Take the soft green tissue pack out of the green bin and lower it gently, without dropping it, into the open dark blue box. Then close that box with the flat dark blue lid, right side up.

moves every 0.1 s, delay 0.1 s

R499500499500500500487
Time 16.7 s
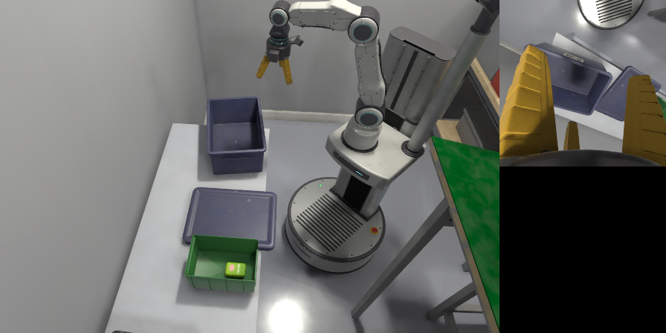C552 R526695516500600500565500424100e589634496

R497502492500499501500
R493506479501499502500
R489510465501498504500
R486513455501497505500
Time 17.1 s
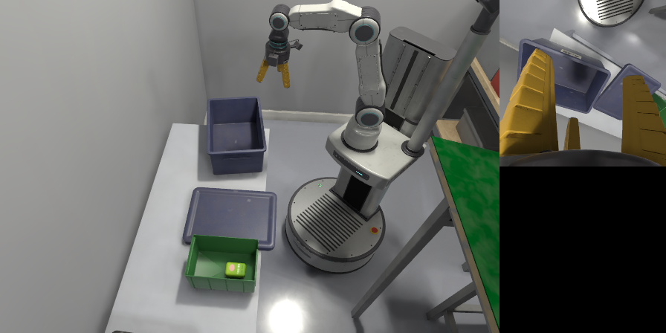C552 R524697510498600500565502424088e589634495

R485514450500497506500
R484514448499497506500
R484514448499498506500
R484515447498498506500
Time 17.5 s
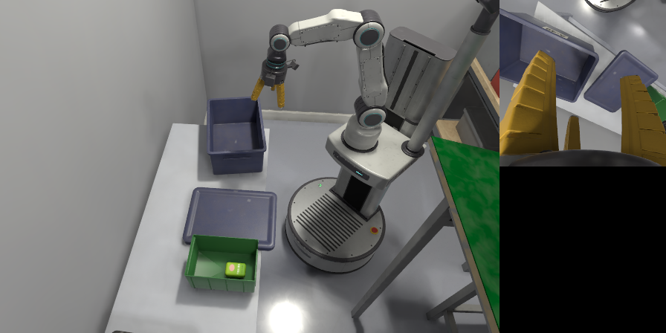C552 R517703489489599500568507427088e589633490

R484515446497498506500
R484515446497499506500
R484515446496500506500
R484515446496501506500
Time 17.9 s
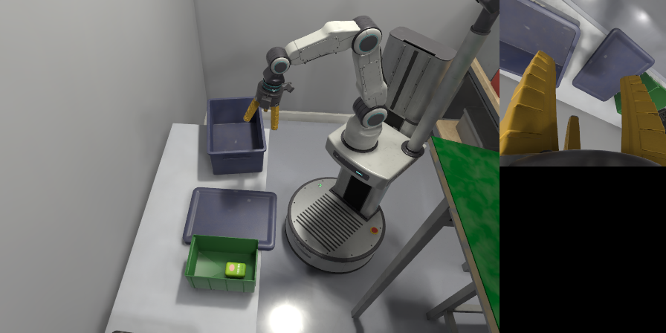C552 R510710467481598496569510428088e586635483

R484515446495501506500
R485514445495501505500
R485514445494502505500
R484515446493503505500
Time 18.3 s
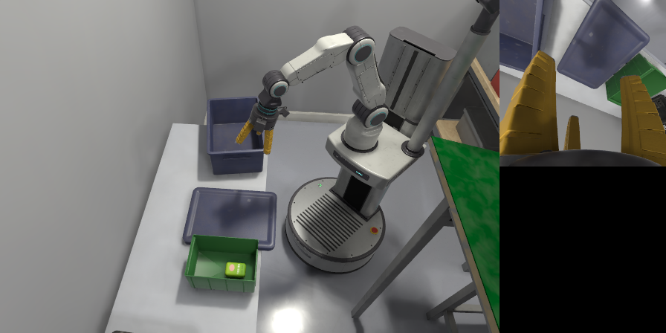C552 R503716444474596490567510427088e579638476

R485515446493503504500
R485514446493503504500
R485514446492504504500
R485515447492505503500
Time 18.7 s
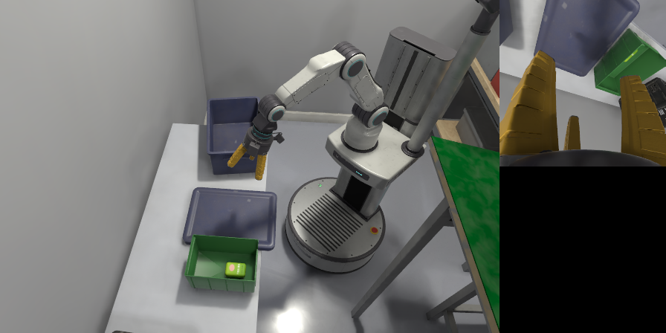C552 R496722422468593482563507423088e572645466

R485515447492505503500
R485515447492505503500
R485514447491505502500
R485514447491506502500
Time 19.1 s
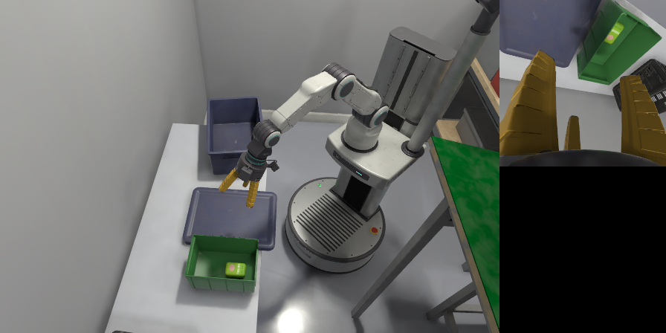C552 R490729399464589474557499418088e565655454

R485515449491506502500
R485516451491505501500
R486521454492505501500
R488527459493505500500
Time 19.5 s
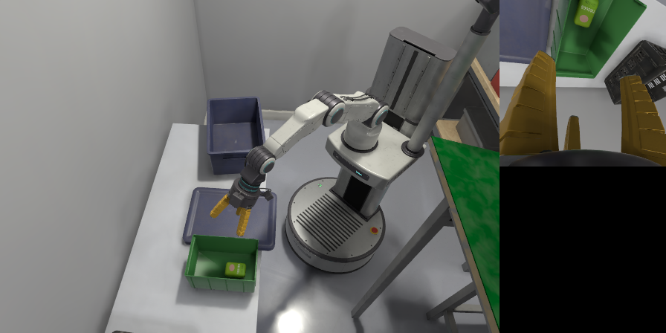C552 R483736378460585467550490414088e558671442

R491534469495504499500
R493539479497503499500
R496537488
R498529495
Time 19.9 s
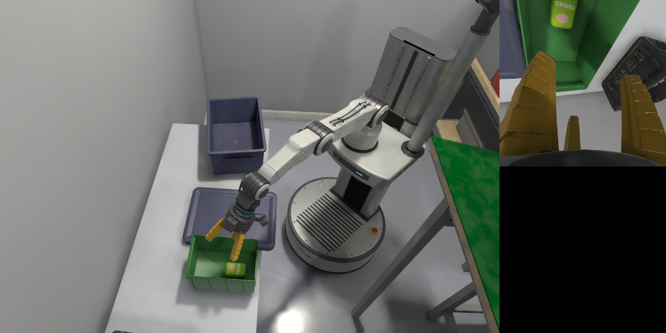C552 R480751366460584464545484412088e553694433

R499515499500500500500
R500506501
hold
hold
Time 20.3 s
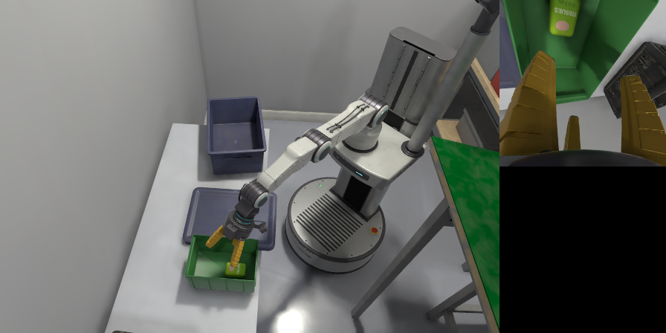C552 R480757365461584464545483412088e553702432

hold
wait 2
R500498502
hold
hold
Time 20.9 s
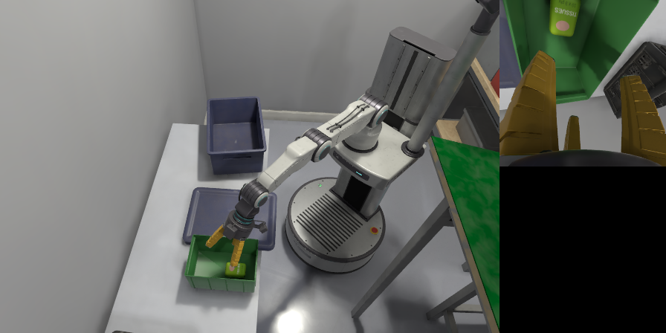C552 R480757365460584464545484412088e553701432

hold
R499510501
R499520502500501500500
R500525503500501499500
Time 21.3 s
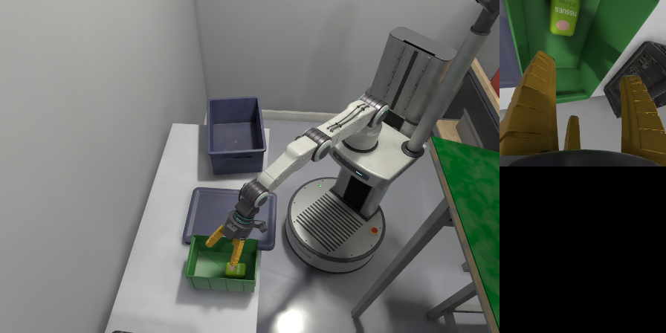C552 R479758365460584464545484412088e552701432

R502521505500501499500
R507514509501501498500
R511505513501501498500
R514501514502500498500
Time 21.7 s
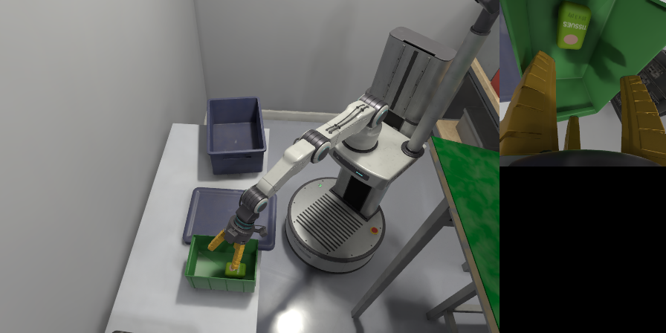C552 R481768367461585465543483411087e552701432

R514500514502500497500
R513499513502500497500
R513499513503500497500
R512499512503500497500
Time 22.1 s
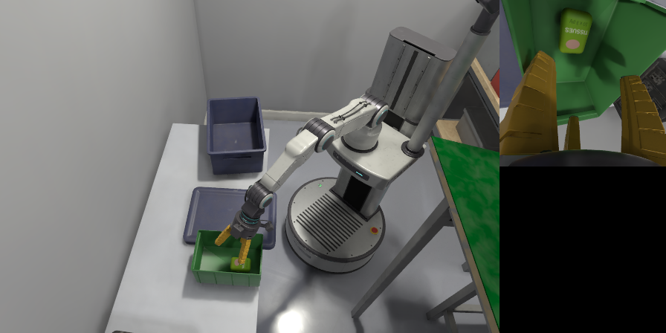C552 R486768373464588468542484411087e554690434

R510499510502500497500
R509500503503499496500
R509500497505498495500
R510500494506498493500
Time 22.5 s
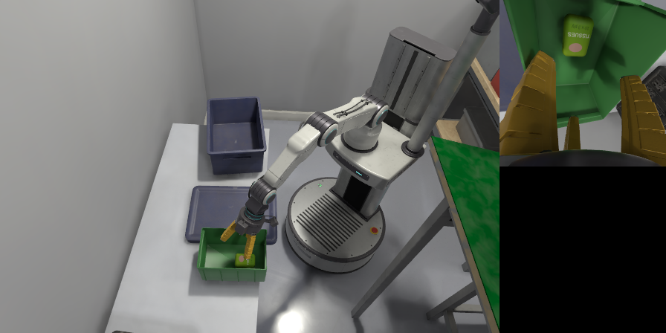C552 R491768376468590471542486410088e555686435

R510501494506498493500
R510507494506498494500
R508515495505498495500
R505522497
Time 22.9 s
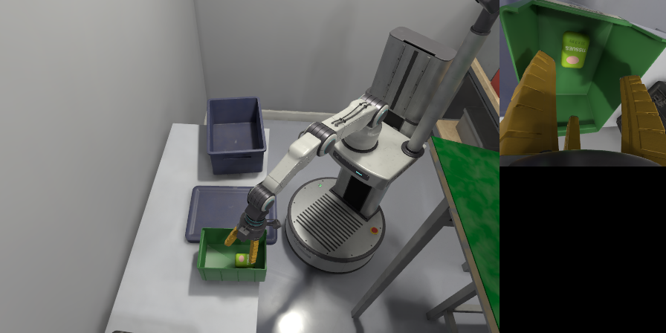C552 R495769373478595479544490411088e555695431

R502525500
R500523501
R500519501
R500511501
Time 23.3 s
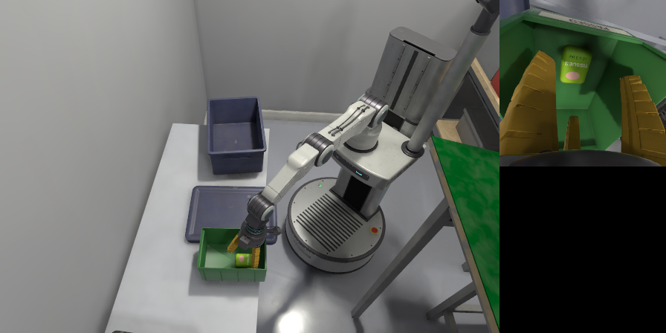C552 R497779372480596481544491411088e554705430

R500503501
hold
hold
R500502501501497500500
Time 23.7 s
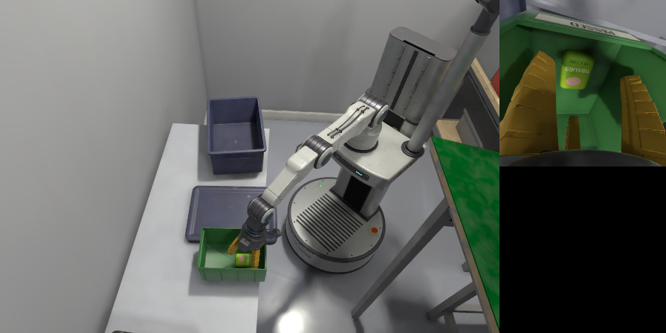C552 R497782372480596481544491411088e554706429

R500506502502495500500
R500512502501496501500
R499516502500497501500
R500516502
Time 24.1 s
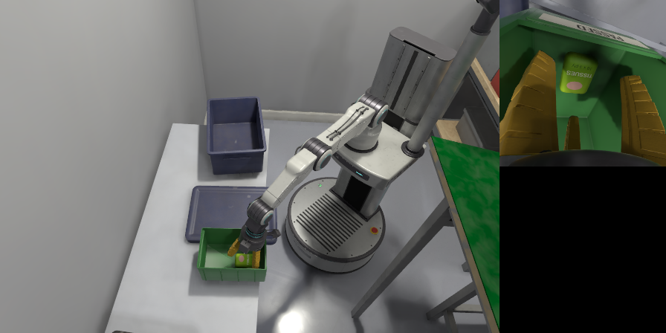C552 R497786373481596481549493413088e554709429

R500513501
R500511500
R500509500
R500505501
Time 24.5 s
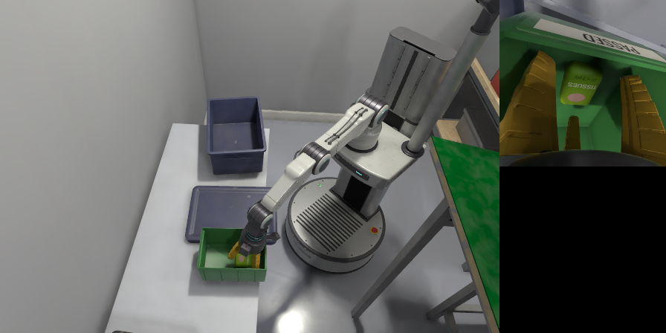C552 R497792373481596481550493414088e554714429

hold
hold
R500499501500500500460
R500500501500500500460
R500500501500500500460
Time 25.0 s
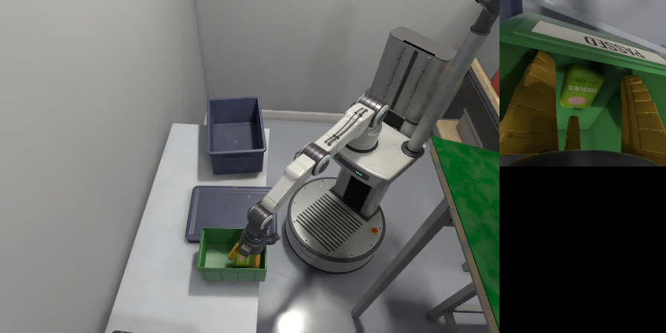C552 R497793373481596481550493414088e554716429

hold
R500499500500500500460
hold
hold
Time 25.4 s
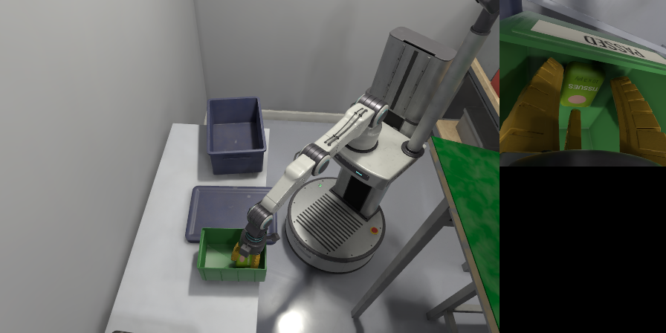C552 R497793373481596481550493414066e554716429

hold
hold
hold
hold
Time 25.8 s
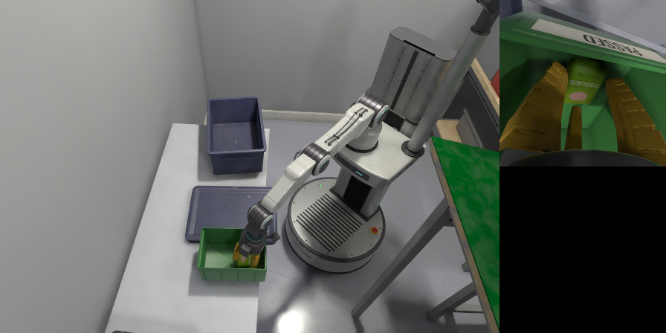C552 R496792373481596481550493414057e554716429

hold
R501493501
R501484501
R500475501
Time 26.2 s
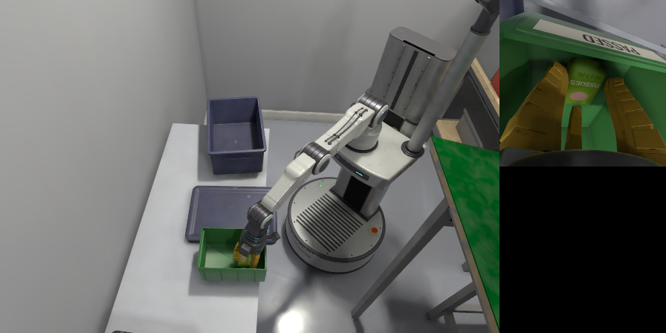C552 R497791373481596481550493414057e554714429

R500473502
R500476501
R500483501
R500492501
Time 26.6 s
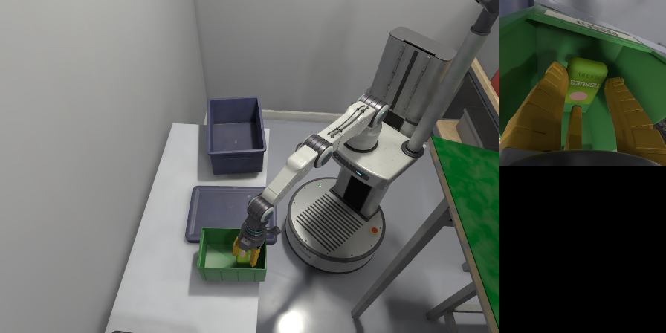C552 R497780373481596481550493414057e554706430

hold
hold
R496498497496500504500
R493497493491500509500
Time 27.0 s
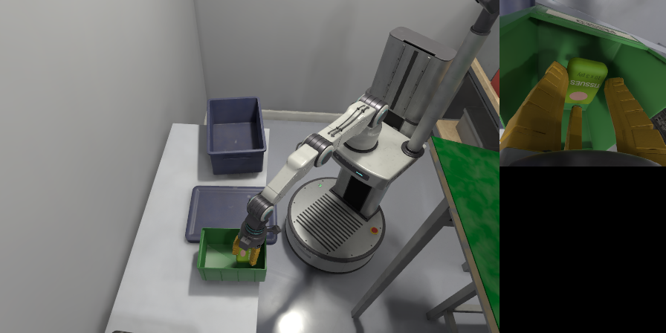C552 R496779373480596481550493414057e554705430

R492495491488500512500
R491495490488500512500
R491495490489500511500
R491496490490500510500
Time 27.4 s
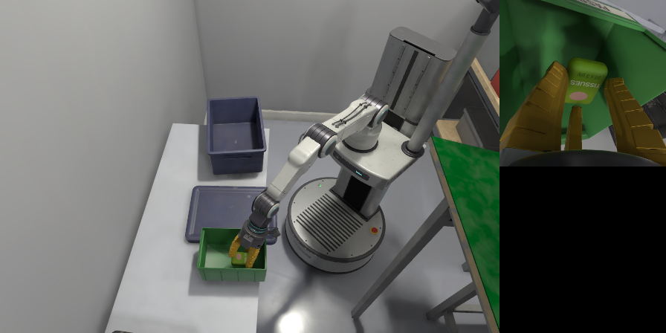C552 R493778368465587466552487415057e556694431

R490497488494500506500
R489499487
R488500487
R488500487499500501500
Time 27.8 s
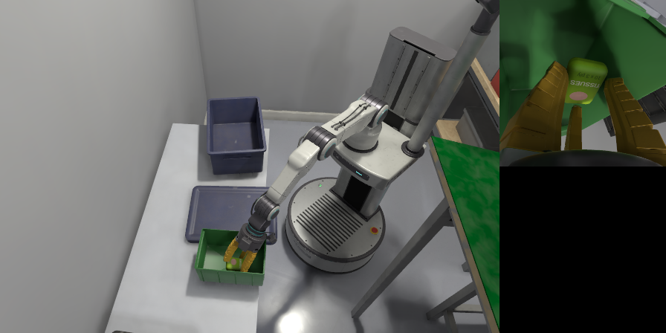C552 R488777363459582459553485417056e556697430

R489499488
R492496491
R497485497
R502473503
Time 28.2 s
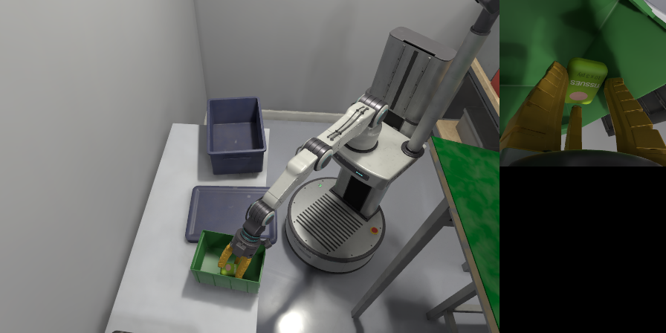C552 R484776358459581459553485417056e554709429

R505460507
R506454511501500499500
R505453518501501499500
R504458526501502499500
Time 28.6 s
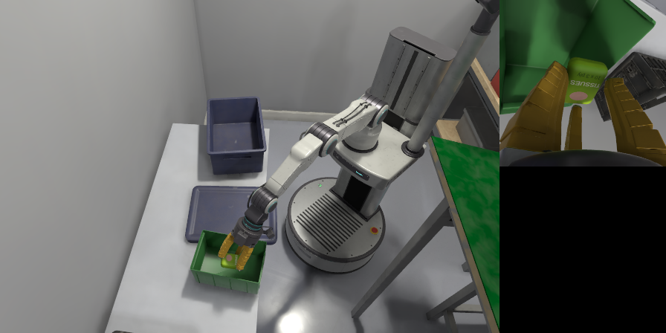C552 R486759361458581459553485417056e556693431

R501469537502504498500
R498481547502506497500
R496491553502507497500
R495497555503507497500
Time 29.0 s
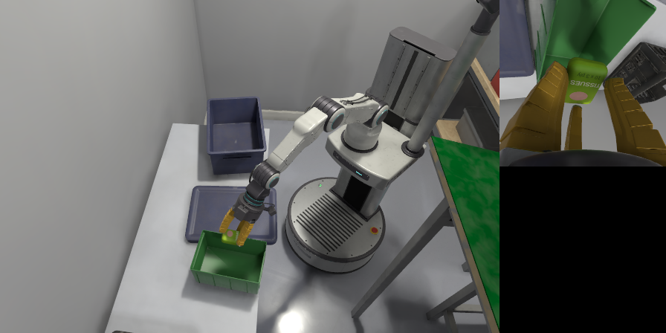C552 R486747378458583464547485413056e559674439

R494499556503508497500
R494500556502509497500
R494499556502509497500
R493499557503509496500
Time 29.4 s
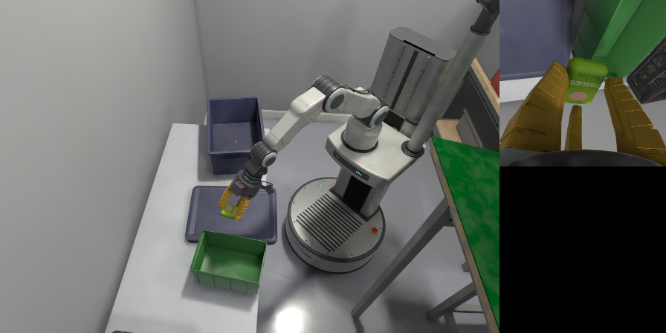C552 R485747401457586471535486407056e559663450

R493499557503509496500
R494500557502510497500
R494499557502510497500
R494499556502510496500
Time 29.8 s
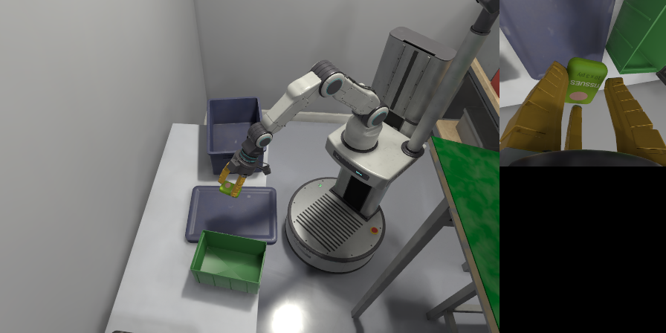C552 R482746425458588480521488403056e559657461

R493499556502511496500
R494500557501511497500
R494499557501511497500
R494499557501511496500
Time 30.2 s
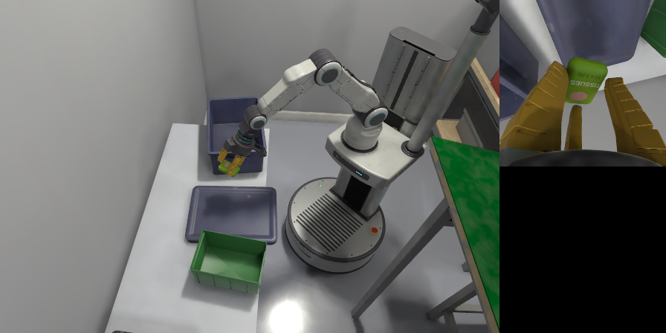C552 R480746449460591488505489401056e558654471

R494499557501511496500
R494499557501511497500
R495499556501511497500
R495500556500511496500
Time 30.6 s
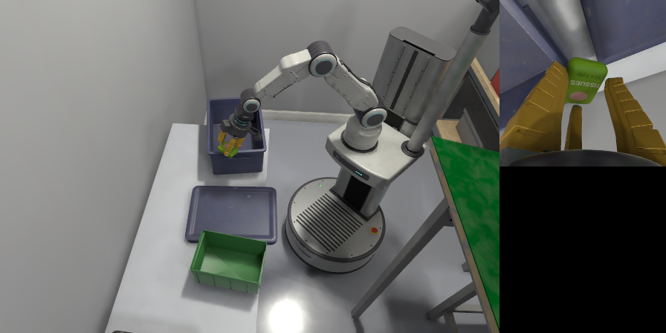C552 R478746473464593496487490401056e556653481

R495500557500512496500
R495500557500511497500
R495499556500511497500
R495499555500511497500
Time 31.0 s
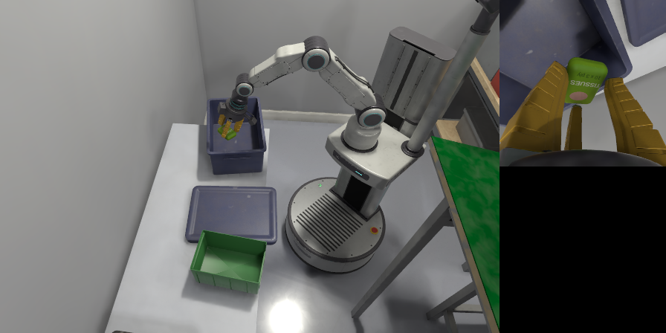C552 R476745496469595502470492405056e554655491

R496502551500510497500
R497505545500508497500
R498511530500506498500
R499515515
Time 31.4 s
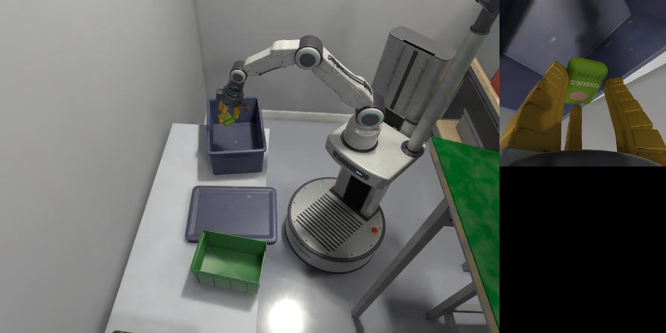C552 R474747517474596505457493410056e550660501

R500511505
hold
hold
hold
hold
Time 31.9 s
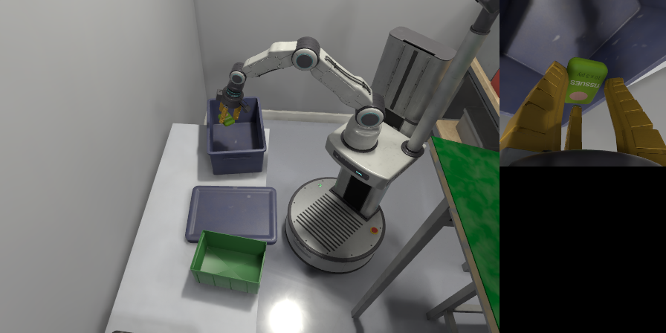C552 R474751519474596506456493411056e548663503

hold
hold
R500500498
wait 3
R500511499
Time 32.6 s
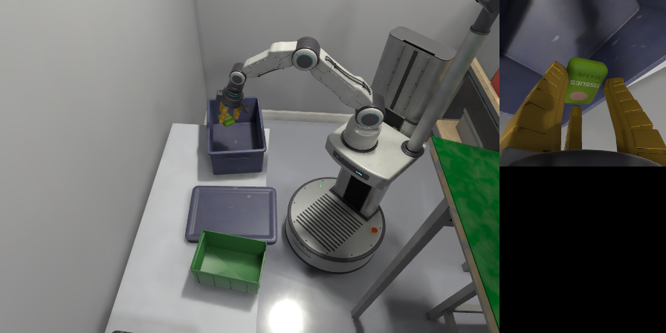C552 R474751519474596505456493411056e548663503

R500524499
R500536499
R500541500
R500543500
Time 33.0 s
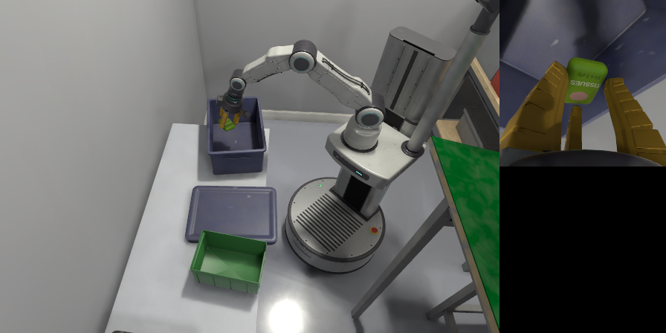C552 R474760518474596505456493411056e545667503

R500542500
R501541499
R501538499
R500529499
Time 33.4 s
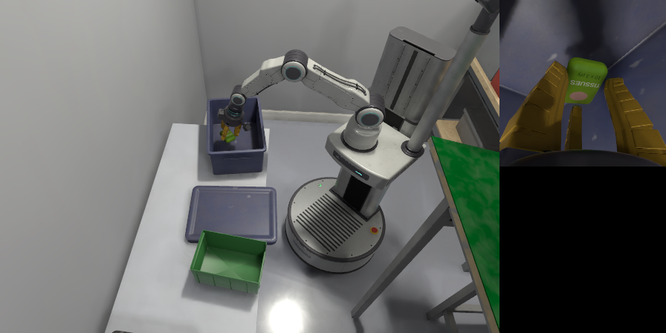C552 R474779519474596505456493411056e540677505

R500520500
R500514500
R500512500
R500510499
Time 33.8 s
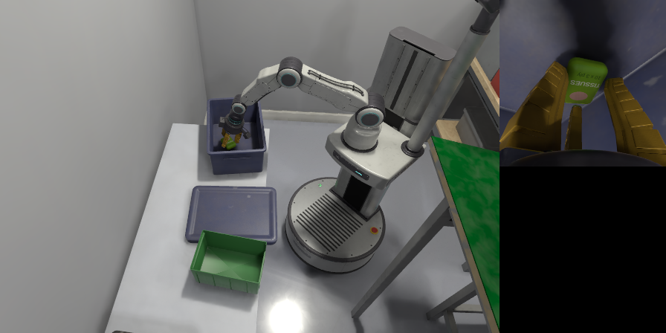C552 R474789519474596505456493411056e537684505

R501509499500500500519
hold
R501502500
hold
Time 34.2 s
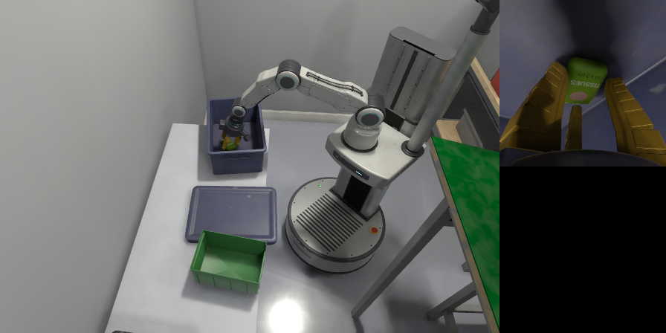C552 R474792518474596505456493411056e536687505

hold
hold
hold
hold
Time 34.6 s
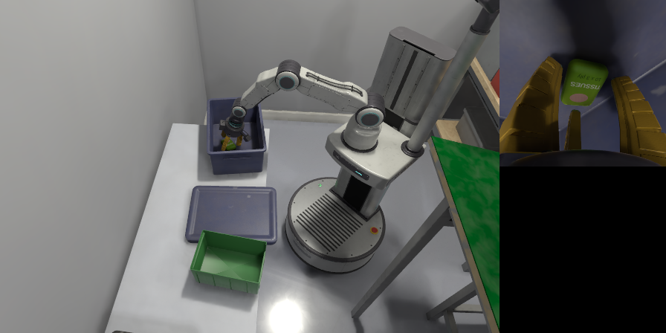C552 R474793519474596505456493411072e536687505

R500486499
R500471499
R500457499
R500450500
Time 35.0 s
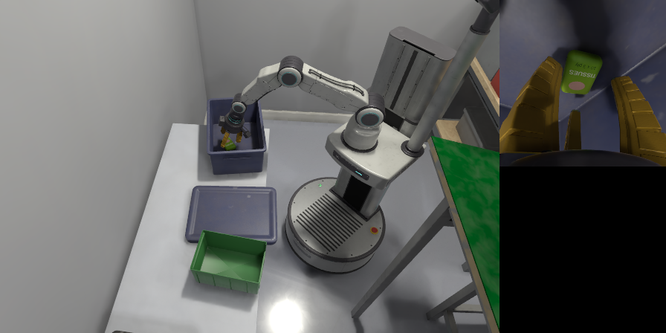C552 R474785518474596505456493411072e537683505

R500446500
R501446499
R502447495500499501500
R505450488501497502491
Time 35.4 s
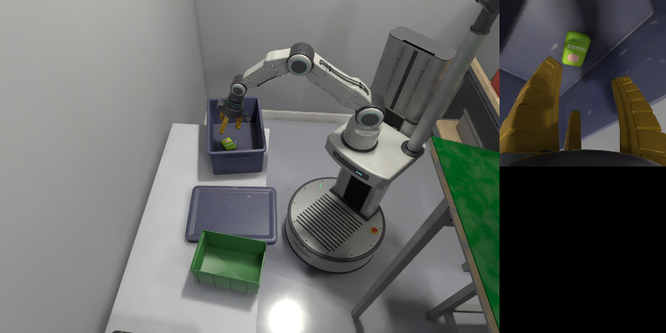C552 R474761518473596506456493411072e544669504

R513464474501494505500
R520480461502491507500
R524491454502488509500
R524496451502487510500
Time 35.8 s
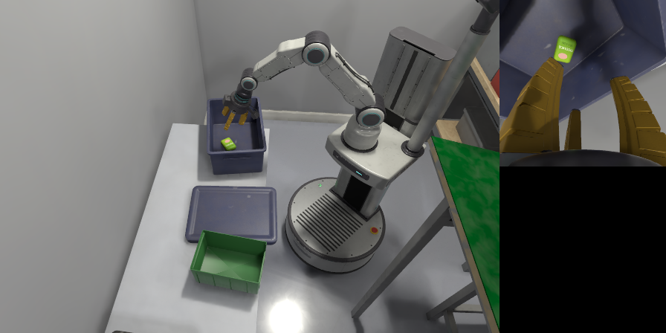C552 R481748506464593504467492406066e555655497

R524498449502487510500
R524498449501487510500
R525497449501486510500
R525497448501485510500
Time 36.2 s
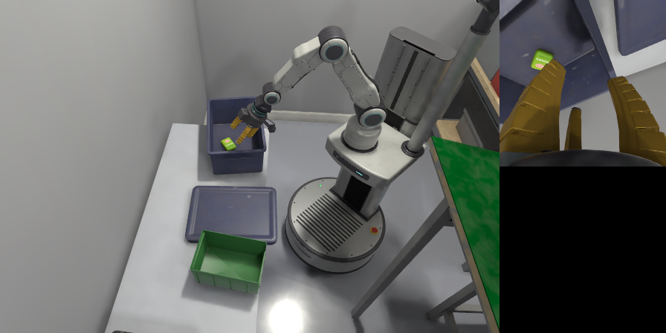C552 R491747485449586498487491401064e565645488

R524498448500485510500
R524498448500485510500
R525498448499484510500
R525498448499484510500
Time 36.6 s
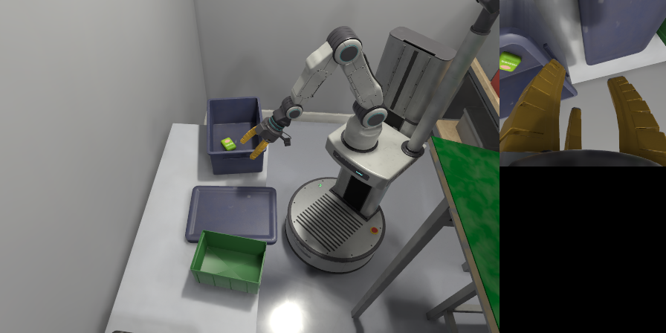C552 R502745464438577486512492401064e572641481

R525498447498484510500
R525498447498484510500
R526498447498483510500
R526499447497483510500
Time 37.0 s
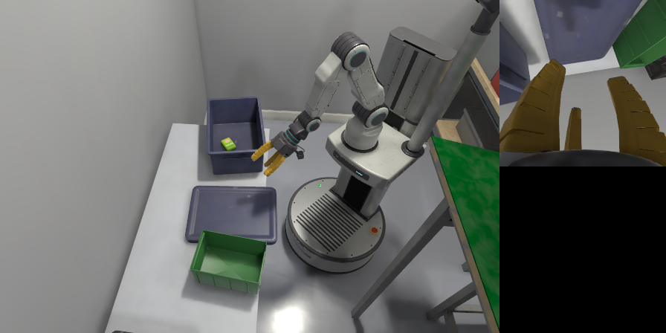C552 R513744443432567469536494407064e575641472

R526499448497484508500
R525500449498484507500
R525503450497485507500
R524510452496486507500
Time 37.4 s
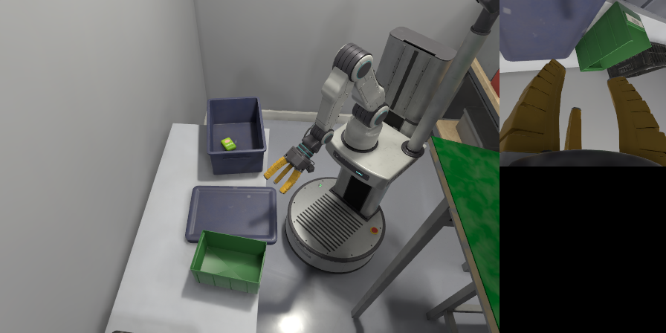C552 R523744421434557451558497418064e576644462

R521520457494487509500
R518529464492489511500
R513539474492492510500
R509545482493495507500
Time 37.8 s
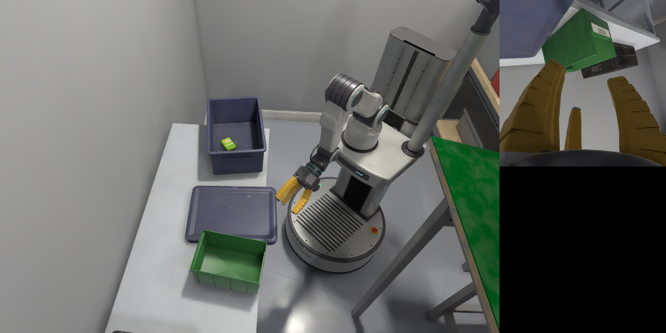C552 R532753405436543436571500430064e570657445

R505548490495497505500
R502547496496499504500
R501546499496500503500
R501545500497500503500
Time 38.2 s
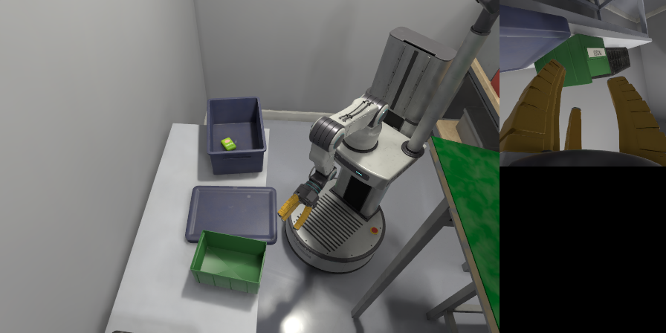C552 R533774401436534431573500432064e560686430

R500544501497500503500
R499541500497500502500
R498532499498500501500
R497522497
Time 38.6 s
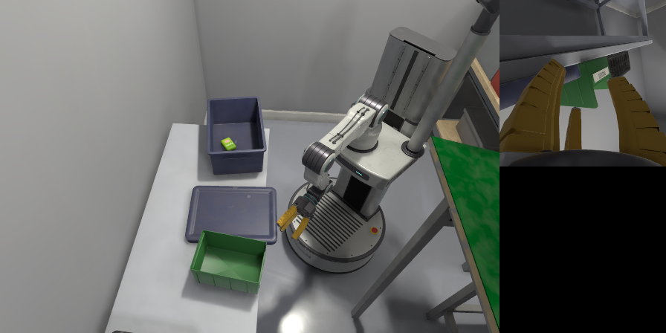C552 R533792401435528430573500432064e557711427

R497512498
hold
hold
R500499501
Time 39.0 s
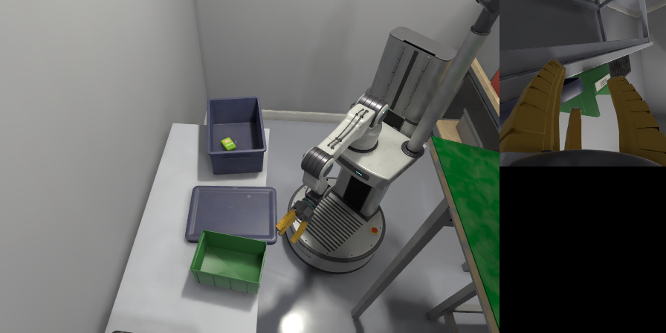C552 R532797400435528429573500432064e557718427

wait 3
R500500501
hold
hold
R495500498
R490500494500501500500
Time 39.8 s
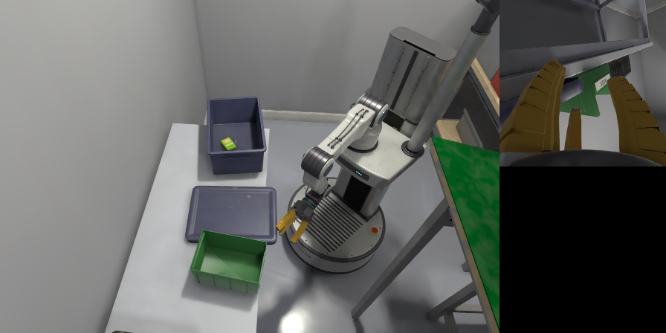C552 R533797400435528429573500432064e557717426

R488499492
R489500492
R489500492
R488500492
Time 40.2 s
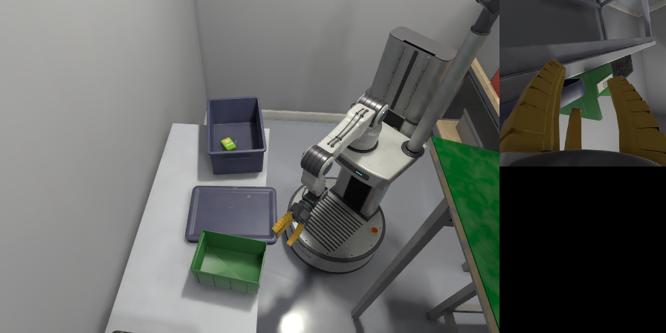C552 R528797397434528430573500432064e556716427

R489499493
R490499494500500500500
R494500497
hold
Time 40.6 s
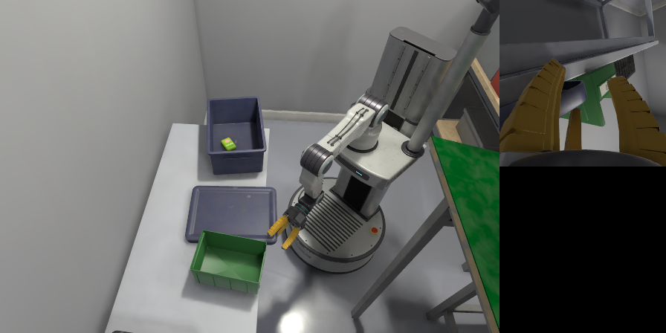C552 R524797393434528430572500431064e556714427

R500500501
R500500501500500500460
R500499501500500500460
R500500501500500500460
hold
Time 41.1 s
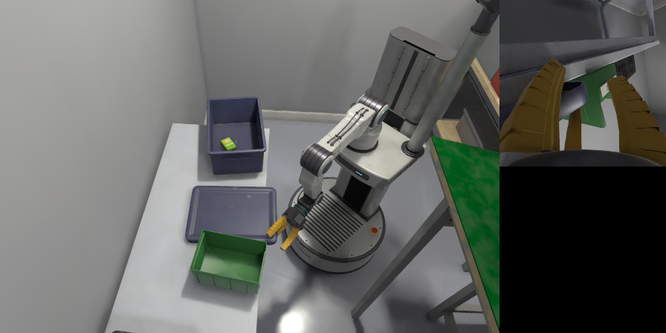C552 R523797393434528431572500431064e556714427

R500500500500500500460
R499499500500500500460
R499499500500500500460
R500499501499500500462
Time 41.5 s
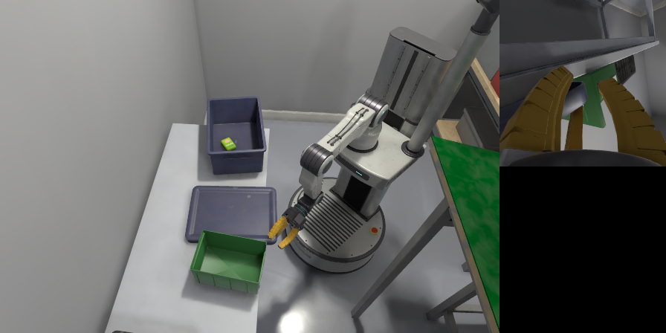C552 R523797393434528431572500431037e556714427

R500500501
hold
hold
hold
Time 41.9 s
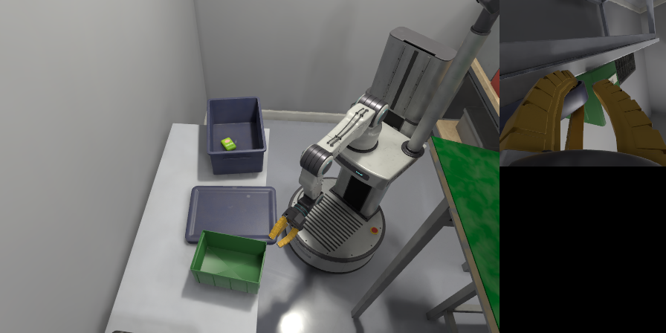C552 R523796393433525430572500431027e556715427

R500501501502500498500
hold
hold
hold
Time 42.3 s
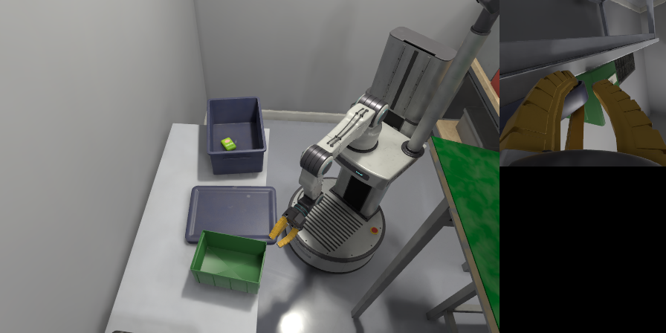C552 R523796393433525430572501431026e556716427

hold
hold
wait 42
R499491502500501495500
R498480502498502493500
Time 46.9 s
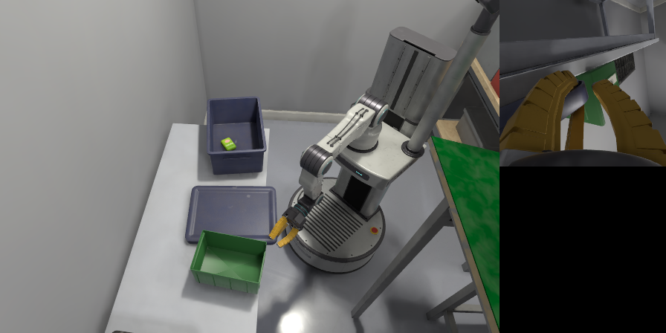C552 R523796393433525430572500431026e556716427

R497473502497503492500
R497472503497503492500
R496469504496504492500
R495465504494504492500
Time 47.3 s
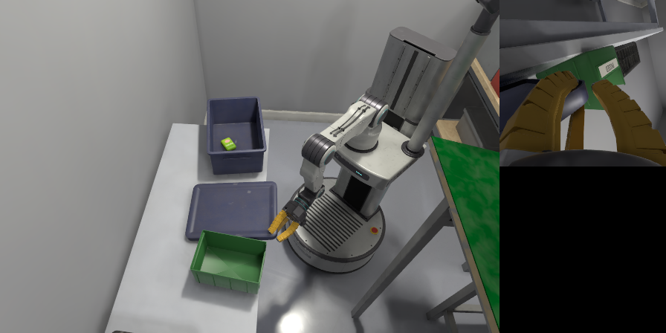C552 R522785394433529431569490428024e556703428

R494462505493505492500
R493460506493505492500
R491457508493506491500
R489455510493507490500
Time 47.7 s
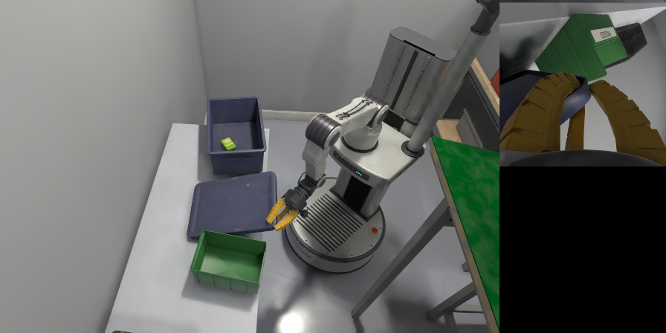C552 R520768396431529433562476425015e557686433

R487454512493507490500
R485454513494508491500
R483454515494508492500
R482455516494508493500
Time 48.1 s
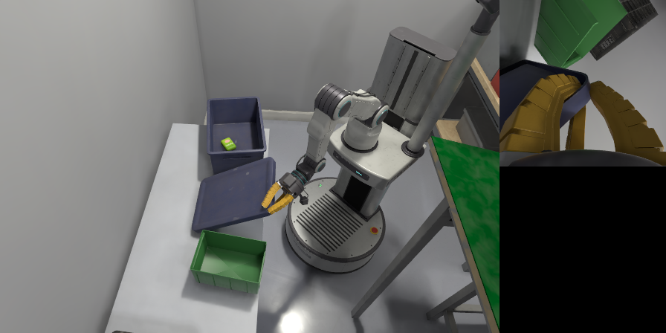C552 R514748401428532438549460423008e563665443

R479456517494508493500
R477458517495509494500
R475460519495509495500
R473461520496509496500
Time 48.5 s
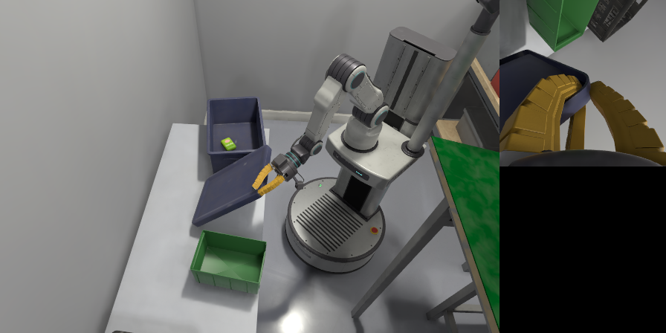C552 R505730408424535444535449421008e571649456

R472463521497509496500
R470464522497509497500
R468466523498509497500
R465469524498509498500
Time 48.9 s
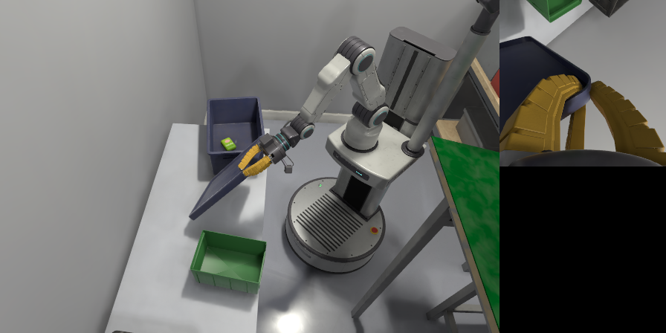C552 R493714417420537453521443420008e578641467

R463472525499508499500
R464473524500508499500
R472465520500506499500
R481455514501503500500
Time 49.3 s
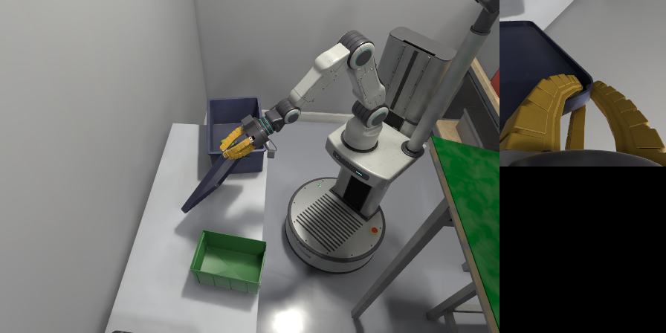C552 R478702426417539461509441420009e578640472

R490448509
R497446504
R500445502500500502500
R500445501
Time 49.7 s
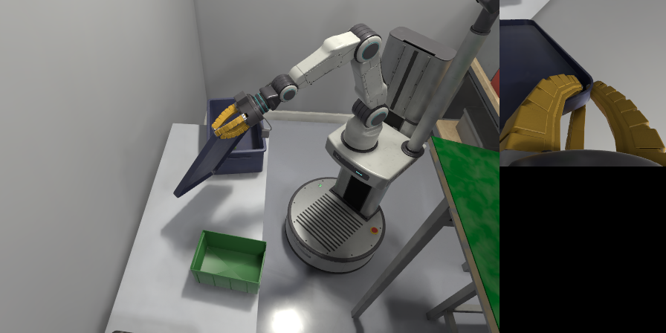C552 R475680428416540464507441419009e584637475

R500447503
R501448506502500502500
R503451514504500503500
R506454523506500505500
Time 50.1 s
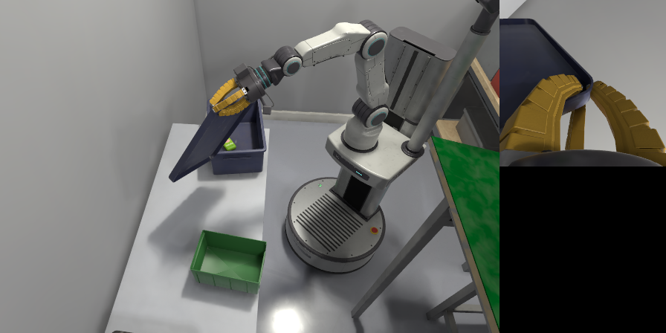C552 R476657430416540464508443418009e588635477

R510464534509501507500
R513472542511501507500
R514478546513502507500
R513481547513503507500
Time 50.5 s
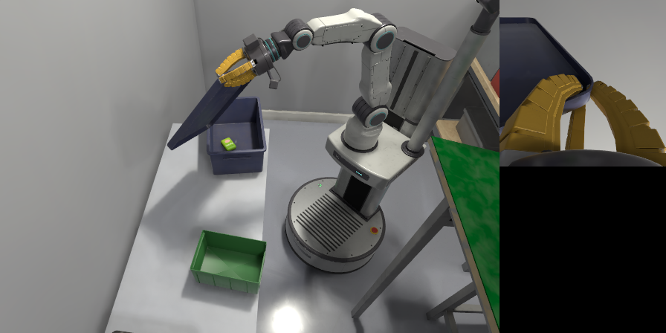C552 R481642444412537471511455411010e595632482

R513482547514503506500
R514482547514503505500
R514482547514504505500
R513482548515505506500
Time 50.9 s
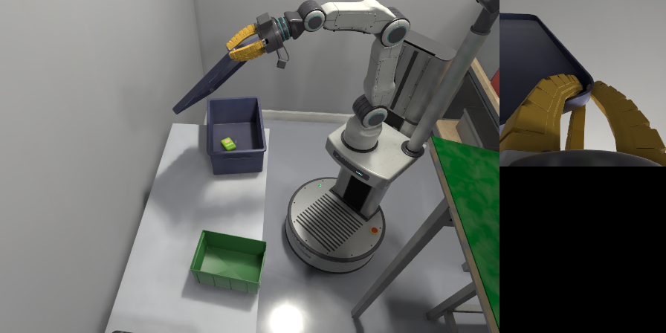C552 R487634463408534481509473404010e605630487

R513482548515505505500
R513482548515506504500
R513482547515506503500
R512483543515506503500
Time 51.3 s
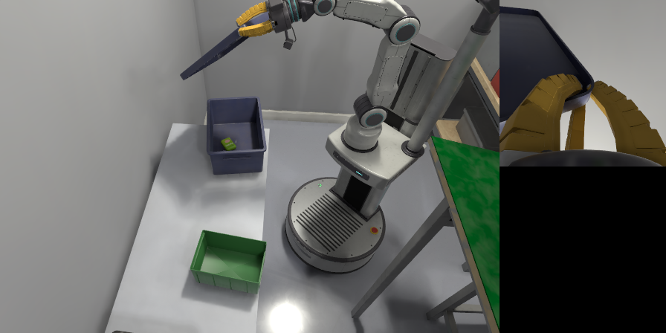C552 R494627482405531495503494400011e614630489

R509486534512505503500
R506491525509504502500
R502495514
hold
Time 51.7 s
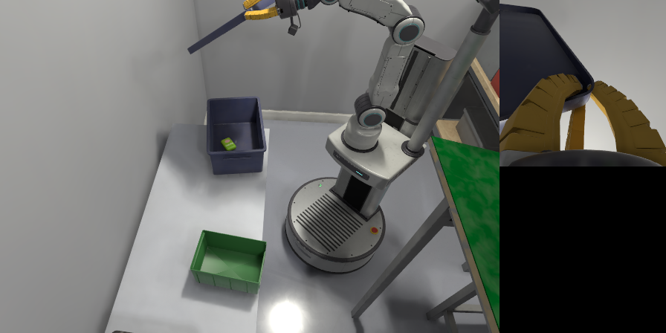C552 R498622495404529505497507400011e617630489

hold
R499500501
R500500501503500501500
hold
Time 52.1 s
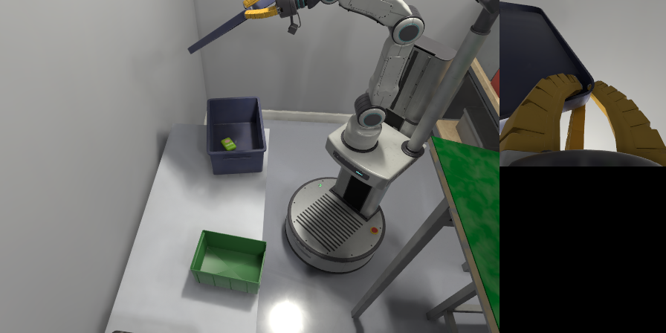C552 R498622495404529505497507400011e617630489

R499500501
R499504501e499505500
R499509501e499511500
R499514501503500501500e499516500
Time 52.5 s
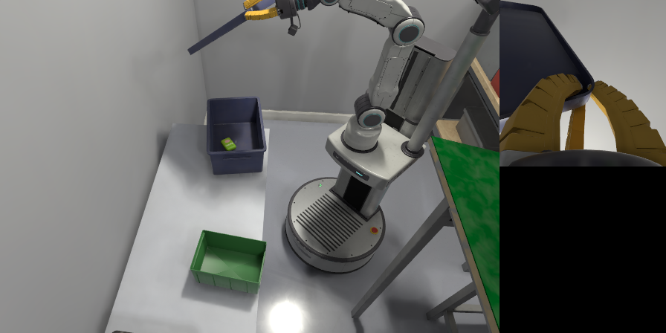C552 R498623495404528505497508400011e618630489

R499519501e500519500
R500524502e501521500
R500527502e502522500
R500525501e501522500
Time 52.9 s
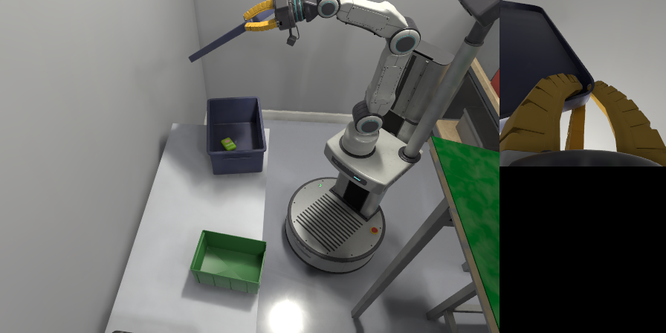C552 R498633495404528505497509400011e618639489

R499521501e499522500
R499521501e499521500
R499520502e499521500
R500520501e500521500
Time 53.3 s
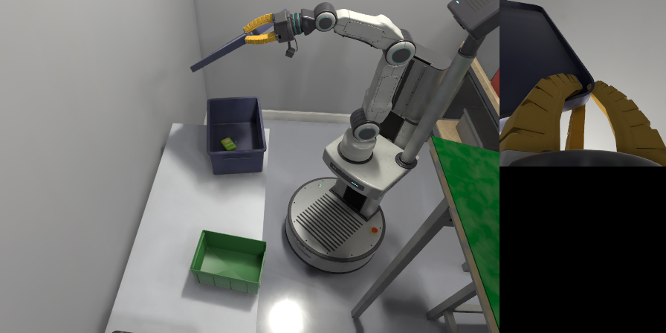C552 R498643495404528505497509400011e618648489

R500520501e500521500
R500521501e500521500
R499521502e500521500
R499521502e500521500
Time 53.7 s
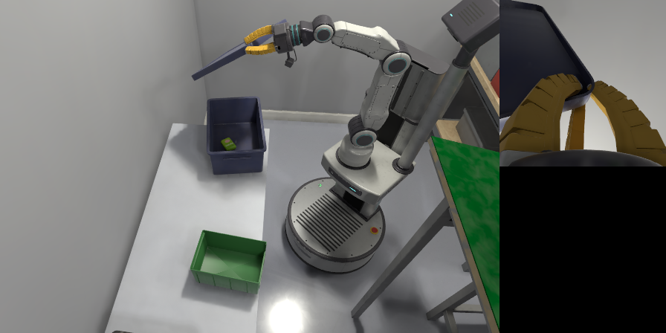C552 R498653495404528505497509400011e618658489

R499521501e499521500
R500520501e499521500
R500520501e500521500
R500520501e500521500
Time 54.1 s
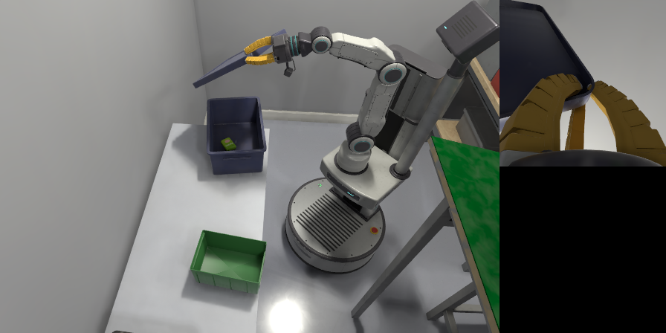C552 R498662495404528505497509400011e618667489

R499520501e499521500
R499520502e499521500
R500520502e499521500
R500517501e498521500
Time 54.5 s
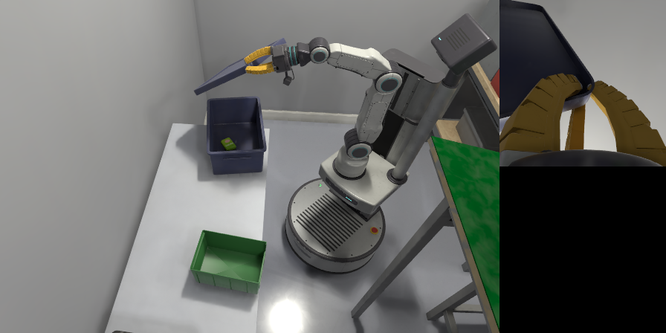C552 R498671495404528505497509400011e618676489

R500512501e497518500
R499507501e498510500
hold
hold
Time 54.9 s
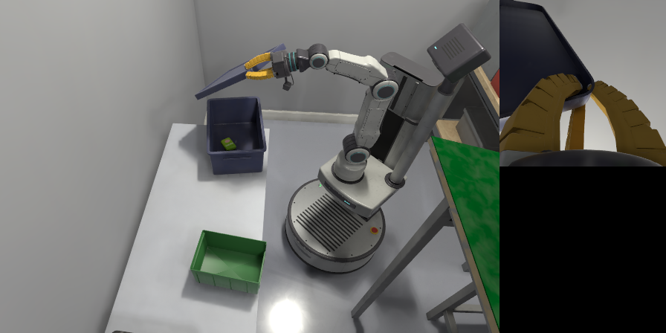C552 R498676495404528505497509400012e617684489

hold
hold
R501512499502500500500
R502525496502499500500
R502533494502499499500
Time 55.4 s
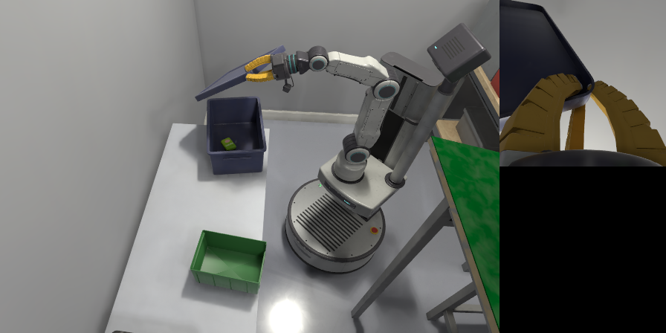C552 R498679495404528505498509400012e618684489

R502533495502499499500
R501531497
R502528499
R504524498500500499500
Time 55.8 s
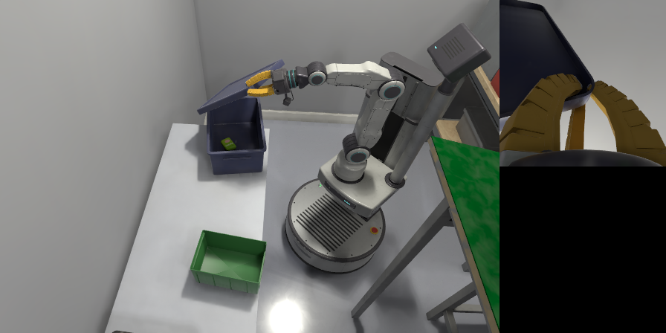C552 R499693492404528503500509400012e623684489

R508521495498500499500
R512521492495500499500
R514524490492500499500
R516527489490500498500
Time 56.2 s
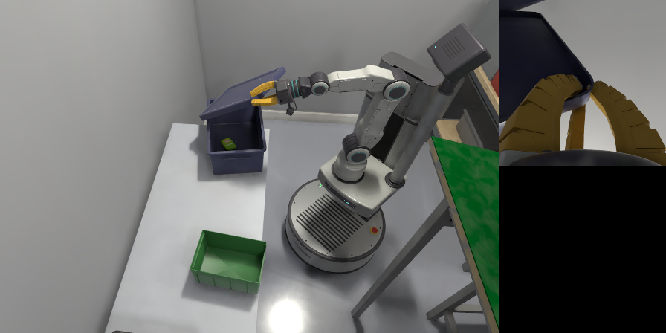C552 R503703489404529500500503400010e627685489

R516529489490500497500
R516531489490500496500
R516534489490500495500
R515536490490500494500
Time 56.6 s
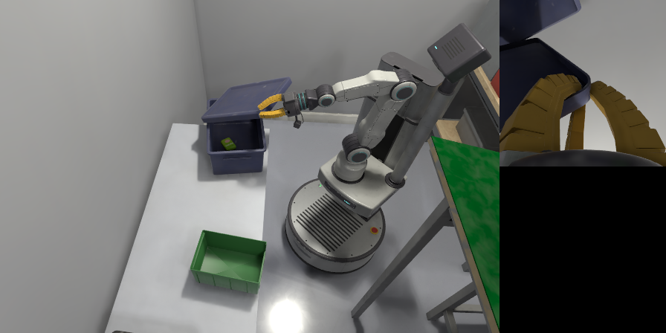C552 R511715484404529496501487401009e633686490

R513536491491501493500
R511536492491501492500
R510536493492501492500
R508535494493501492500
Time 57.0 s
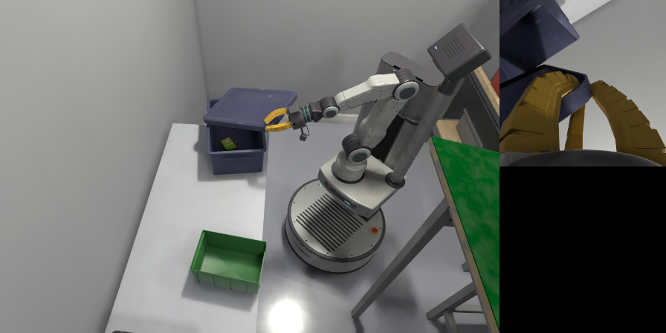C552 R517730480406533492499474404014e636687491

R506533496494502491500
R504528497496501491500
R503524499500500490500
R502521500502499490500
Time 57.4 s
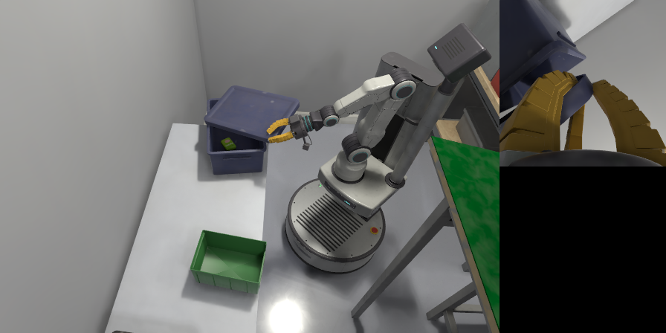C552 R520742478408539490497467405020e633686491

R502518500502499492500
R501513501501500493500
hold
R499502501
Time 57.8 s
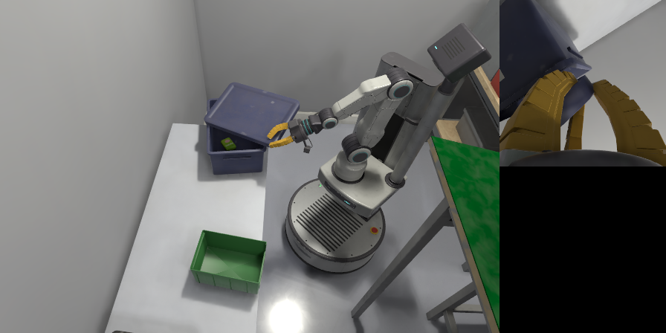C552 R521748478411545490496470405022e630685491

hold
R499502501
R498505501498502495500
R498507502497502494500
R498509502497503493500
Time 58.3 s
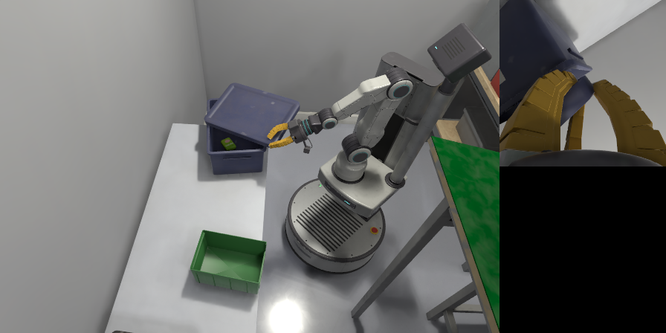C552 R521749478411545490495469405023e630685491

R497510503496503493500
R497510503496504493500
R497510503496504493500
R498509502496503493500
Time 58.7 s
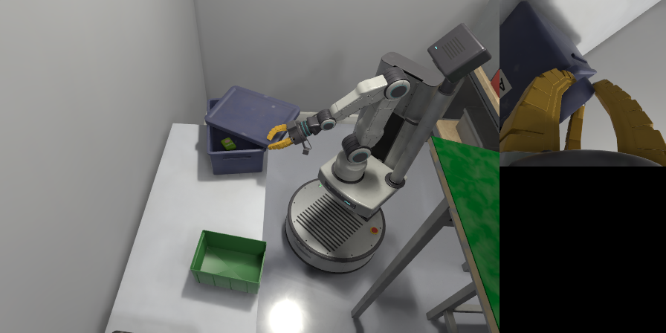C552 R520752479412547491491465407026e627685490

R498509502496503492539
hold
hold
R498503501
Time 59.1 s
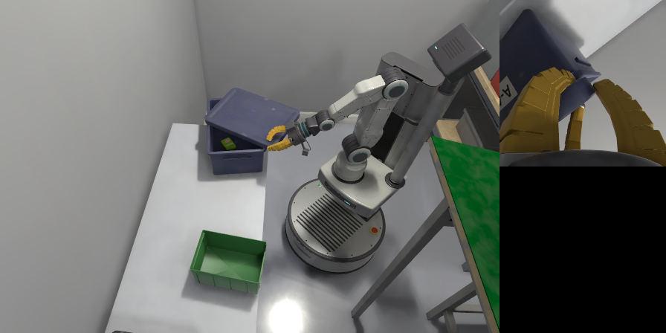C552 R520755479414551491487462408038e625684490

hold
hold
hold
hold
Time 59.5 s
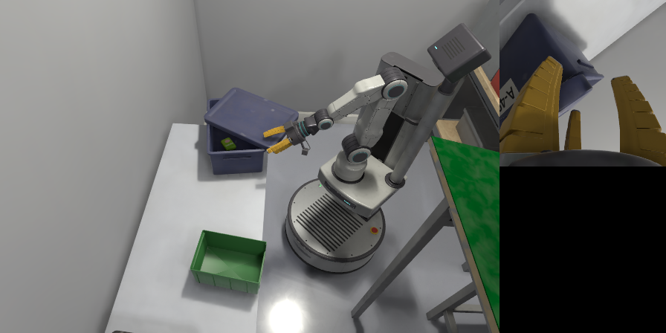C552 R520755479416553491485462409074e625684490

hold
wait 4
R499501499
hold
hold
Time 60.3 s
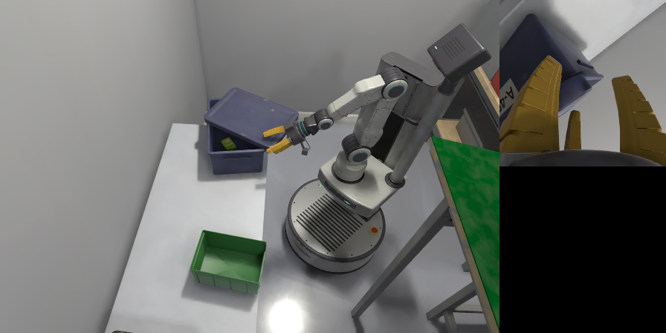C552 R520755479416553491485462409074e625684490

hold
R503501490500497499500
R506500479500493498500
R509498472502490497500
R510494471504489495500
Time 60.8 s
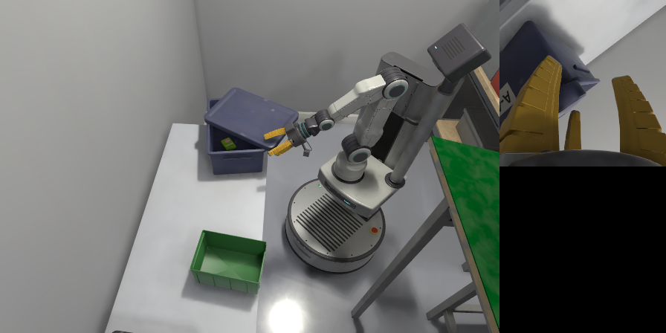C552 R521755475417554488489462408074e626685491

R507484479509489491500
R503473490514488487500
R501467495516488485500
R501468501516488484485
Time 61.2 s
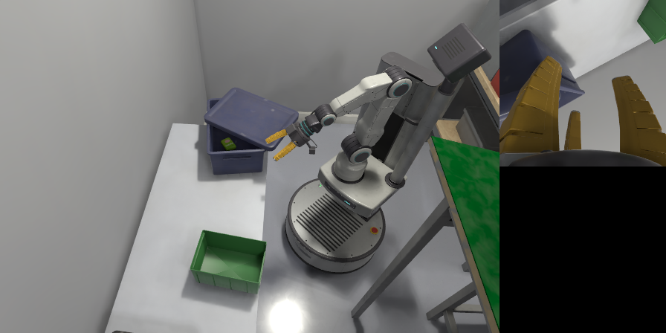C552 R524748467427566482501475403074e629685492

R504476518514494483500
R506485535511501483500
R507493546508506483500
R507499553506510484500
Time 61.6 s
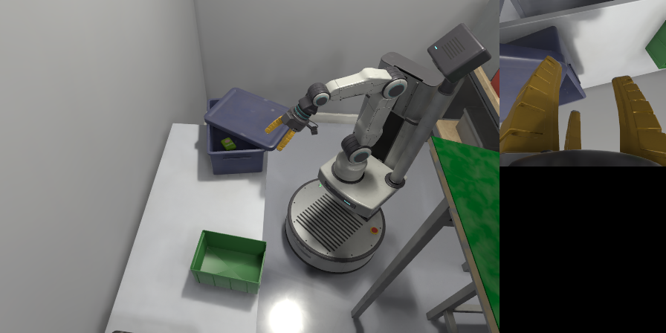C552 R527737473447584491507493400073e624684490

R508501556504512485500
R509502557503512485500
R511503556501512486500
R514505554500512488500
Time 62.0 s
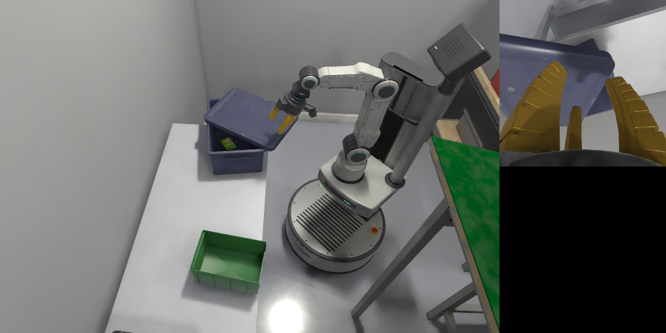C552 R531736494467594502491499400060e616684489

R518506553500512489500
R521508551499512490500
R523510549499512492500
R525511547498512493500
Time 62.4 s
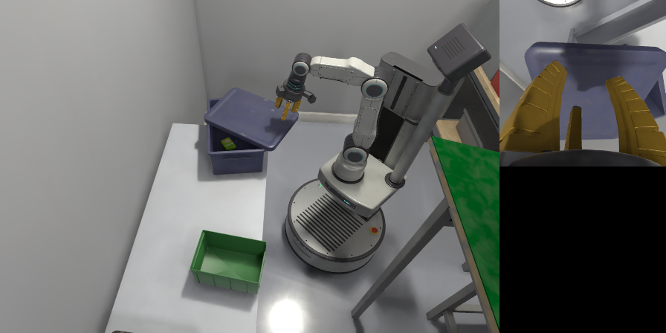C552 R538738515484599505474501403060e610684490

R527511545498512494500
R526510543498512495500
R525510540497512495500
R523509537497511495500
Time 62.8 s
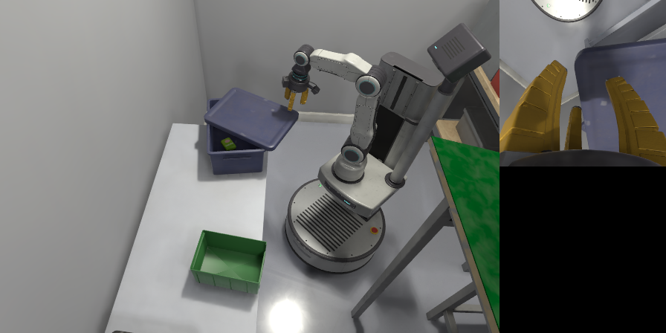C552 R549742533494600504458501409060e607684493

R518507529497508497500
R512506520498505498500
R506504510499503499500
hold
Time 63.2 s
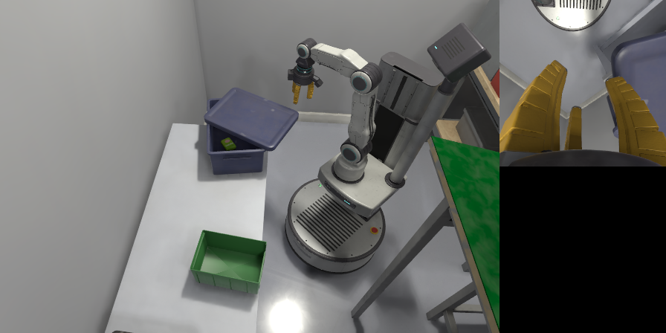C552 R557745545500600500448500415060e604685499

hold
R499500500
R499502500
R499513500
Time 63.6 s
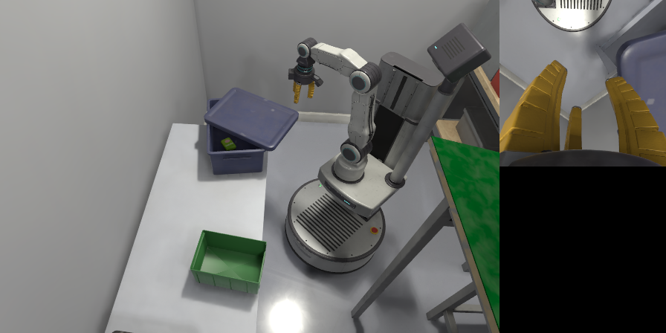C552 R557745546500600500447500415060e604685499

R499524500
R498529501
R498528501
R497522498
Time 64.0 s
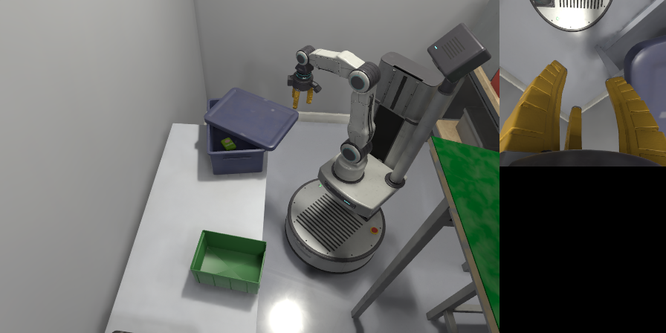C552 R557756547500600500447500415060e603685500

R497514494
R496507489500501500500
R496502485500502500500
R498500478500506500500
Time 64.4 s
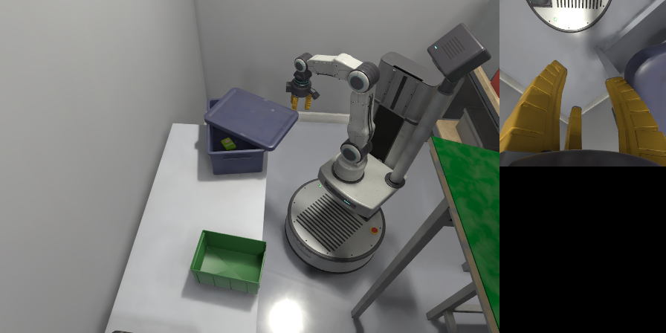C552 R556761543500600500446500416060e603685500

R500499471500509500500
R501499467500510500500
R500500467500510500500
R498500468500510500500
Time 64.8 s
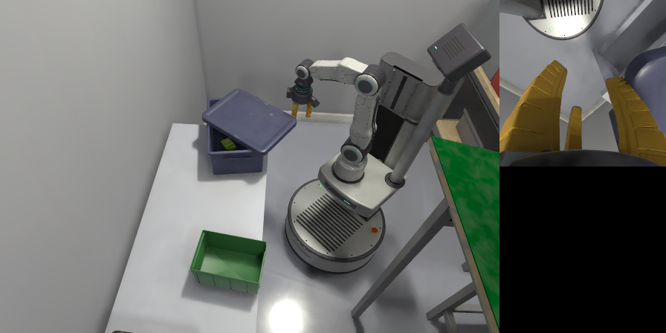C552 R556761531500600500435500424060e607684494

R497500468500510500500
R496500468500510499500
R494500468500510499500
R493500468500510500500
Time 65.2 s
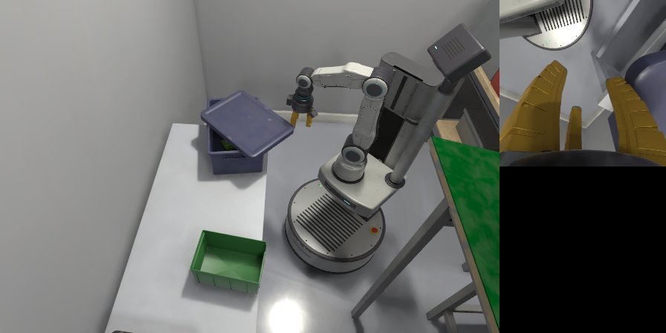C552 R555761517500600500424500434060e612684490

R492500469500510500500
R490500469500511500500
R489501470500511500500
R488500470500510500500
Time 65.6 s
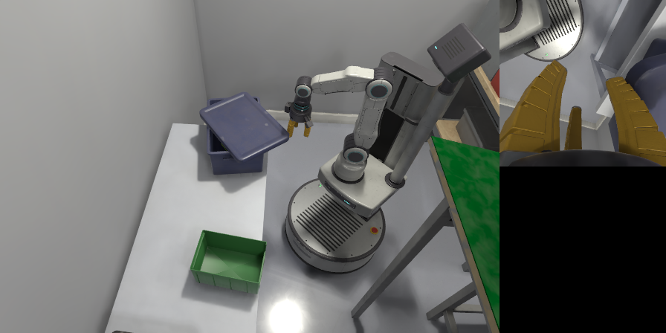C552 R551761504500600500415500448060e614684489

R487500470500510500500
R485500471500510500500
R485501472500510500500
R486501476500509500500
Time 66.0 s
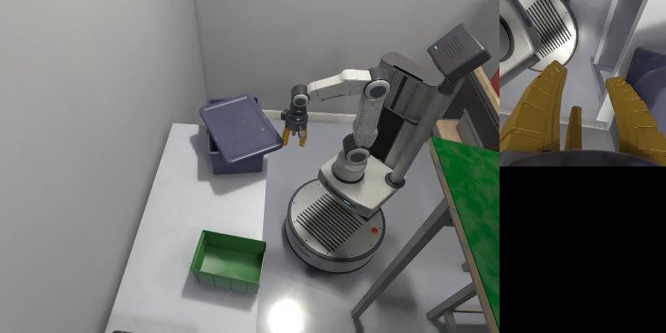C552 R546761491500600500408500461060e611684489

R489499481500507500500
R498492491500504500500
R506484500
R506471502
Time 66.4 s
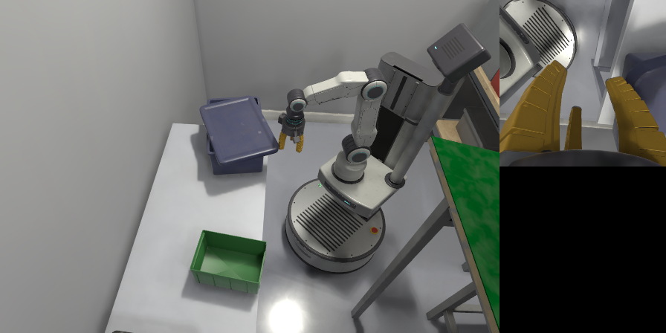C552 R543759484500600500405500469060e607684488

R499463499500499500500
R486469490500495501500
R474480481500491502500
R465491474500488503500
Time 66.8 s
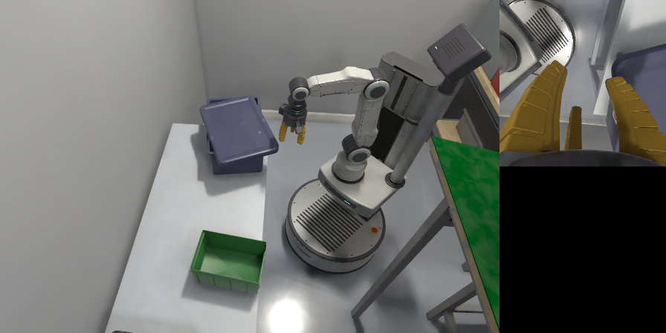C552 R541745482498600500406498465060e609684488

R460498470500487505500
R459501469499488505500
R459502469499489505500
R459502468499490505500
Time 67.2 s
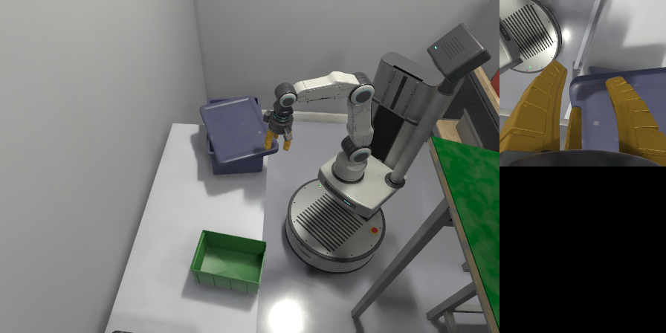C552 R524743470492600498414493449060e595686485

R459502468499490506500
R459502468499491506500
R459501468499492506500
R460501469499492505500
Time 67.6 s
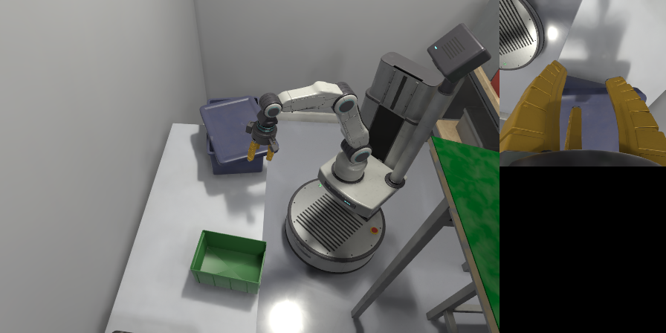C552 R506744456485599496423486437060e580692479

R460501469499492505500
R462502471499493505500
R466502473499494505500
R473501479499495504500
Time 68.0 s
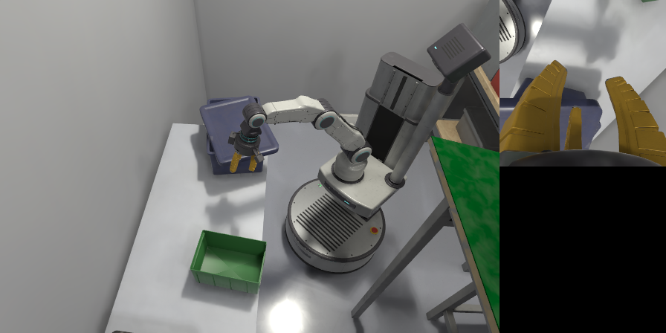C552 R490744444480598493432481430060e564703471

R481500485499496503500
R490500493
hold
hold
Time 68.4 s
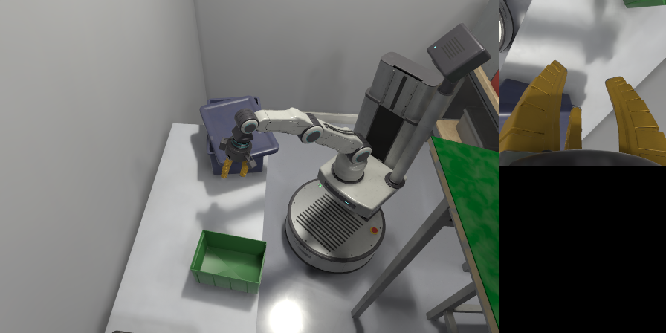C552 R483745438477597491436478427060e553715465

hold
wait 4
R497509504501500499500
R494519508501500497500
R493523509502500496500
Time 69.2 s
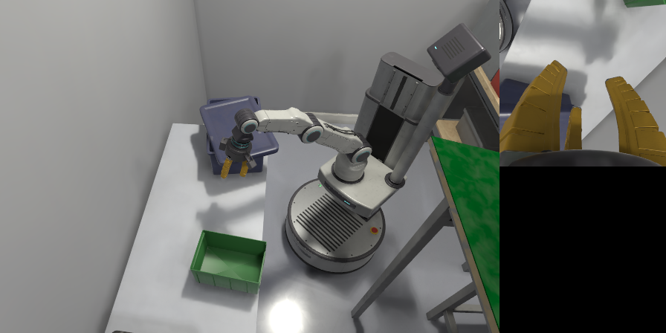C552 R483746439477597491436478427060e553715466

R494522507502500496500
R495516507501500497500
R496509508501500498500
R496503509500500500500
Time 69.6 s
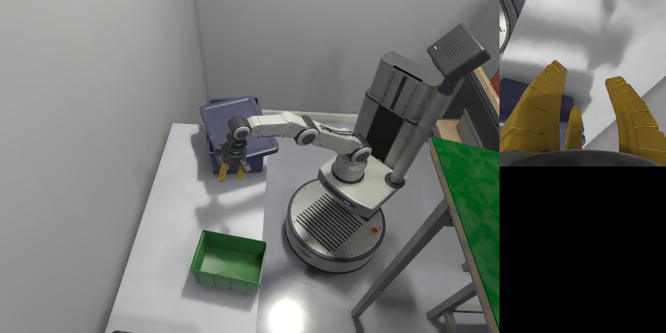C552 R480755442482598494434484426060e549719466

R495501508500501501500
R493499508499503502500
R490500508499504503500
R489500509498504504500
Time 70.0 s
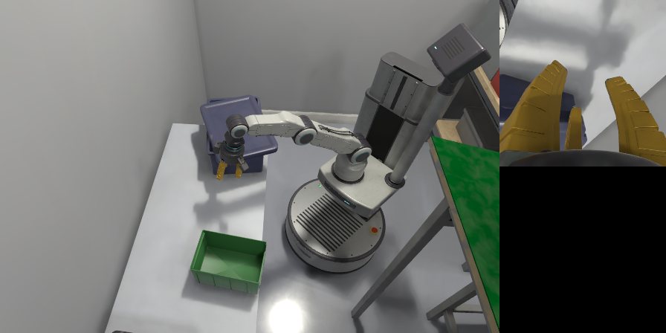C552 R478756446481598494433483428060e548720468

R489500509498504504500
R489499509498504503500
R488499509499504503500
R488499510498504503500
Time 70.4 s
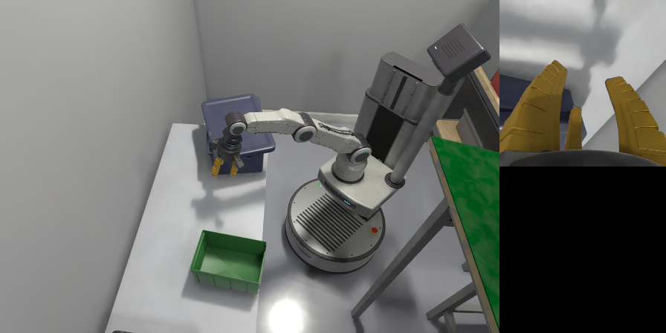C552 R473756449476597493430478432060e548720470

R489499510498505504500
R489500510498504504500
R491499509499503503500
R494500506499502501500
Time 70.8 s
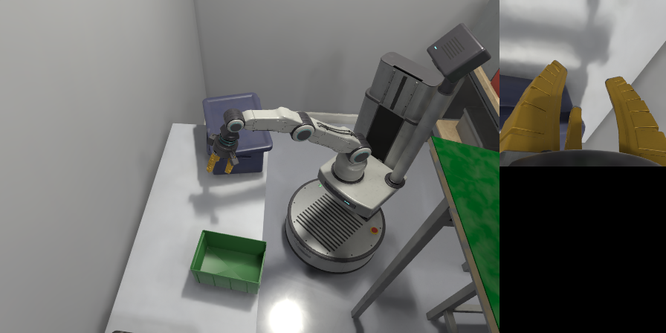C552 R468755453470595493427472437060e547720472

hold
hold
hold
R498499503500501501500
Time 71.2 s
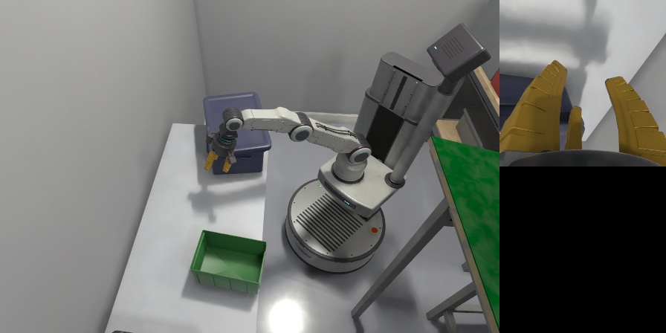C552 R466756455469595493426472439060e546721473

R495499506499502502500
R494499507499503502500
R494500507499503502500
R493500508499503502500
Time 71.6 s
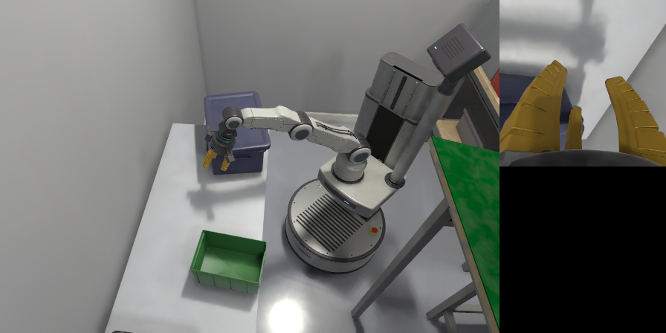C552 R465755457467594493425469442060e546721474

R494500508499503502500
R494500507499502502500
R495497506499502502500
R496488500499501504500
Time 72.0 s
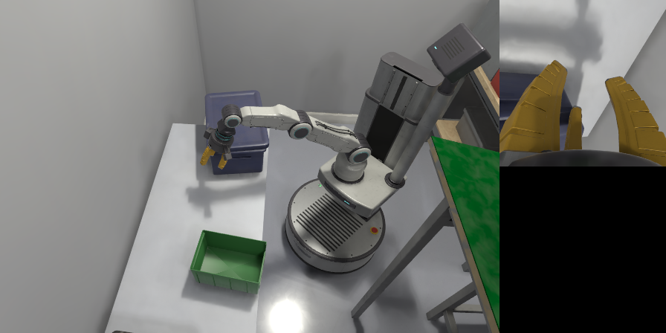C552 R462755460464593493424466445060e546721476

R499478496499499506500
R502468502499500508500
R504465515498503509523
R507475532498507506500
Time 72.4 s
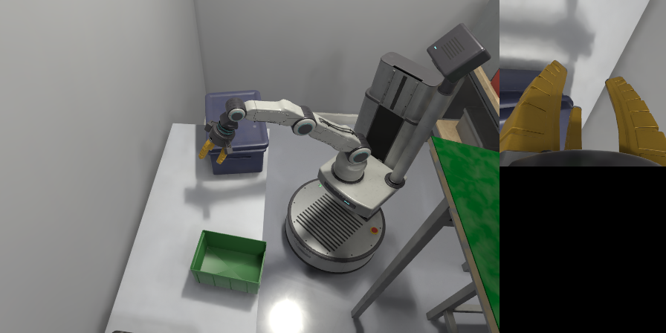C552 R461745461455589492427458446060e549716477

R510490545499509503500
R511498551499510501500
R512499552499511500500
R512499553499511500500
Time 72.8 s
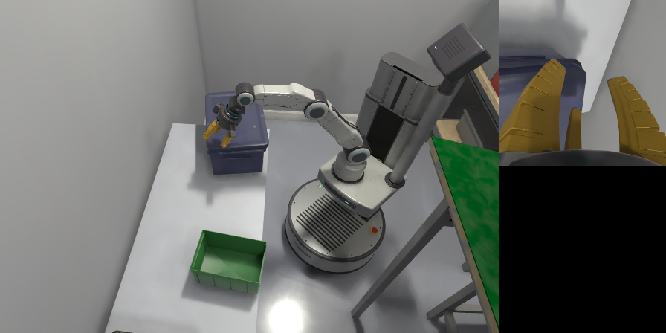C552 R466740480450587497422454458069e560704485

R512499555500512501500
R512499555499512501500
R512500555499512500500
R512500555500512500500
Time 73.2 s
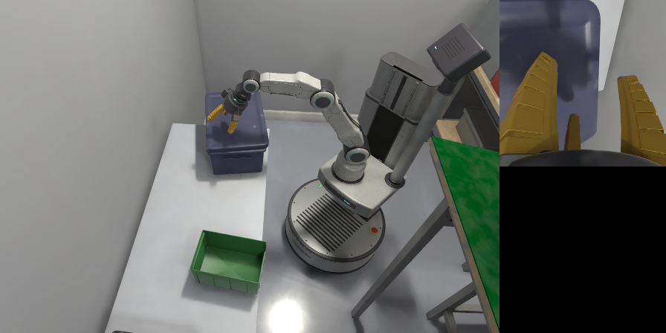C552 R471740503449586505416452473084e567699492

R512500555500512500500
R512499554500512500500
R512499555500512501500
R512500555500512501500
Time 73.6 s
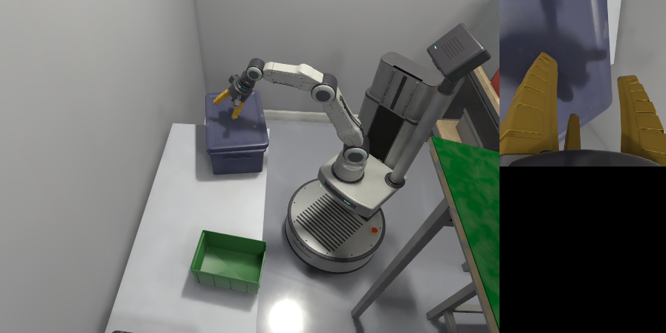C552 R476740526451586513413452489084e569697500

R512500555500512501500
R512499555500512501500
R513499555500512501500
R513500554499512500500
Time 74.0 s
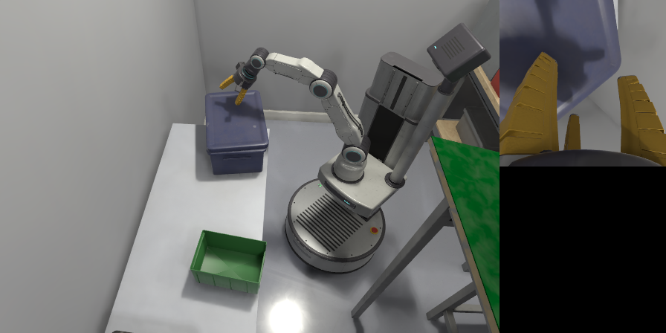C552 R481740549452585521413451505084e570699508

R513500554500512500500
R513500554500511501500
R513499553500511501500
R512500550500510501500
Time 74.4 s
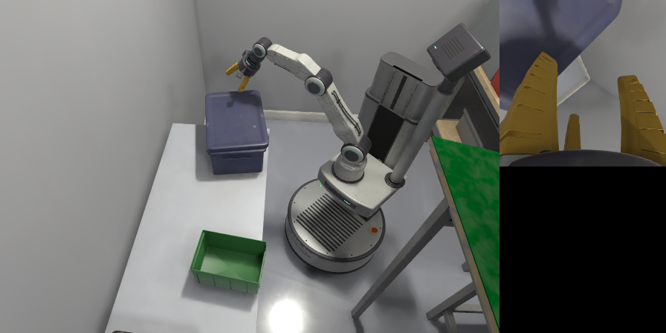C552 R487740572456585528416450520084e568704518

R511503544500508500500
R508509530499506499500
R504513515498503498500
R502509506499501498500
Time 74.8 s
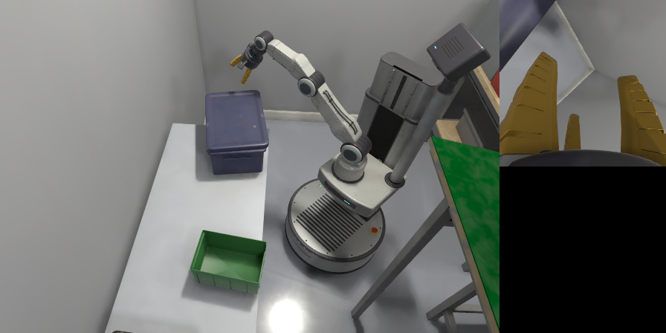C552 R490742587460586531418451530084e563714529

hold
hold
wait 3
R499500498
R499499497
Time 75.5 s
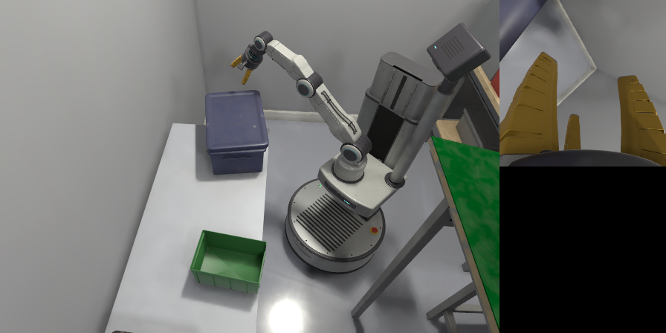C552 R491744589461587531418452531084e562717531

hold
hold
R500500499
hold
R504504499499500498500
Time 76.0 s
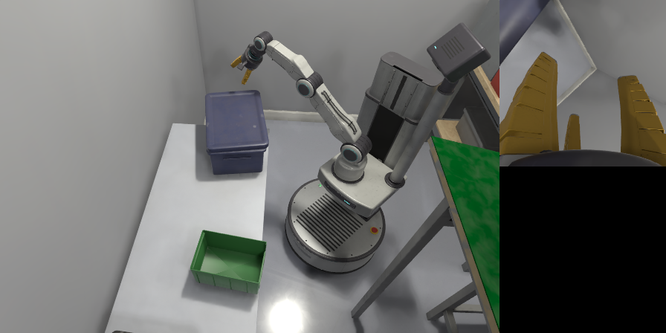C552 R491744588461587531418452531084e562717531

R510511499497500495500
R515517500495500493500
R518521500494501492500
R517522499494501492500
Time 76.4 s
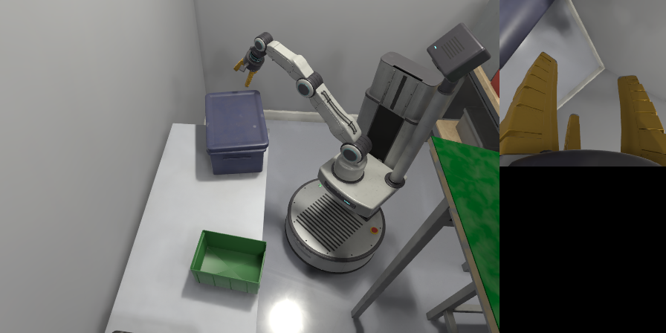C552 R495749588468591526414460533084e562718532

R512522499495500493500
R507517497496500494500
R504510494496500496500
R502504492497500497500
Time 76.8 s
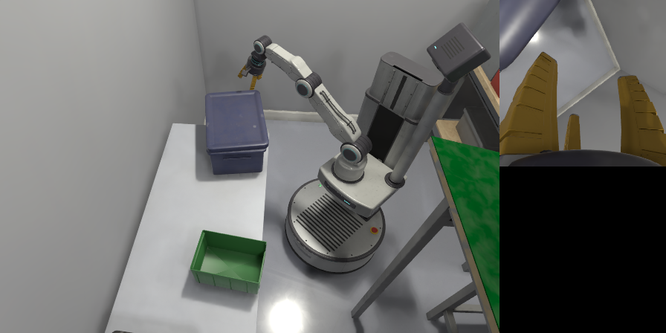C552 R500757588477595520411471536084e562720534

R501502492498500498500
R501501493498501499500
R502500494499501499500
R502500495499501499500
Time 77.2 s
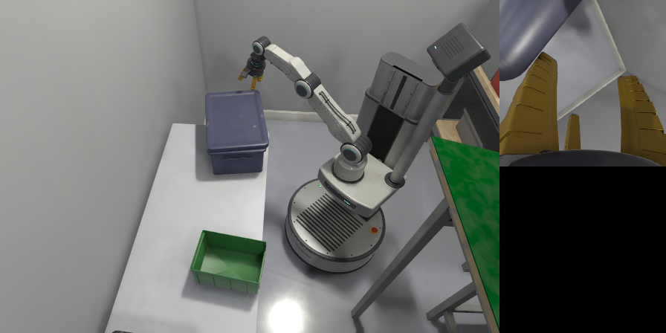C552 R501758585480597517411475538084e561721534

R501500495499501499500
R501500495499501499500
R501501495499501499500
R501500496499501499500
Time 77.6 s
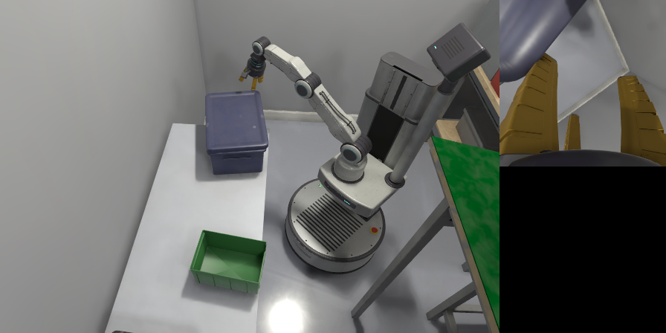C552 R501759584481597515411477540083e561720534

R501500496499500499500
R501500496499500499500
R501500496499501499500
R501501497499501499500
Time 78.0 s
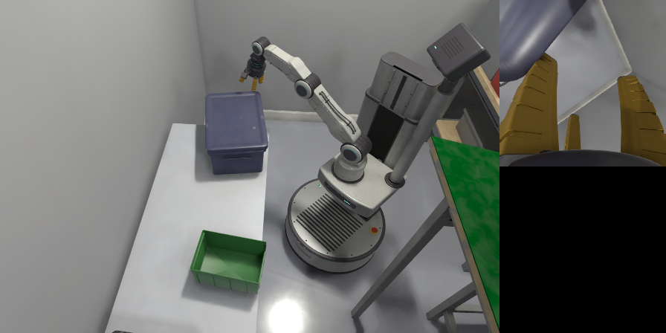C552 R502759582483598514411479541083e561720533

R501501496
R501500496499500499500
R501499496
hold
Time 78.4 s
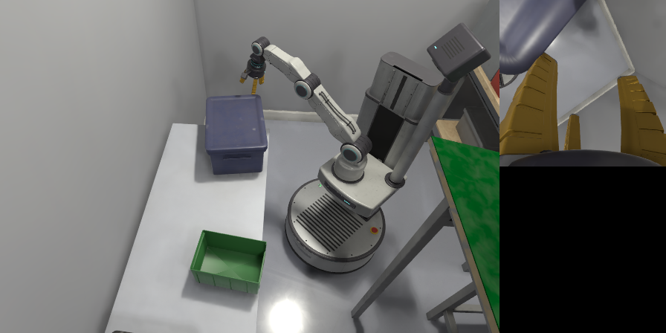C552 R502759581484598513411481541083e560721533

R500500498500501500500
hold
hold
R499490502502500502500
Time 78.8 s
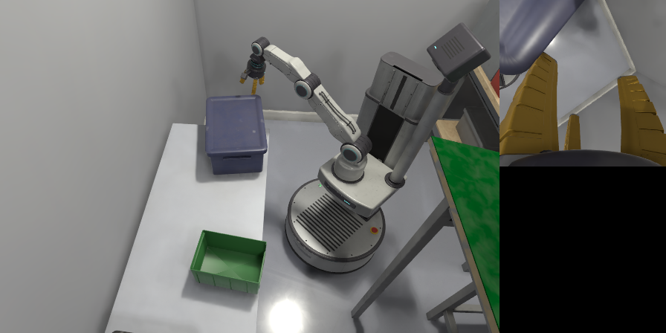C552 R502759581485598512411481542084e560720533

R499479504504500505500
R499469499505500507500
R497466489505498506476
R493477472502495502500
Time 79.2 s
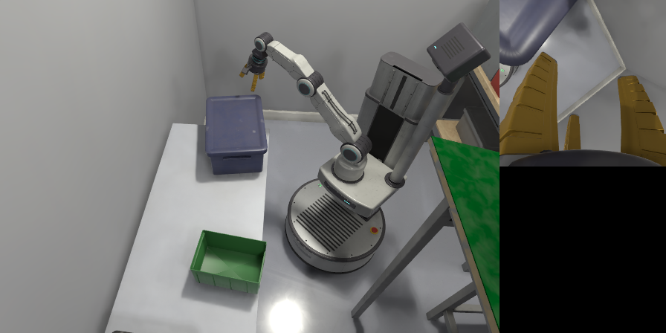C552 R502749581478596518413472541084e563717532

R490491459499492499500
R489499453498491497500
R489500450497491496500
R488501450497491495500
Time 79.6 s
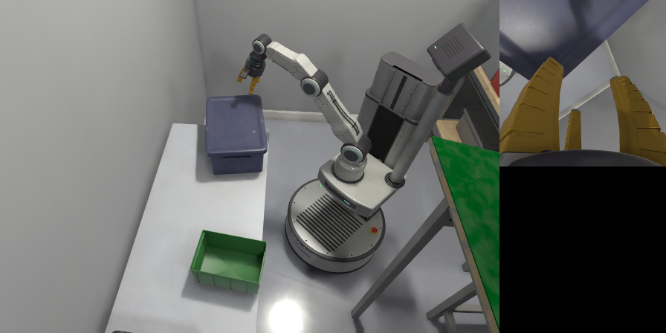C552 R498746564477596514408474530066e565709522

R488501450497490495500
R489501450498490495500
R489501450498490495500
R489501451498490495500
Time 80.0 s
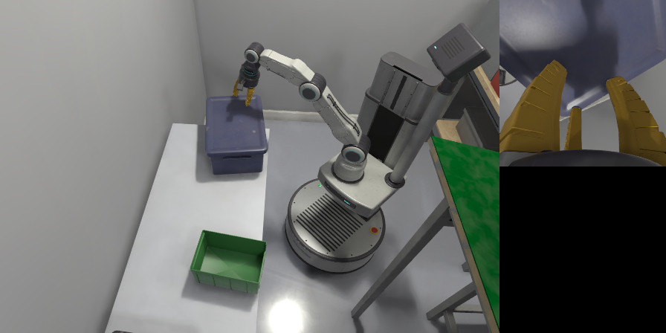C552 R493746543483598508403482517061e562707514

R489502451498489495500
R490502453498490495500
R490504458498491494500
R493513470498494493500
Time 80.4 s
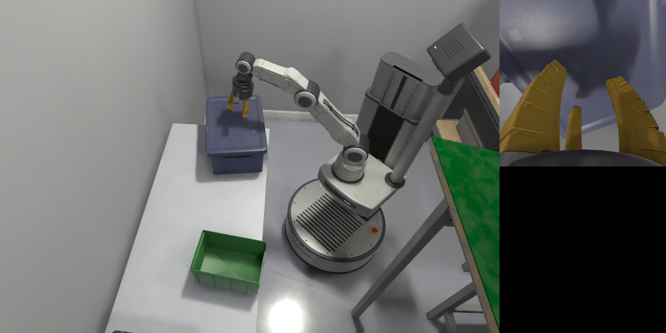C552 R489747523489599503401489503061e556710506

R497522482498496492500
R499520492499498494500
R500514498499500497500
R501510500
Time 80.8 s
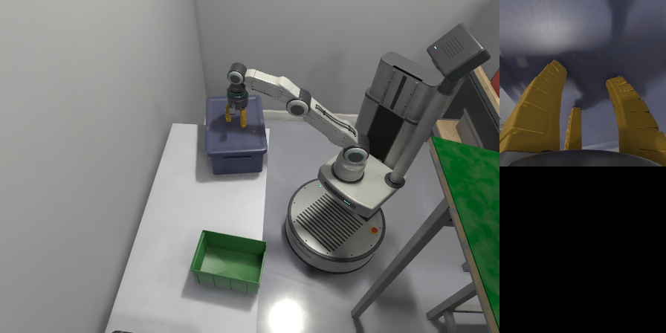C552 R487754517499600500400499498061e548717503

R501508500500500499500
R500504500
hold
hold
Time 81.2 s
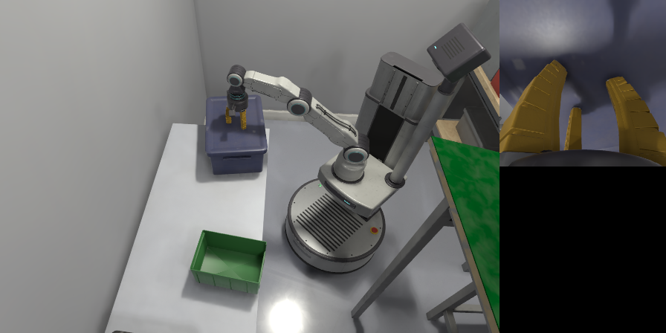C552 R487756517500600500400500498061e549717503

R504494499500500501523
R509483498500500502500
R514470497501500503500
R516464496501500503500
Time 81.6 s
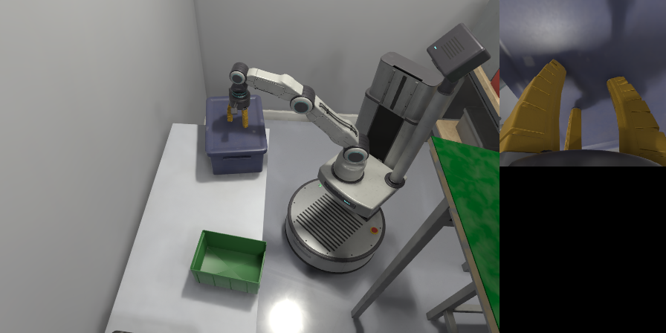C552 R490752516498600500400498498066e552713503

R517462496501500503500
R517463496501500504500
R516466496501500504500
R515469496
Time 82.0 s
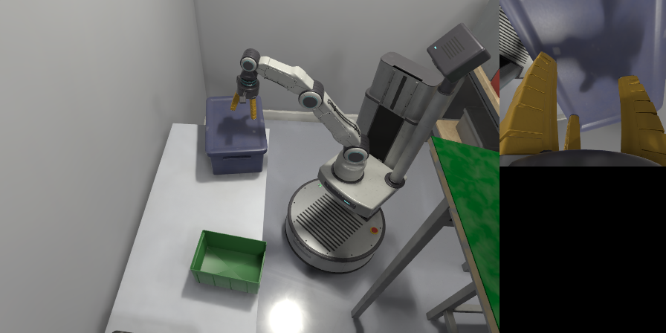C552 R497735515492600502400492498085e559706501

R511477497500500501500
R507485498500500501500
R504492498500500501500
hold
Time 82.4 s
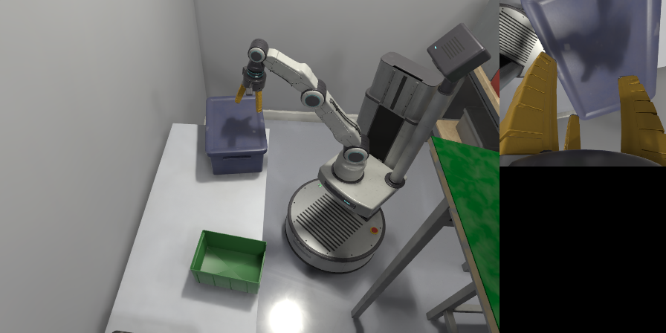C552 R501726514489599502401489498085e561704501

hold
R500500500
hold
hold
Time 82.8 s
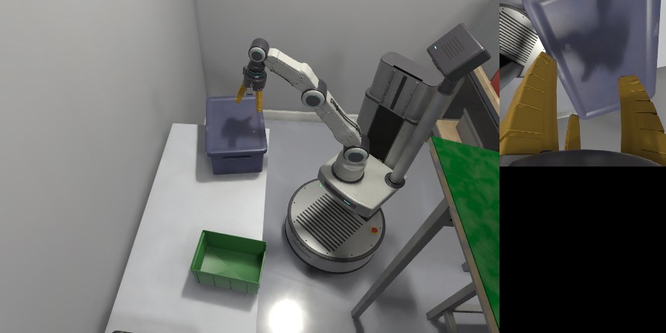C552 R502726513489599502401489498085e561704500

hold
hold
hold
hold
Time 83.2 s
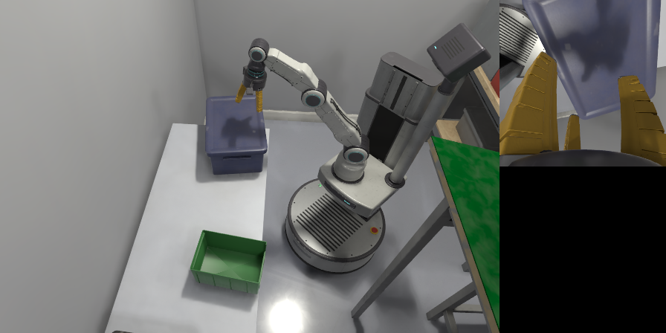C552 R502726514489599502401490498085e561704500

done
